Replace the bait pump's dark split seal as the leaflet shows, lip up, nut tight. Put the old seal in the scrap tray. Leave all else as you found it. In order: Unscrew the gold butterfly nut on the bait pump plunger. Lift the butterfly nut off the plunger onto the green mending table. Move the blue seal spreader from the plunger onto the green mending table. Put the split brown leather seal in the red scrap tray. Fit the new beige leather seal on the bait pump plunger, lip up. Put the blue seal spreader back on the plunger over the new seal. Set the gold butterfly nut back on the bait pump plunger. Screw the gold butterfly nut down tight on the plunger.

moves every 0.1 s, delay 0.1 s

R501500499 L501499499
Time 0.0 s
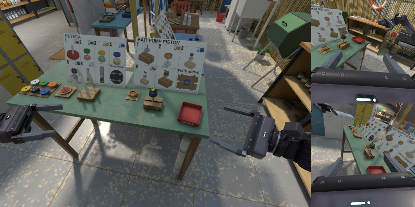C547 R550595313421522558549465580110e600610204 L422593316594520529531491405110e374582219

B504497500
B514491500
B528483500
B539477500
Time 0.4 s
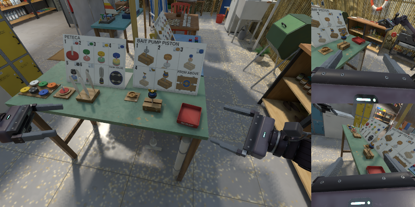C546 R550594313421522558549464580110e601610205 L422593316594519529531492405110e374582220

B545473499
B546472499
B541474500
B532480500
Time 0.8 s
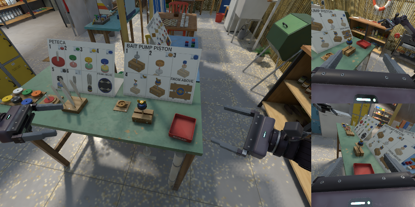C547 R550595312421522558549465580110e600610203 L422593315594520529531491406110e373582218

R498497494 B519488500
hold
hold
hold
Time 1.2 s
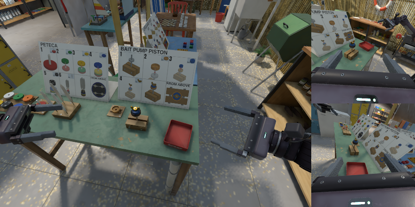C547 R549595312421522558549465580110e599610203 L422593315594520529531491405110e373582218

hold
hold
hold
hold
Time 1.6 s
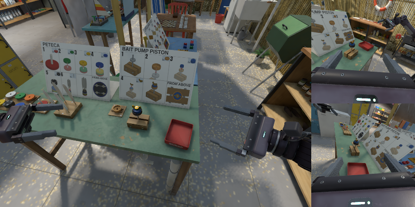C547 R550595313421522558549465580110e600610204 L422593316594520529531491405110e374582219

hold
hold
hold
hold
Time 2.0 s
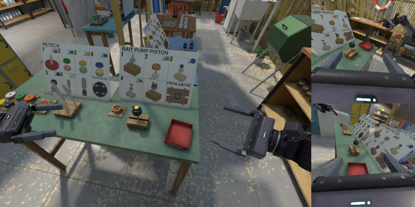C547 R550595313421522558549465580110e600610204 L422593316594519529531491405110e374582219

hold
L503500500
L505501501499500500500
L506502502e500504506
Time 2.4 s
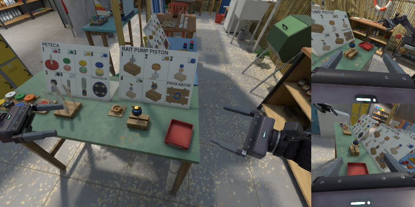C547 R550595313421522558549465580110e600610204 L423593316594520529531491406110e374582220

L508502503499501500500e501506508
L510503505498501501500e501505509
L512503506498500501500e501506509
L514504506498501501500e501505510
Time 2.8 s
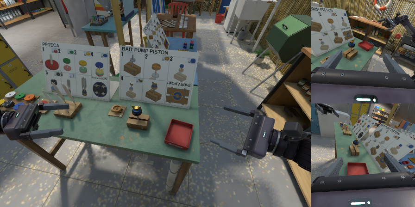C547 R550595313421522558549465580110e600610204 L426595318594521528531489405110e374584222

L515504506497501501500e501506513
L517504508497501501500e502507514
L520504508497502502500e502506516
L521504508497502503500e502505518
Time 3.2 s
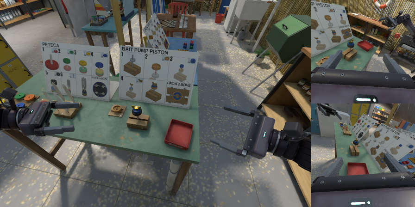C547 R550595313421522558549465580110e600610204 L434597322594524524528484405110e375587229

L522503509498502503500e503505519
L524503509498502504500e503504521
L525503509497502505500e503503522
L525502508497502505500
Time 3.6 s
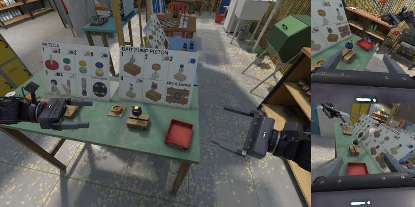C547 R550595313421522558549465580110e600610204 L443599326593530520526483405110e376589236

L525501508498503506500
L525501508499503507500
L524502508499502508500e503495524
L523502507499502509500e503491524
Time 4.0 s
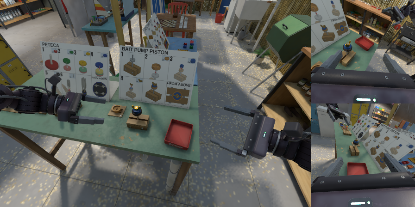C547 R550595312421522558549465580110e600610204 L455600330591539515524482405110e377589246

L521500506499501509500e503490524
L520500506500501510500e504489524
L517501506501501510500e504488522
L514501506501500510500e503486520
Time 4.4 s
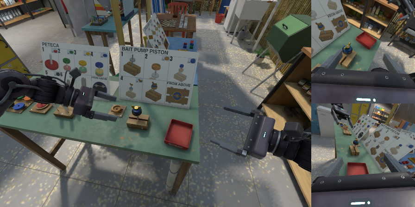C547 R550595312421522558549465580110e600610204 L464600334584552512524484404110e379584257

L511501505501499511500e503485519
L509501506502499511500e503484517
L507501506502499510500e503482516
L504500506502499510500e504484515
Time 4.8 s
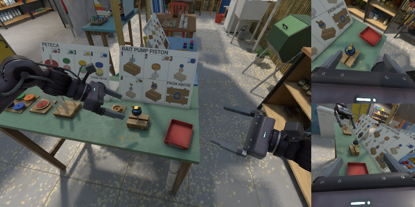C547 R550595312421522558549465580110e600610204 L469601337575565514527490404110e380577265

L502500506503498510500e504484514
L500500506503498509500e503485511
L499499505503498508500e502486508
L498499504503498508500e503486509
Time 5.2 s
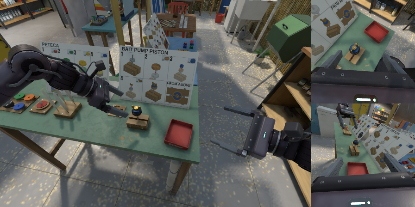C547 R550595312421522558549465580110e600610204 L469602340564574519530498405110e381570270

L497499504502498507500e503487508
L497499504502498505500e502488506
L497499503502498504500e502492505
L498499501502499504500
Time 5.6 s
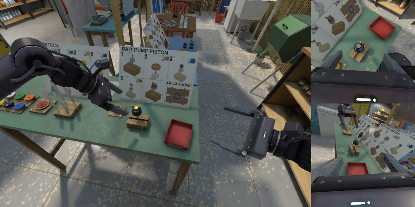C547 R550595312421522558549465580110e600610204 L468602342556580523533504406110e381565273

L499498501
L499499500500499501500
hold
hold
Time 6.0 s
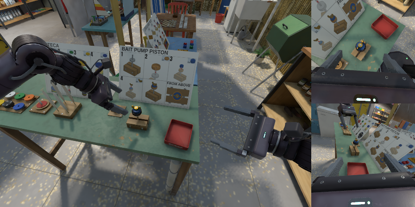C547 R550595312421522558549465580110e600610204 L468602343553581525534506406110e382564274

hold
hold
hold
L500498498
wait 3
L501501501499500503460e505494508
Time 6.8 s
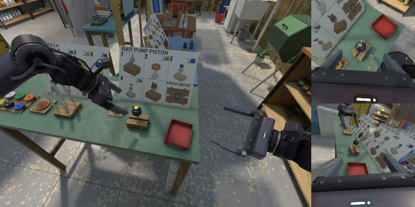C547 R550595312421522558549465580110e600610204 L468601343553581525534506406110e382563274

L504503503497501507460e512488517
L507504504495501511460e520482526
L508506506494500514500e527478530
L509506506493500516460e533473532
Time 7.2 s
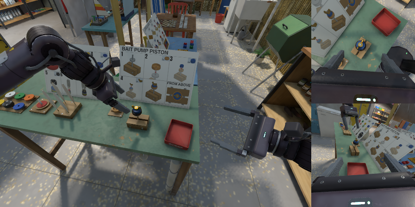C547 R550595312421522558549465580110e600610204 L470603345543588519532505406093e387559280

L509505506493500516460e536469529
L508504506493500515500e540464525
L508504505493500515500e543460520
L507504505494500515500e547464517
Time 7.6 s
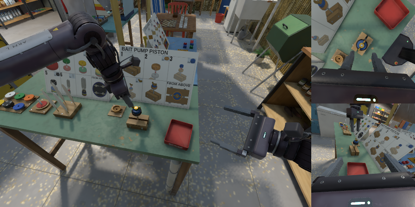C547 R550595312421522558549465580110e600610204 L474606348518598507531501405046e407540294

L506504506495500514500e548470513
L504503504496500511500e541479509
L502501502497500507500e529487505
L500500500
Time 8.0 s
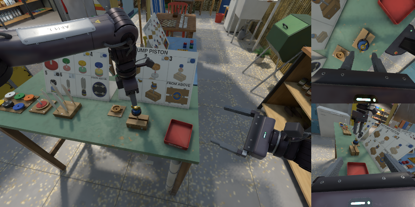C547 R549595312421522558549465580110e599610203 L476607350502600501531500405046e421532298

L499499499500500501500
hold
hold
L501506499500503500494e503499500
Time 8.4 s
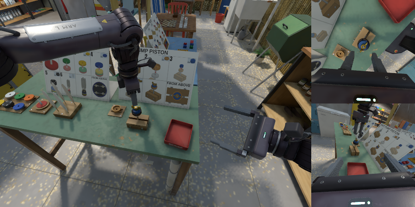C547 R550595312421522558549465580110e600610204 L476607350500600500531500405046e425530298

L502514500500506500500e506497500
L502519500500509500500e506499501
L502520499500510499500e506499501
L501519499500510499500e506497500
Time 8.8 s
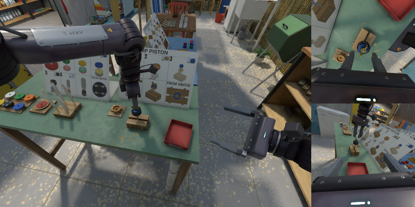C547 R550595312421522558549465580110e599610204 L477614351500600500521500402045e426529299

L499516499501510500500e506497500
L499512498501508500500e504500501
L499508499500505500500
L499504499
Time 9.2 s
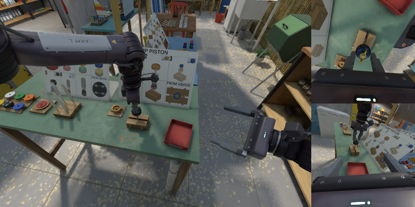C547 R550595312421522558549465580110e599610204 L478621351500600500508500400040e428528298

L499501499500501499500
hold
L499499499500500500460
hold
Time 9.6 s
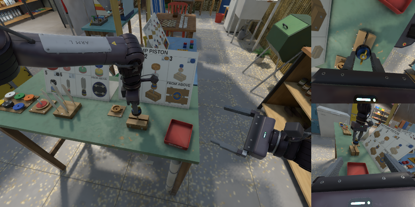C547 R550595312421522558549465580110e600610204 L478621351500600500507500400040e428528299

hold
hold
hold
hold
hold
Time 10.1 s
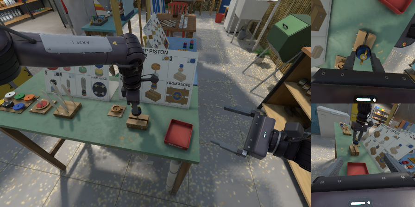C547 R550595312421522558549465580110e599610204 L478621351500600500507500400040e428528299

hold
hold
hold
L499500499501496500500
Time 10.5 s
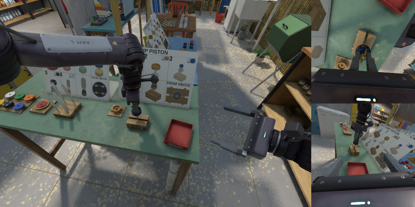C547 R550595312421522558549465580110e599610204 L478621351500600500507500400016e428528299

L499499499501477500500
L499499499500457500500
L499499499500448499500e499507503
L499499499500447499500e500502501
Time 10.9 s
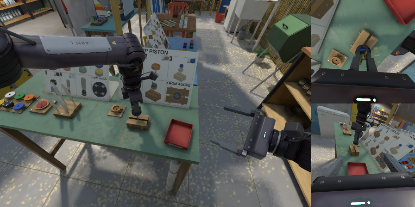C547 R550595312421522558549465580110e599610204 L478621351500600500540500408016e427531299

L499499499500446500500e501500500
L499499499500450500540
L499499499500469500500
L499499499500489500500
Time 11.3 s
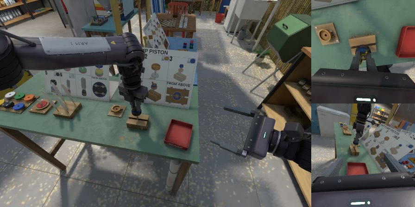C547 R550595312421522558549465580110e599610204 L478622351500600500594500465016e426532300

hold
hold
hold
hold
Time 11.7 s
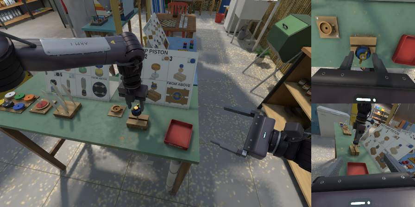C547 R550595312421522558549465580110e599610203 L478621351500600500597500474055e426533300

hold
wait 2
L495500510500505500500
L490499521500511500500
L484499523500513500500
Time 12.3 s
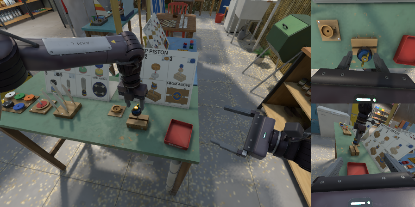C547 R550595312421522558549465580110e599610204 L476622354500600500595500469056e427533300

L479499517500513500500
L477499503501512500500e492493496
L478499490501512500500e482491493
L484499480500512500500
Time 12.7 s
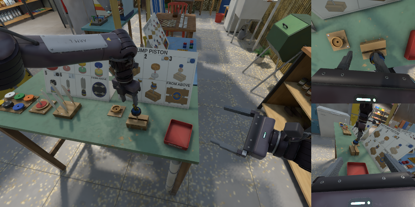C547 R549595312421522558549465580110e599610203 L468621359500600500587500451056e427531299

L493499477500512500500
L508499479500513500500
L521499486500513500500
L526499498499513501500
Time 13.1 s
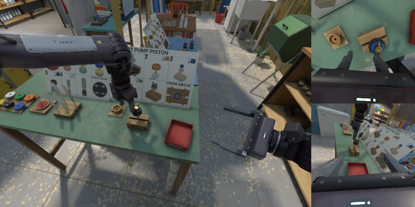C547 R550595312421522558549465580110e600610203 L469621351500600501576500435055e421529297

L525499511500513500500
L519499521500513499500
L510499526500512500500
L496499523500512500500
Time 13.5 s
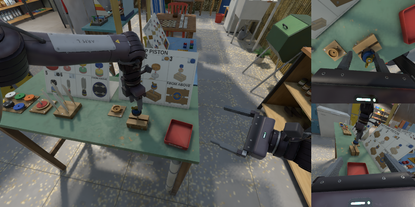C547 R550595312421522558549465580110e599610204 L477621358500600500562500421056e432529300

L483499516501512499500
L476499504501512499500
L477499493501512500500
L485499482501512500500e479496495
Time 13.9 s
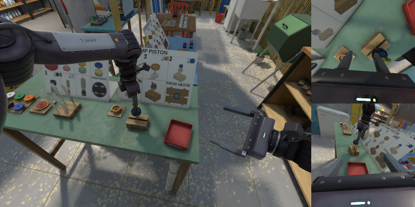C547 R549595312421522558549465580110e599610203 L471621362501600500546500411056e434529300

L495499476500513500500e481498495
L510499479500513501500
L522499485500512501500
L529500494499512500500
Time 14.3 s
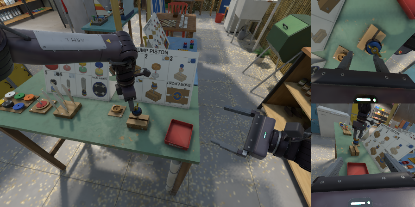C547 R550595312421522558549465580110e600610203 L472621355499600501528501404055e428527298

L529499504499513500500
L522499515500513499500
L509500523500512499500
L494499520500512500500
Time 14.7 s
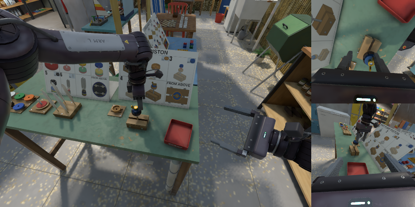C547 R549595312421522558549465580110e599610204 L482621359500600500509500400056e437527300

L482499513501512500500e500506503
L476499504501512500500e486503501
L476500495500512500500e480500498
L484499483500512500500e477499497
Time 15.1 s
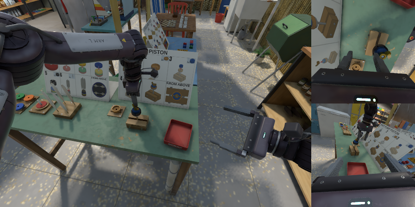C547 R549595312421522558549465580110e599610203 L476621363500600500490500401056e438529300

L497499474500512500500e480495495
L511499476500513500500
L522499482500513500500
L528499491499512500500
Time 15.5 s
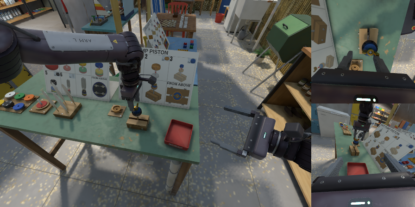C547 R550595312421522558549465580110e600610203 L477621355500600501471501404056e431527298

L529499500499512500500
L521499513500512500500
L508499521500512499500
L495499521500513499500
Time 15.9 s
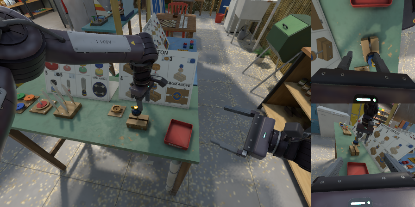C547 R550595312421522558549465580110e599610204 L487621357499600500453500412056e441527300

L483499515501513500500
L477499503501512500500
L476499492501512500500
L485499481500512500500
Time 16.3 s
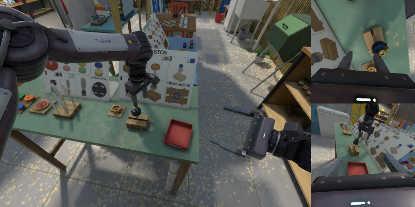C547 R549595312421522558549465580110e599610203 L479621361500600500435500424055e439526299

L496499473500512500500
L508499472500513500500
L516499475500512500500
L518499485499507500500
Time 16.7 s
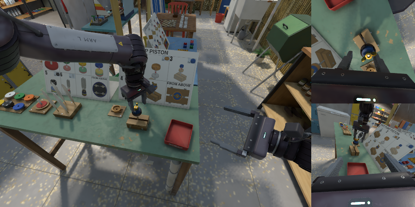C547 R550595312421522558549465580110e600610203 L482621351500600501422501437056e435522297

L515499496
L508499501
hold
L499499499
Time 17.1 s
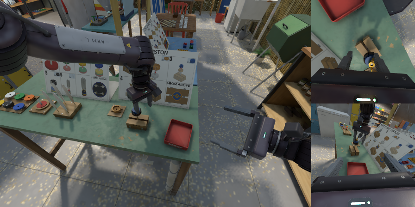C547 R549595312421522558549465580110e599610204 L486621350500600500421500439056e438522297

hold
L498500499
L491500498
L484499498
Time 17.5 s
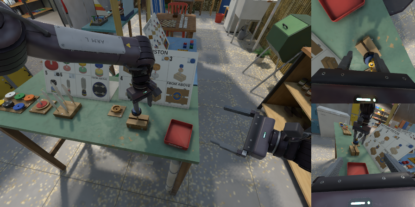C547 R549595312421522558549465580110e599610204 L485621350500600500421500439056e436522297

L479499500
L479499502
L487499501
hold
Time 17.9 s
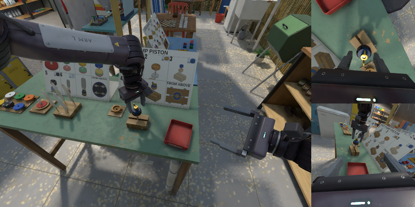C547 R549595312421522558549465580110e600610204 L478620351500600500421500439056e433521296

hold
L499500499500500500460
L499500499500500500460
L498499499500500500460
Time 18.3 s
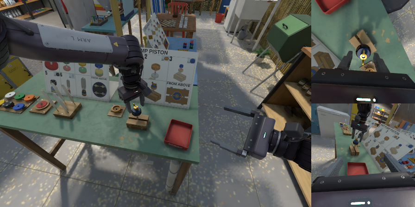C547 R550595312421522558549465580110e599610204 L478621351500600500421500439056e432521296

hold
L499499499
L500500499501500500460
L499500499501500500470
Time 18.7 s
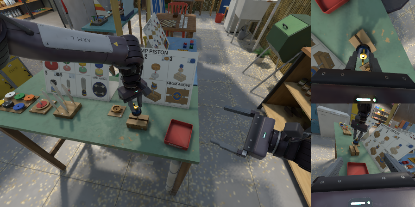C547 R550595312421522558549465580110e599610204 L478620351500600500421500439023e432521296

hold
L500499499500499500500
L500498499500492500500
L500496499500483500500
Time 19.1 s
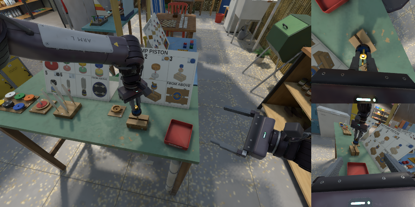C547 R550595312421522558549465580110e599610204 L478620351500600500422500437017e432521296

L500496499500471500500
L500496499500461499500
L500496499500457499500
L500496499500456500500
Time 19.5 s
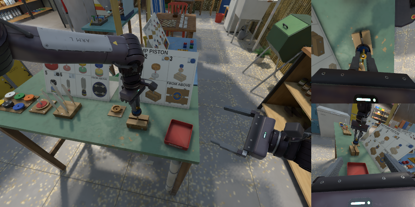C547 R550595312421522558549465580110e600610203 L478620350500600500461500408017e430524297

L500496499501456500500
L499497499500456500500
L499500499500456499500
L499501499500458499500e498507502
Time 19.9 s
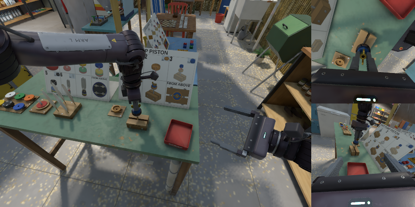C547 R550595312421522558549465580110e599610204 L478619351500600500527500404017e428528299

L499500499500475500500
L500499499500492500500
hold
hold
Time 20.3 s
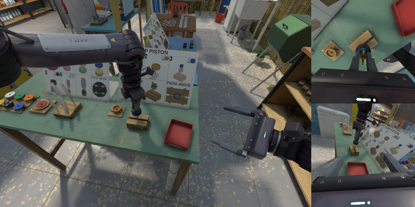C547 R550595312421522558549465580110e600610204 L478619351500600500556500417017e427530299

L499497499
L499493499
L499488499
L500487498501499500500e503490497
L502491492500495500500e503488496
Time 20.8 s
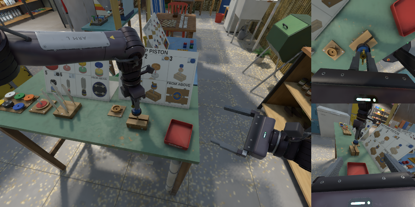C547 R550595312421522558549465580110e600610204 L478617351500600500556500417017e427529298

L505496486500490500500e500494497
L507498481500485500500e497499499
L508498479500483500500e497497498
L509498478500482500500e499495497
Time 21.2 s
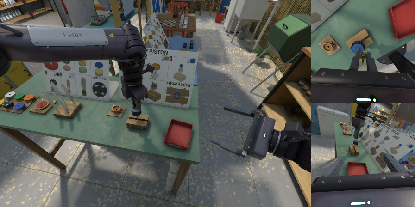C547 R550595312421522558549465580110e599610204 L480615346500600500567500426017e426525297

L509498477500482500500e499498498
L509499477500482500500e498501500
L509502478500482500500e500499500
L509509478499482500500e503498500
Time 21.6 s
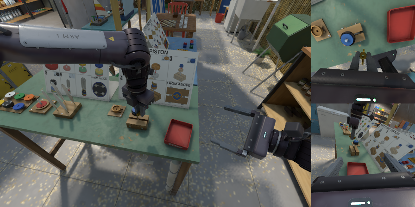C547 R549595312421522558549465580110e599610204 L485614335500600501587501450017e425524296

L509516479499483500500e503505503
L507530484500488500500e503516508
L504543490500492499500e503526512
L501549495e503533513
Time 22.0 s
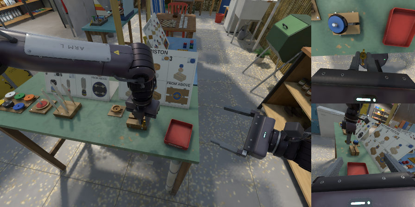C547 R550595312421522558549465580110e599610204 L489622328499600500595501469017e426526298

L499549499
L499542499501500500500
L499532499
L499521498
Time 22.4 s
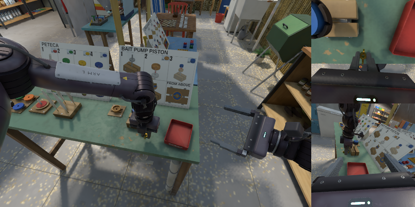C547 R550595312421522558549465580110e600610204 L489643327500600499596500472017e428539302

L499513499500500500523
L499506499
hold
L499500499
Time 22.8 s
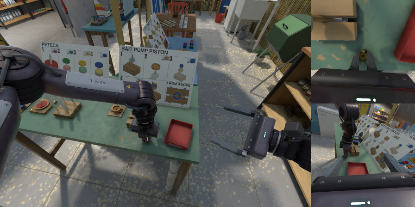C547 R549595312421522558549465580110e599610204 L489650327500600500596500472017e429543303

hold
hold
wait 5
L498499499
hold
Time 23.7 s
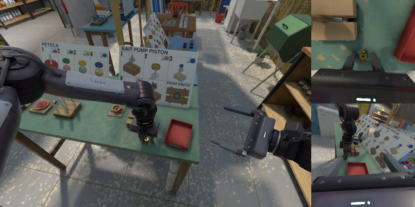C547 R549595312421522558549465580110e599610204 L489650327500600500596500472040e429543303

hold
hold
L500489500502500499500
L500477500505500498516
L499465499509500497500
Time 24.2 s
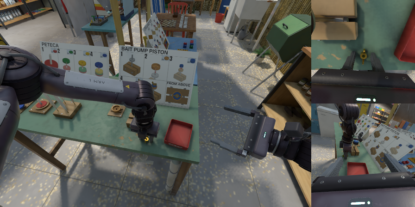C547 R549595312421522558549465580110e599610204 L489647327501600502596500472040e426541302

L498456498513500496500
L499452499515500496500e480471485
L499453500516500496500
L496458505516500496500
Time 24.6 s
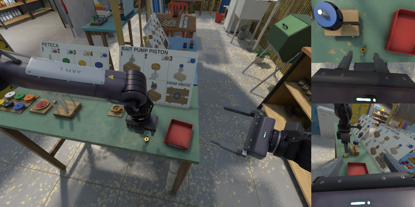C547 R550595312421522558549465580110e600610204 L489630327506598519596500472056e419532298

L493464513515500496500
L488476526515500495500
L484487536515500495500
L481495540514500496500e480507492
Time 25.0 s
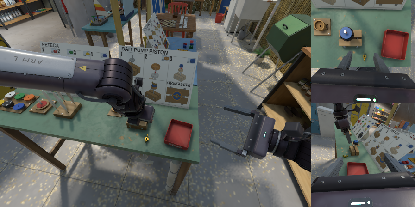C547 R549595312421522558549465580110e599610204 L485614336513589544596500472056e407527290

L482499539512500497500e482508493
L486501530510500497500e488510496
L490501519507500498500
L495499508
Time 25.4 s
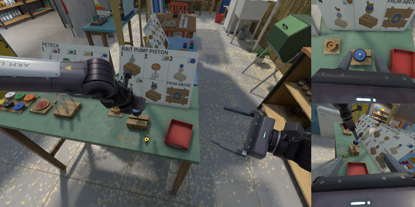C547 R550595312421522558549465580110e600610204 L479614351517580558596500472056e402530287

L498499501
hold
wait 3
L500500499
hold
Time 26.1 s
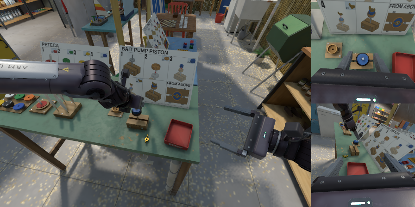C547 R550595312421522558549465580110e600610204 L478614353517579560596500472056e401530287

hold
hold
L500507499
L500514499
L499514499
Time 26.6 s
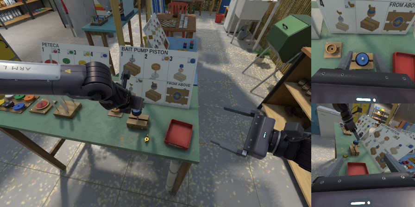C547 R550595312421522558549465580110e600610204 L478617353517579559596500472056e401531288

L499511498
L499509498
L499507499
L499504499
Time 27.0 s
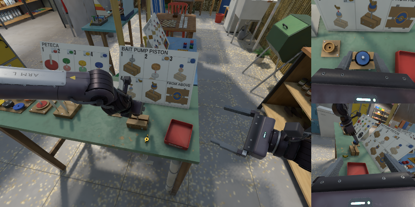C547 R550595312421522558549465580110e600610204 L478622353517579560596500472056e402534289

hold
hold
L500499499500500500460
L500499499500500500460
L499499499500500500460
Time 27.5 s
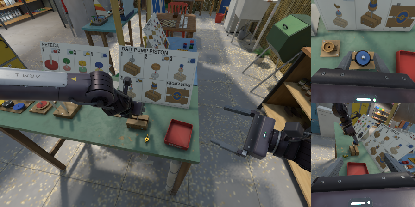C547 R550595312421522558549465580110e600610204 L478622353517579559596500472056e402535290

hold
hold
L499499499500500500460
hold
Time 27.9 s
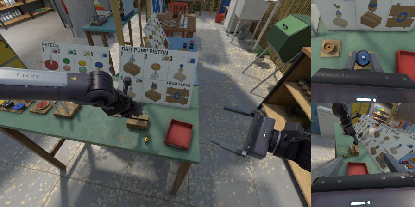C547 R550595312421522558549465580110e600610204 L478622353517579559596500472035e402535290

hold
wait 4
L500496499
L500492499
L499487499
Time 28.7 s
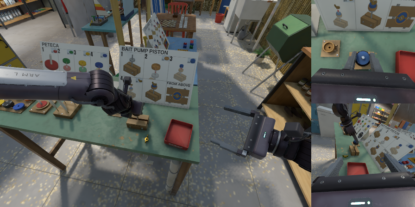C547 R550595312421522558549465580110e600610204 L478621353517579559596500472035e402534290

L499483499
L500480499
L498481497
L491487489500498500500e493492491
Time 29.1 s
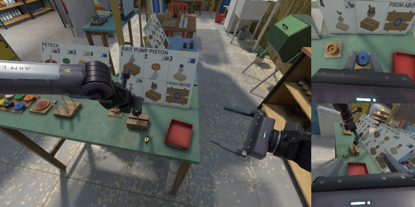C547 R550595312421522558549465580110e600610204 L478614353517579559596500472035e401531288

L483494479500497500500e486496487
L476497470501496500500e479499482
L473501466500496500500e477501479
L476515470500496500500e481508485
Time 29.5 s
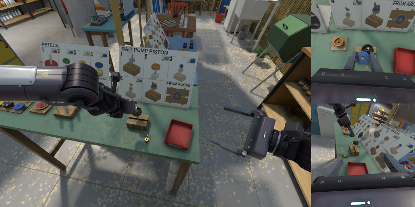C547 R550595312421522558549465580110e600610204 L470612343514578561597500477035e395529282

L482528477500497500500e486515493
L490539487e494520503
L497544496e498527509
L500545499e498535510
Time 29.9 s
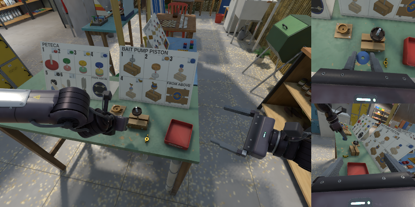C547 R550595313421522558549465580110e600610204 L464625335512579561598500480035e389535279

L500543499e497534505
L499535498e497530504
L499525498e498521502
L500516499
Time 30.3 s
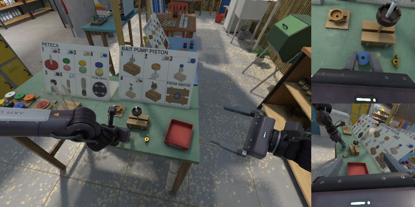C547 R550595312421522558549465580110e600610204 L464643335512579561598500480035e388549281

L500510500500500500519
L500505499
hold
hold
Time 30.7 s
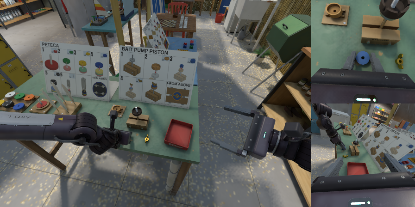C547 R550595312421522558549465580110e600610204 L464647335512579561598500480046e388553282

hold
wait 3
L500488499500500499512
L500476499
L500464499501501500500
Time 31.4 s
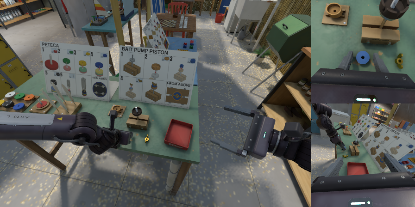C547 R550595312421522558549465580110e600610204 L464645335513579561598500480054e388552281

L500455500501502500500
L500451501501502500500e496477490
L502453503501502500500e499478493
L510460513501502500500e507481503
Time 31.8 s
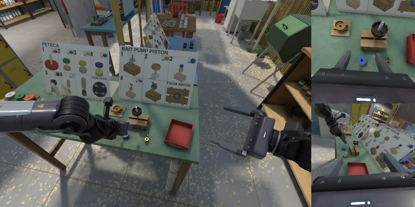C547 R550595312421522558549465580110e600610204 L464626335515578561597500478066e385544277

L519470524501503500500e518483515
L525484531
L526496532501502500500
L521501525
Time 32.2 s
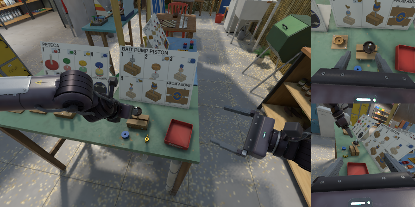C547 R550595313421522558549465580110e600610204 L472614345517577562597500474066e392537282

L513501516
L506500506
L501499500
hold
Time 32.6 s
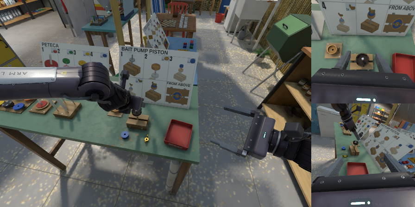C547 R550595312421522558549465580110e600610204 L478614352517577562596500473066e398537288

L499499499500501500500
L499500499
hold
hold
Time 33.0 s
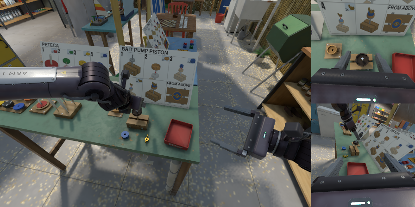C547 R550595312421522558549465580110e600610204 L478614352518577562596500472066e398537288

hold
L499508499
L499518499
L499521499
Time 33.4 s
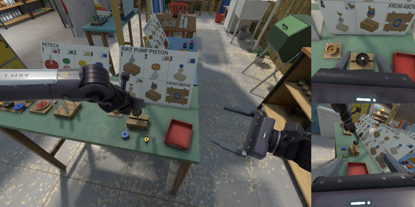C547 R550595312421522558549465580110e600610204 L478617353518577562596500472066e398538288

L500518500
L500514499
L499509498
L499504498
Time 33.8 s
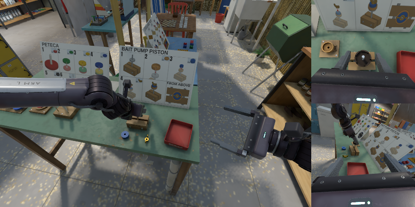C547 R550595312421522558549465580110e600610204 L478625353518577562596500472066e399542289

hold
hold
L499499500500500500460
L499499499500500500460e502497501
L500499499500500500460
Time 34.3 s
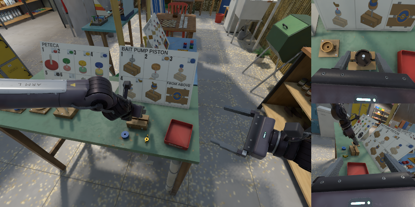C547 R550595312421522558549465580110e600610204 L478625353518577562596500472066e398543290

hold
L499500499500500500460
L499500499501500499460
L499500499500500500490
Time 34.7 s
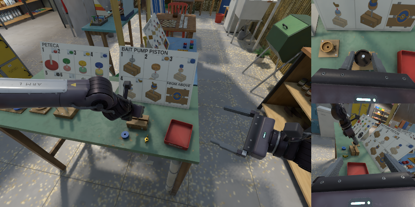C547 R550595312421522558549465580110e600610204 L478625353518577562596500472045e399542290

L499500498500500500490
L499500499500500500490
L499500499
hold
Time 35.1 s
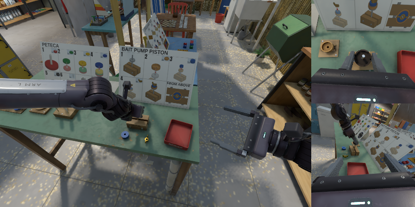C547 R550595312421522558549465580110e600610204 L478625353518577562596500472045e398543290

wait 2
L499496499
L499492499
L500486499
L500481499
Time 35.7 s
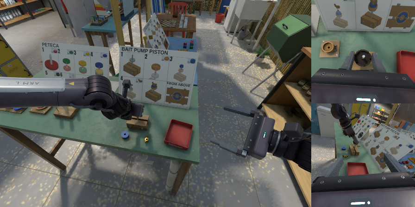C547 R550595312421522558549465580110e600610204 L478623352518577562596500472045e398542289

L500477499
L502478498
L512486495500504500500
L525494491500508500500e510495506
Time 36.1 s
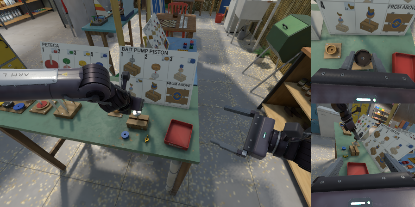C547 R550595312421522558549465580110e600610204 L479615352518577562596500471045e398538288

L537497488500512500500e518496511
L544498484500514500500e520496512
L546499483500515499500
L545500483501514499500
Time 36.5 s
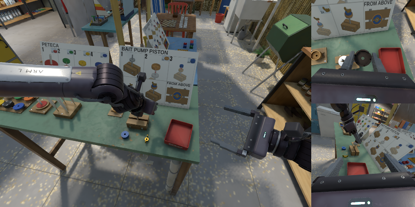C547 R550595312421522558549465580110e600610204 L496613346529577557589500454045e405536292

L543507484500512500500
L540515485500510500500
L536524486500508499500
L531530488500505499500e528515513
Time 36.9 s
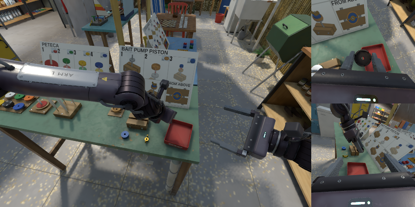C547 R550595312421522558549465580110e599610204 L515618340539577551579500439045e416538298

L526532490
L521532491
L515525493
L509516496
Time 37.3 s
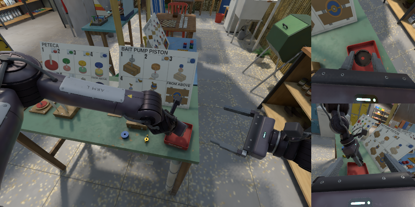C547 R549595312421522558549465580110e599610204 L526633336541577550577500437045e428546303

L504507497
hold
hold
hold
hold
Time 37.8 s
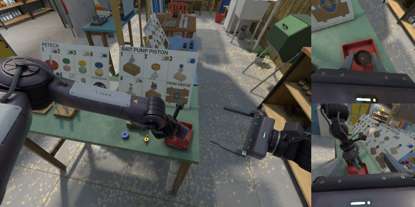C547 R549595312421522558549465580110e599610204 L528636335541577550578500437045e431549304

hold
hold
L498499500
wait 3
L499508499
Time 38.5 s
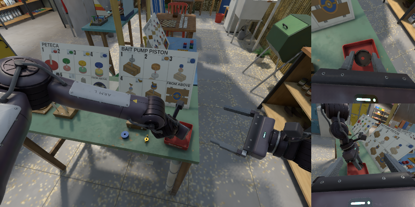C547 R549595312421522558549465580110e599610204 L528636336541577550578500437045e431549304

L499517499
L500521499
L500520498
L499515499
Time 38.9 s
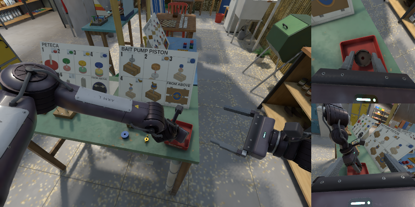C547 R549595312421522558549465580110e599610204 L528645336541577550578500437045e433554305

L499510499500500500512
hold
hold
hold
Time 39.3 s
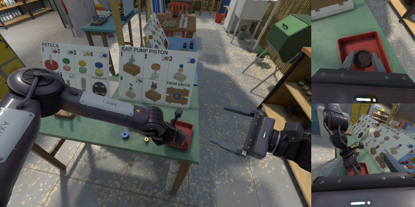C547 R549595312421522558549465580110e599610204 L528647336541577550578500437045e433556305

hold
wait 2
L499500499
hold
hold
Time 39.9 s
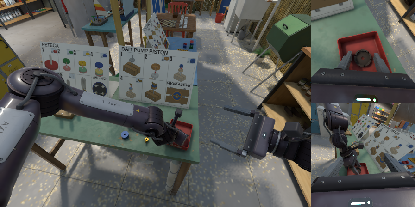C547 R549595312421522558549465580110e599610204 L528647336541577550578500437057e433556305

hold
L499486499
L498473499501500500509
L491462503501498500500e491476497
L483457506500496500500
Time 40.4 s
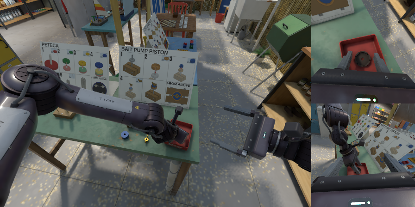C547 R549595312421522558549465580110e599610204 L528642336541576550578500437057e432553305

L473458511500494500500
L466462515500492500500
L461467518500491500500
L458472519500491500500
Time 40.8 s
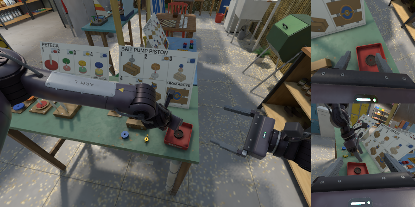C547 R549595312421522558549465580110e599610204 L517624341536576554583500444066e422542301

L455479520500490500500
L452486521500489500500e474493486
L450492522500488500500e476496486
L450497522500488500500e477500486
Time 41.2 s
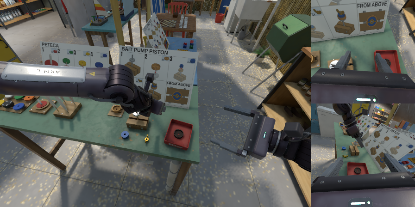C547 R550595312421522558549465580110e600610204 L498615350528576558590500457066e409538295

L450499522500489500500
L450500522501489500500
L450503522501489501500
L451508521500489501500
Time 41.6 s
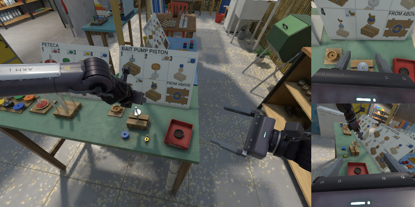C547 R550595312421522558549465580110e600610204 L476614360517576563597500474066e398538288

L455517520500489500500e489509493
L459525518500490500500e492512496
L464532515500492500500e495515499
L470536512501493500500e498517502
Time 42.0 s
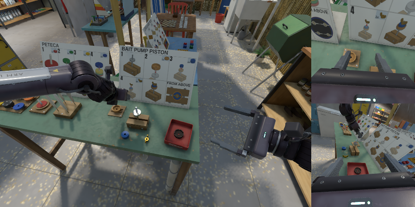C547 R550595312421522558549465580110e600610204 L456621370507576564599500490066e393543285

L479529508501495500500e500514503
L487520504501497500500e501509503
L494509502
L499502499
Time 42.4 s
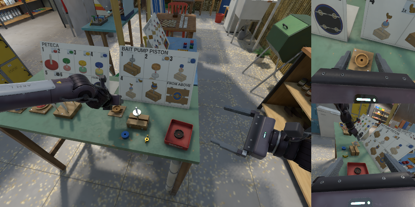C547 R550595312421522558549465580110e600610203 L446634374501576565600500498066e392548285

hold
L500499499
hold
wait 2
L501499499
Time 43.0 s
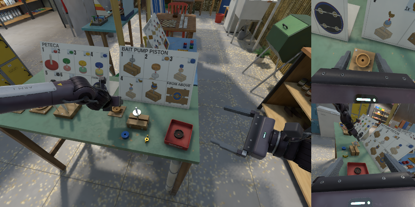C547 R550595312421522558549465580110e600610204 L446635374501576565600500498066e392549285

hold
hold
hold
L500508499
L500516499
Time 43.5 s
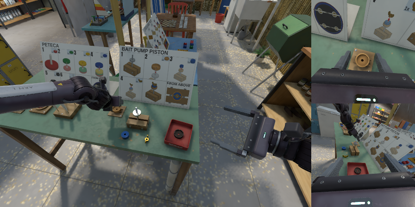C547 R550595312421522558549465580110e600610204 L446635374501576565600500498066e392549285

L500519498
L500516499
L499513499
L499508499
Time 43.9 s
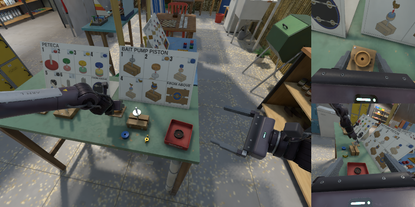C547 R550595312421522558549465580110e600610204 L447643374501576565600500498066e393552287

L500504498
hold
hold
L500499499500500500460
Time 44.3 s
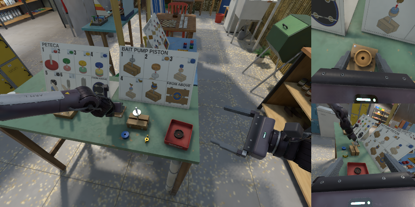C547 R550595312421522558549465580110e600610204 L446645374501576565600500498066e394554287

L500499499500500500460
L500499499500500500460
hold
L500499499500500500460
L500499499500500500460
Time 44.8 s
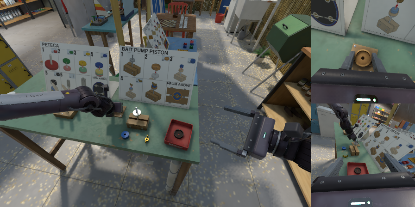C547 R550595312421522558549465580110e600610204 L446645374501576565600500498045e394554287

L500499499500500500490
L500499499500500500490
L500499499500500500490
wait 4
L499489499
L500478499
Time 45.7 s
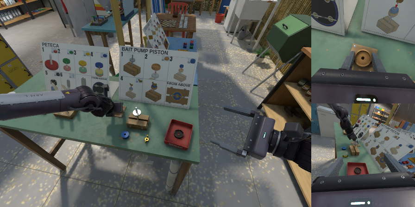C547 R550595312421522558549465580110e600610204 L446645374501576565600500498044e394554287

L505467496500504500500
L509459493500508500500e492482490
L512455491500511500500e492478488
L515456489500512500500
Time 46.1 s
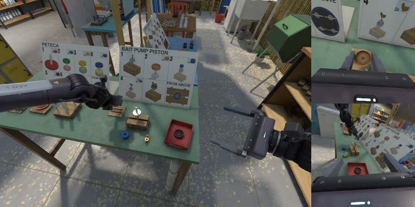C547 R550595312421522558549465580110e600610203 L449629372507576565599500490044e391548284

L522461485500511500500
L527469481500509500500
L533482478499506500500
L537492475500504500500
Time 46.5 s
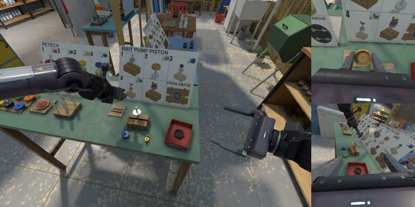C547 R550595312421522558549465580110e600610204 L460614365517576563597500474044e389540280

L537500474
L534503475e519494516
L526503481
L517502487
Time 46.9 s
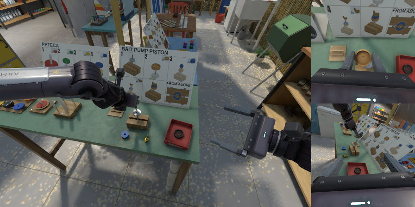C547 R550595312421522558549465580110e600610204 L475614355518576563596500472044e395538285

L507501493
hold
L499499499
hold
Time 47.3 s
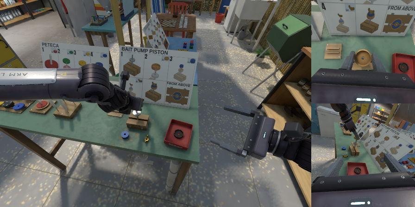C547 R550595312421522558549465580110e600610204 L478615352518576563596500472044e398537288

hold
L500501499
L499504499
L499506499
L499506499
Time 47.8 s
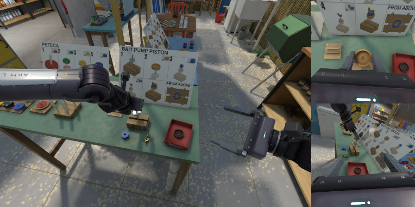C547 R550595312421522558549465580110e600610204 L478616353518576563596500472044e398538288

L499508499
L499511499
L499514499
L499514499
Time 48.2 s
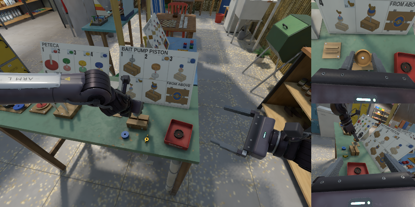C547 R550595312421522558549465580110e600610204 L478620353518576563596500472044e398540289

L500511499
L500507499500500500520
L499504499
hold
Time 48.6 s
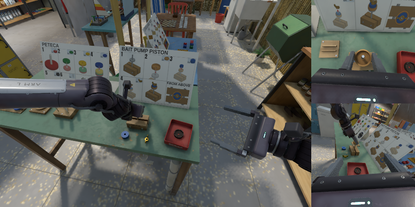C547 R550595312421522558549465580110e600610204 L478625353518576563596500472044e399542290

hold
hold
hold
hold
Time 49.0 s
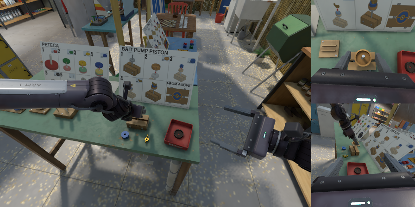C547 R550595312421522558549465580110e600610204 L478625353518576563596500472064e399543290

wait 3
L499499499
hold
hold
L497497490
L494495481500499500500
L490493471499498500500e490493490
L488494465499498500496e488493488
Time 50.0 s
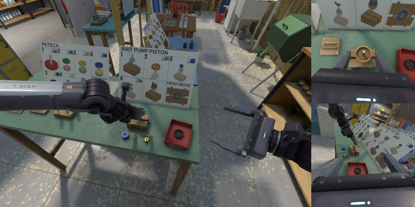C547 R550595312421522558549465580110e600610204 L477624349517576563596500473064e397542288

L484506469499498500500e486502488
L480520477498497500500
L479529487498496500500
L481531495499496500500
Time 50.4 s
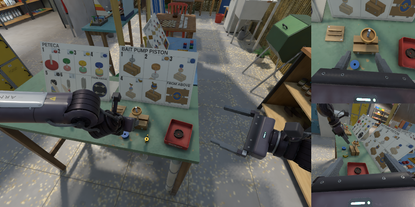C547 R550595312421522558549465580110e600610204 L470627336515577561597500476063e390543283

L486524498
L492515498499499501500
L496507498
hold
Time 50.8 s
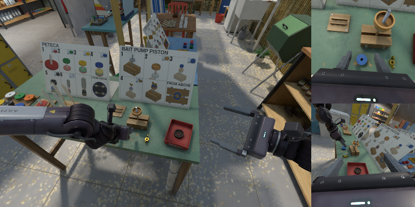C547 R550595312421522558549465580110e600610204 L464638335512579561598500480060e388549281

hold
hold
L499507499
L499514499
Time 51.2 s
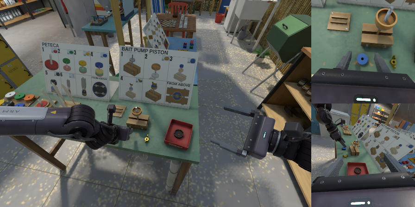C547 R550595312421522558549465580110e600610204 L464639335512579561598500480060e387549281

L500514500e503506505
L500511500e503503503
L500509499e501506500
L500507499e500508498
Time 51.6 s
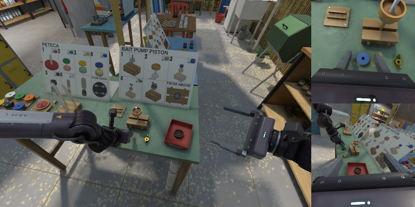C547 R550595312421522558549465580110e600610204 L464645335512579560598500480060e388551282

hold
L500500499
hold
L500499499500500500460
L500499499500500500460
L500500499500500499460
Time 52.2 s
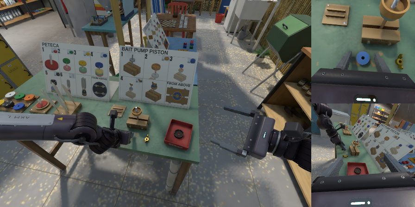C547 R550595312421522558549465580110e600610204 L464647335512579560598500480060e388553282

L499500499
L499499499500500500460
L500499499501500500490
L500499499501500500490
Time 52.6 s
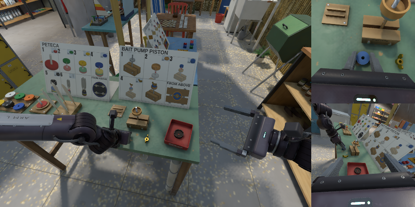C547 R550595312421522558549465580110e600610204 L464647335512579560598500480035e388553282

L499500499500500500490
hold
hold
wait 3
L500487499
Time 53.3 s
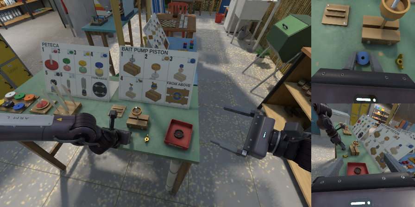C547 R550595312421522558549465580110e600610204 L464647335512578561598500480035e388554281

L500474499
L500462498500501500500
L500454499500503500500
L500450500500504501500e496476490
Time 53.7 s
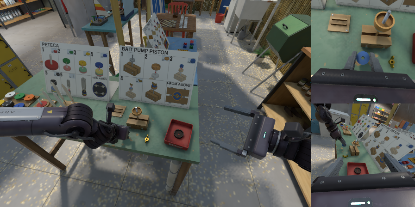C547 R550595312421522558549465580110e600610204 L464631335514578561598499478035e385547277

L502450502500504501500e499475492
L510457512500503500500e507478502
L518467522500503500500
L525482531
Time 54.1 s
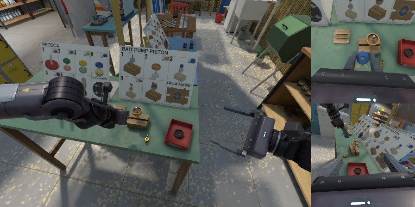C547 R550595313421522558549465580110e600610204 L467614339517578560596500473035e386540276

L527496533
L522502527
L514502517
L506500507
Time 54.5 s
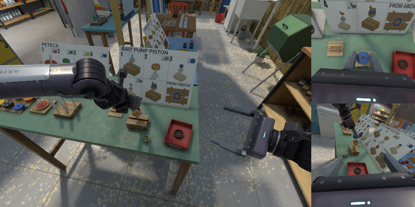C547 R550595312421522558549465580110e599610203 L478613352517579559596500472035e398537287

hold
hold
hold
hold
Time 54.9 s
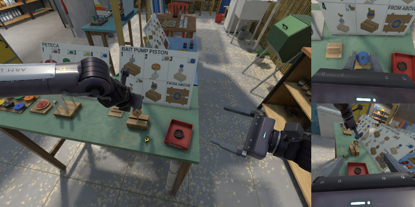C547 R550595312421522558549465580110e600610204 L478613353517578560596500472035e398537288

hold
L499502499
L499504499
L499506499
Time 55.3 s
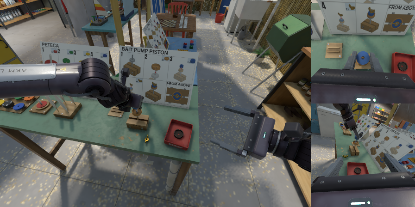C547 R550595312421522558549465580110e600610204 L478614353517578560596500472035e398538288

L500506499
L500508499
L499511499
L499512499
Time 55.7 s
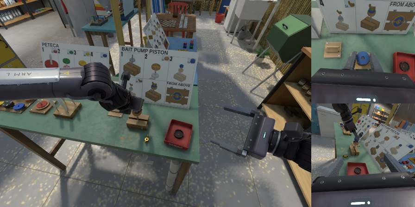C547 R550595312421522558549465580110e600610204 L478617353517578560596500472035e399539289

L499511499
L500509498
L500507499500500500519e503500502
hold
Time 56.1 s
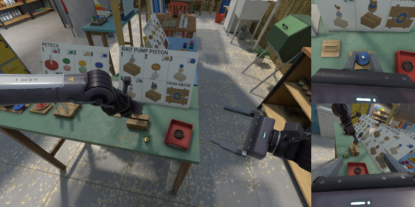C547 R550595312421522558549465580110e600610204 L478622352517578560596500472035e399541289

hold
hold
hold
hold
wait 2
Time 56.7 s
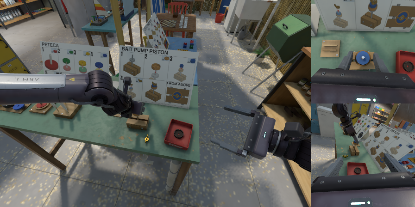C547 R550595312421522558549465580110e600610204 L478622353517578560596500472054e399541290

L495497487496500501500
L492495474492500502500
L492494465488500503500
L494497461484500504488
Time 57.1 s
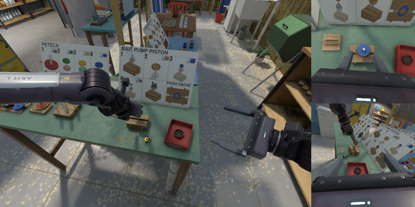C547 R550595312421522558549465580110e600610204 L476621345515583553596500472054e398539288

L502507467482500505500
L512517477482500505500
L518524484482500506500
L521526487483500505500
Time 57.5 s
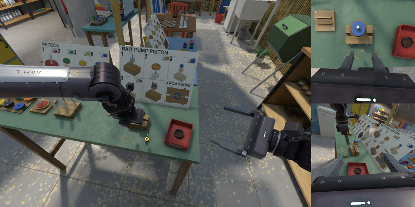C547 R550595312421522558549465580110e600610204 L479626333509595529596500472042e403537292

L520526487484500505500e538508520
L518523487485500504500
L514517490488500503500
L509511493492500502500
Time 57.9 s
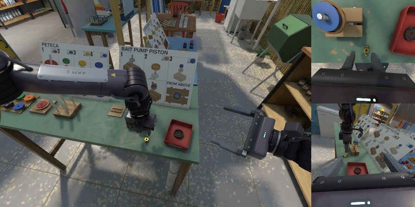C547 R550595312421522558549465580110e599610204 L487637328502600505596500472042e419541300

L503505496496500501500
hold
L499500499
hold
L499501499
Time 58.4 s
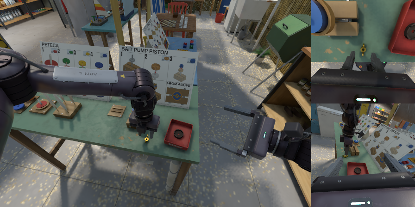C547 R549595312421522558549465580110e599610204 L489639327500600500596500472042e424543302

L499508499
L499516499
L500519500
L500518500500499500500
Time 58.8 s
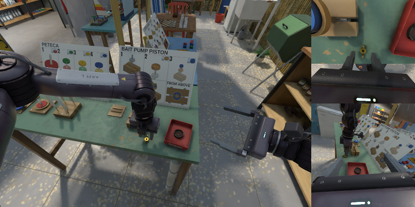C547 R550595312421522558549465580110e599610204 L489643327500600500596500472042e425546303

L499514499
L499509499
L499504499
hold
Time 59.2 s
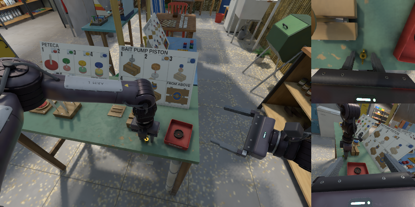C547 R549595312421522558549465580110e599610204 L489650327500600500596500473042e426550303

L499499499
L499499499501500500460
L499499499501500500460
L499500499500500500460
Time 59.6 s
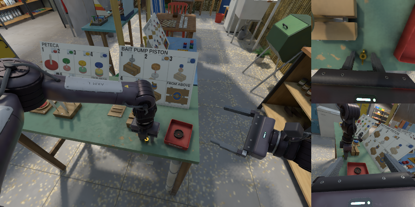C547 R549595312421522558549465580110e599610204 L489650327500600500596500473042e426550303

hold
hold
L499499499500500500467
hold
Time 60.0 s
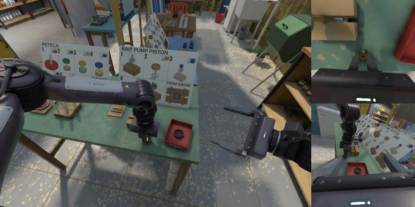C547 R550595312421522558549465580110e599610204 L489650327500600500596500473017e426550303

hold
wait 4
L499489499500498499500
L499478499500496499500
L499467499500494500500e498475496
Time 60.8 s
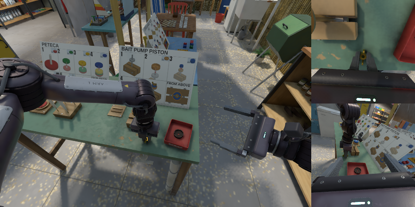C547 R549595312421522558549465580110e599610204 L489648327500600500597500474017e426549303

L499459498500492501500e503468495
L500455499500492500500e501465492
L499454500500491500500e500466490
L495456505500489500500e501468489
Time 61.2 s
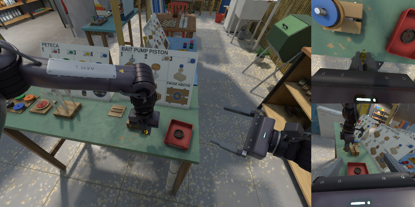C547 R550595312421522558549465580110e599610204 L489632327500600500599500485017e425536301

L492461513499488500500e502472489
L486474525499487500500e503485494
L482488534500486500500e504497500
L481498537500487500500
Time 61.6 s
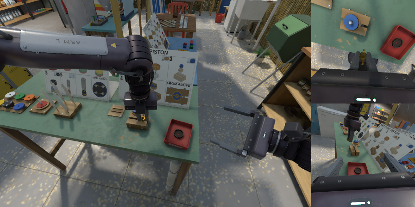C547 R549595312421522558549465580110e599610204 L486615334500600500600500503017e425525297

L481503535500489500500
L485503526501492500500
L490502516501495500500
L495500507
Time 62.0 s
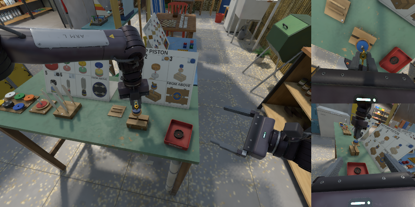C547 R550595312421522558549465580110e599610203 L479616348500600499598500520017e427527297

hold
hold
hold
L499502499
L499505499
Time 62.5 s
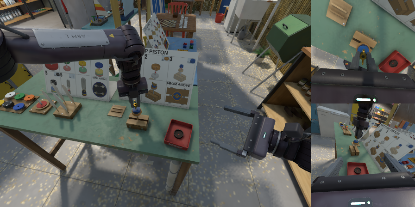C547 R550595312421522558549465580110e599610203 L477616351500600500598500522017e427528298

L499506499
L499506499
L499505499
L499505498
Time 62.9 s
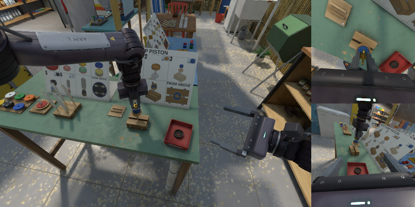C547 R550595312421522558549465580110e599610203 L477619351500600500598500522017e427529299

L499504499
L499503499500503500500
L499501499501523500500
L499501499501544500500
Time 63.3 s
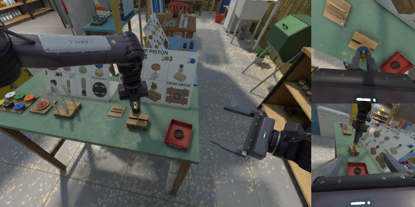C547 R550595312421522558549465580110e599610204 L478621351500600500598500520017e427530299

L499501499500552500500e509488496
L499501499500554500500
L499501499500555500500
L499501499500555500500e505495499
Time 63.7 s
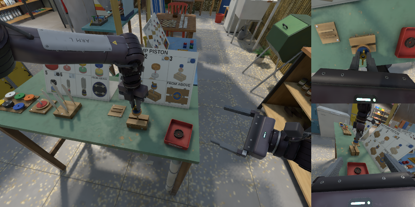C547 R550595312421522558549465580110e599610204 L478620351500600500586500450017e430524298

L499501499500555500500e501501501
L499501499500555500500e501503502
L499501499500554500500e501502501
L499501499500554500500e502502501
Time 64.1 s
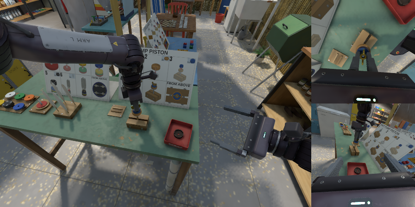C547 R549595312421522558549465580110e599610204 L478621351500600500510500400017e431523297

L499501499500555500500
L499500500500551500500
L499499500500531500500
L499497500500511500500
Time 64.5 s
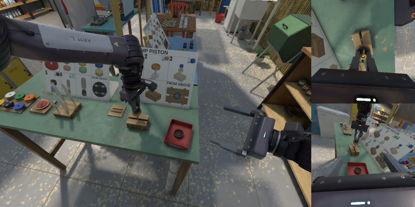C547 R550595312421522558549465580110e600610204 L478621351500600500443500418017e432521296

L499496500
hold
hold
L499496500501500500539
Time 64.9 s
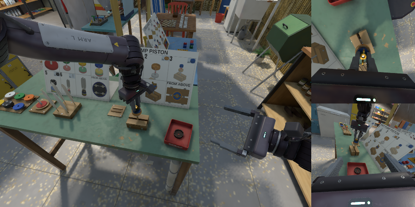C547 R550595312421522558549465580110e600610204 L478620350500600500435500424017e433520295

hold
hold
hold
hold
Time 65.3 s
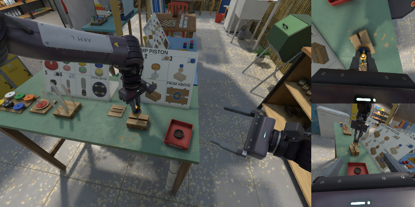C547 R550595312421522558549465580110e599610203 L478620351500600500435500424028e433520295

L499499498
hold
hold
L498500501500498500500
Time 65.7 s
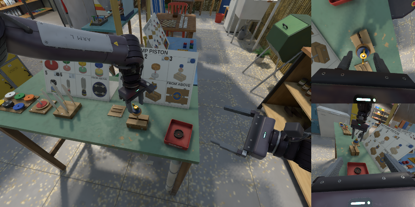C547 R550595312421522558549465580110e599610204 L478620351500600500435500424056e433520295

L495500511500492500500
L493501522500485500500
L497502527500482499500
L504501526500481499500
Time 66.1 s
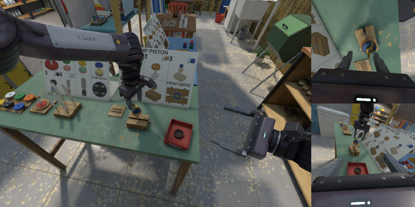C547 R550595312421522558549465580110e600610204 L476620360500600500451500413056e437524298

L512500514500481500500
L518499503501481500500
L518499492501481500500
L514499484501481500500
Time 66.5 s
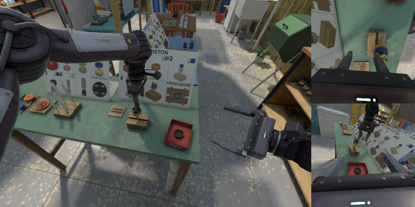C547 R550595312421522558549465580110e600610203 L482620363500600500475500403056e442528300

L501499478500482500500
L486499476500482500500
L475499481500481499500
L468500491500481499500
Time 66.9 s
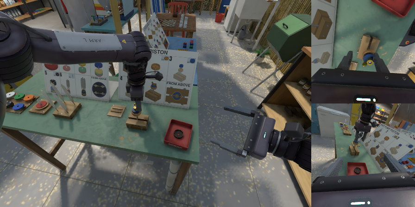C547 R549595312421522558549465580110e599610203 L480620354500600501504501400055e435527299

L469500504499481500500
L475500514499481500500
L490500520500482500500
L503500520500482501500
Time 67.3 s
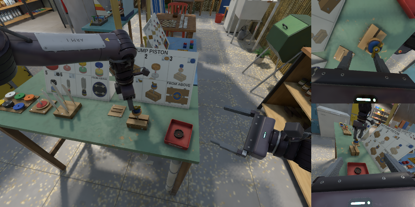C547 R550595312421522558549465580110e600610204 L470621358501600500533500406056e427529299

L513499514500481501500
L518499506501481500500
L518499491501482500500
L513499478500482500500
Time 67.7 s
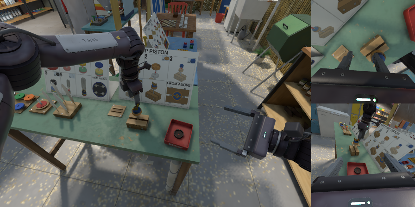C547 R550595312421522558549465580110e599610203 L475621362500600500558500419056e434533301

L500499472500481500500e481494495
L487500471500481500500e473492492
L477500477500481500500e470497491
L472500485500482499500e471502492
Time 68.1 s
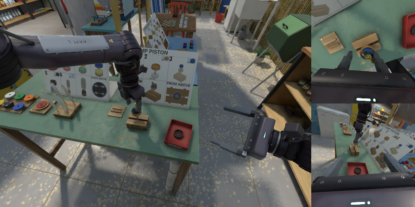C547 R549595312421522558549465580110e599610203 L474621352500600501579501439056e426531299

L474500499500482500500
L480500512499481500500
L490500519499481500500e514500505
L502500519500481501500e523498507
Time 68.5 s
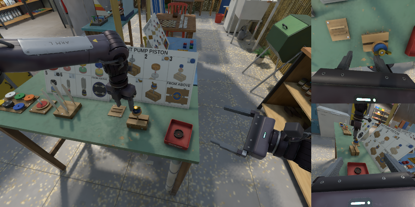C547 R550595312421522558549465580110e600610204 L465621353501600500593499464056e418532298

L515499512501481501500
L523500501501482500500
L520499487501482500500e507498501
L514499475500481500500e496495497
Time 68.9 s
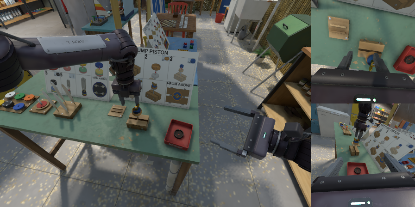C547 R550595312421522558549465580110e600610203 L471621356500600500600500492055e426533300

L506499468500481500500e486497495
L498500468500482500500e481497493
L485500475499482499500e480494491
L476500487499482499500e480496491
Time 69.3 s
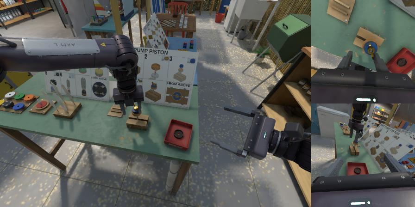C547 R550595312421522558549465580110e599610203 L473621344500600501598500521056e420530297

L477500501499481500500
L484500513500481500500
L495500519500481500500
L505500519500481500500
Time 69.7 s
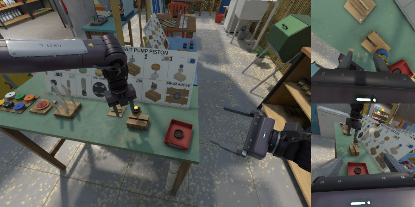C547 R550595312421522558549465580110e600610204 L466622346500600500588499548056e415530295

L517499511500481500500e522503509
L526499501500481500500e523497506
L528499489501482500500e516497504
L524499481501483500500e507500502
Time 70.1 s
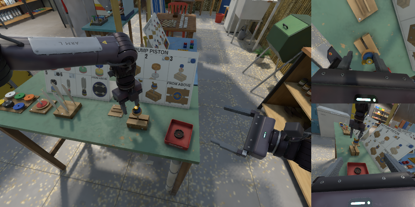C547 R550595312421522558549465580110e600610204 L473621349500600500570500571055e423531298

L514499480500490500500e501497499
L502500483500497500500e498493497
L498499490e497494497
Le500498499
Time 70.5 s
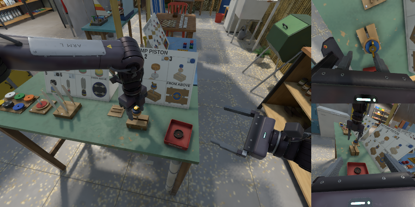C547 R549595312421522558549465580110e599610203 L478622342500600500561500580056e423529298

hold
hold
L499500506
L500500514
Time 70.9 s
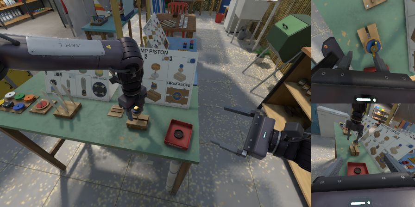C547 R550595312421522558549465580110e599610204 L478621343500600500561500579056e424529298

L498500519
L496499518
L496499511
hold
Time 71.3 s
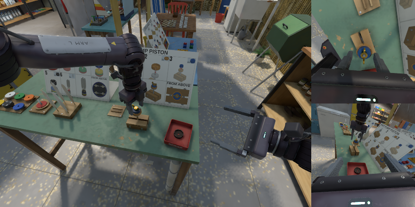C547 R550595312421522558549465580110e599610203 L478621350500600500561500579056e427529299

hold
L499499498501500500460
L499499499500500500460
L499499499500500500460
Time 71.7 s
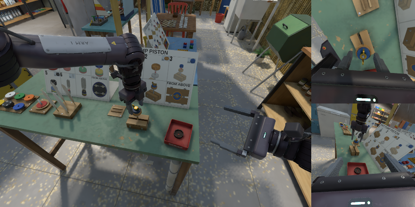C547 R550595312421522558549465580110e599610204 L478621351500600500561500579056e427530299

L499500499500500500460
L499499499500500500464
hold
hold
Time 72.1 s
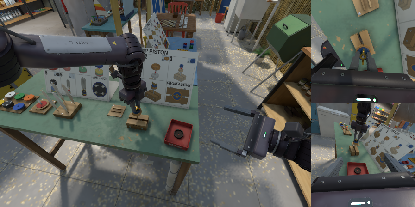C547 R550595312421522558549465580110e599610204 L477622351500600500561500579018e428530299

hold
L499499499500503500500
L499499499500520500500
L499499499500539499500
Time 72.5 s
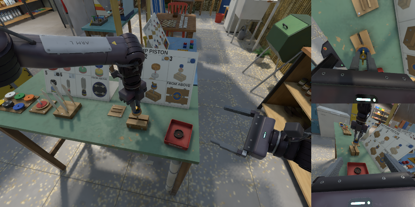C547 R550595312421522558549465580110e599610204 L477622351500600500566500575017e428530299

L499499499500547499500e507488496
L499499499501548500500
L499499499501548500500e506493498
L499499499500548500500
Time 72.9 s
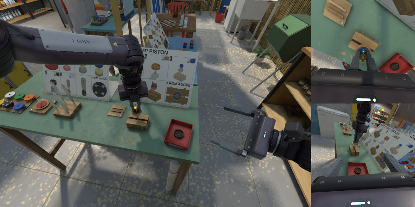C547 R550595312421522558549465580110e599610204 L477621351500600500599500515017e430525297

L499499499500548500500e502501501
L499499499500548500500
L499499499500549500500e501501501
L499499498500548500500e499503501
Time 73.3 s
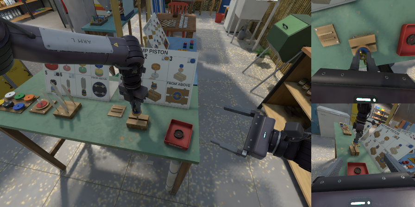C547 R549595312421522558549465580110e599610204 L478622351500600500583500445016e431523297

L499499499500542499500
L499499499500535500500
L499499499500521500500
L499499499500509500500
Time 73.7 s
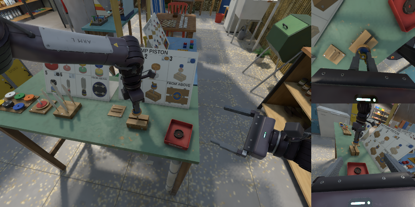C547 R549595312421522558549465580110e599610204 L477621351500600500542500409017e431523297

hold
hold
L499499499500503500533
hold
hold
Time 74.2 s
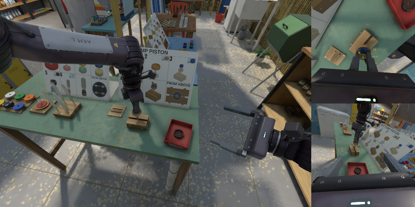C547 R549595312421522558549465580110e599610204 L478621351500600500541500409017e431523297

hold
hold
hold
hold
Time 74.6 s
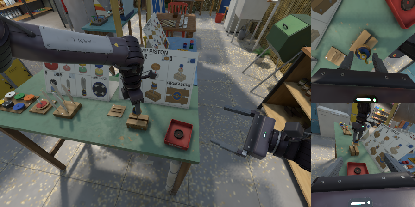C547 R550595312421522558549465580110e599610204 L478621351500600500539500408050e432522297

hold
L499494499
L499485499
L498476495503500499540
L496470489508500498540
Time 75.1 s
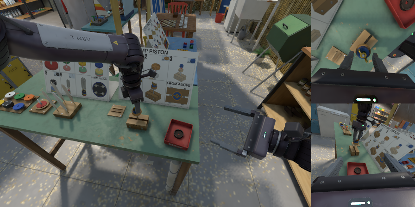C547 R550595312421522558549465580110e599610203 L478617351500600500539500408050e430519294

L493473484512500497540
L493481481514500496540
L493486479515500496540
L494488479515500496540
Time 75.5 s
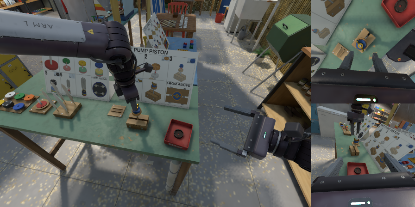C547 R549595312421522558549465580110e599610204 L476608345504599516539513409050e418514287

L495488480515500495540
L494488480515500495540
L493487479515500496540
L494488480515500496532
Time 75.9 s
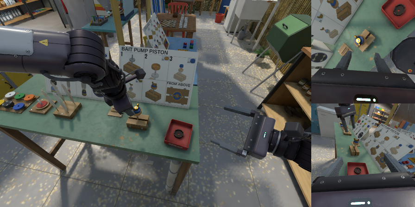C547 R550595312421522558549465580110e600610204 L473602336511591539541532414068e403513277

L495490483512501496500
L497492488508501497500
L498495493505500499500
hold
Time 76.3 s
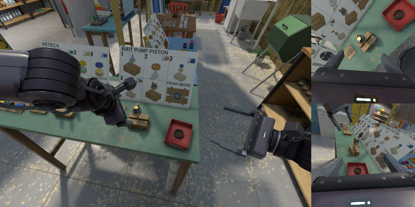C547 R550595312421522558549465580110e600610204 L472598329516582555542545421100e395514270

hold
hold
hold
hold
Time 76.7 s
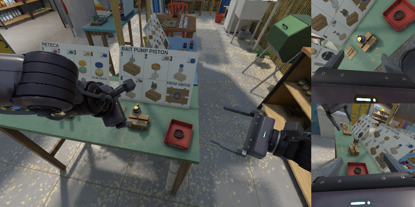C547 R550595312421522558549465580110e600610204 L471597329516581556542546422100e394514269

hold
hold
hold
hold
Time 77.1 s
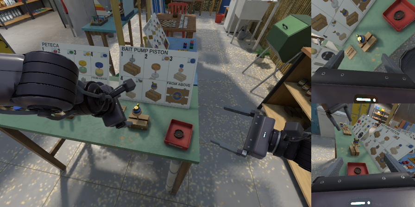C547 R550595312421522558549465580110e600610204 L471597329516581556542546422100e394514269

hold
hold
hold
hold
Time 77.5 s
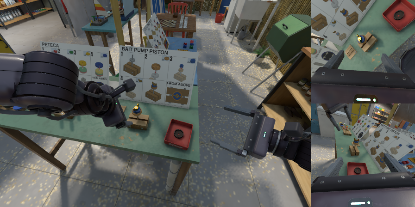C547 R550595312421522558549465580110e600610204 L471597329516581556542546422100e394514269

done
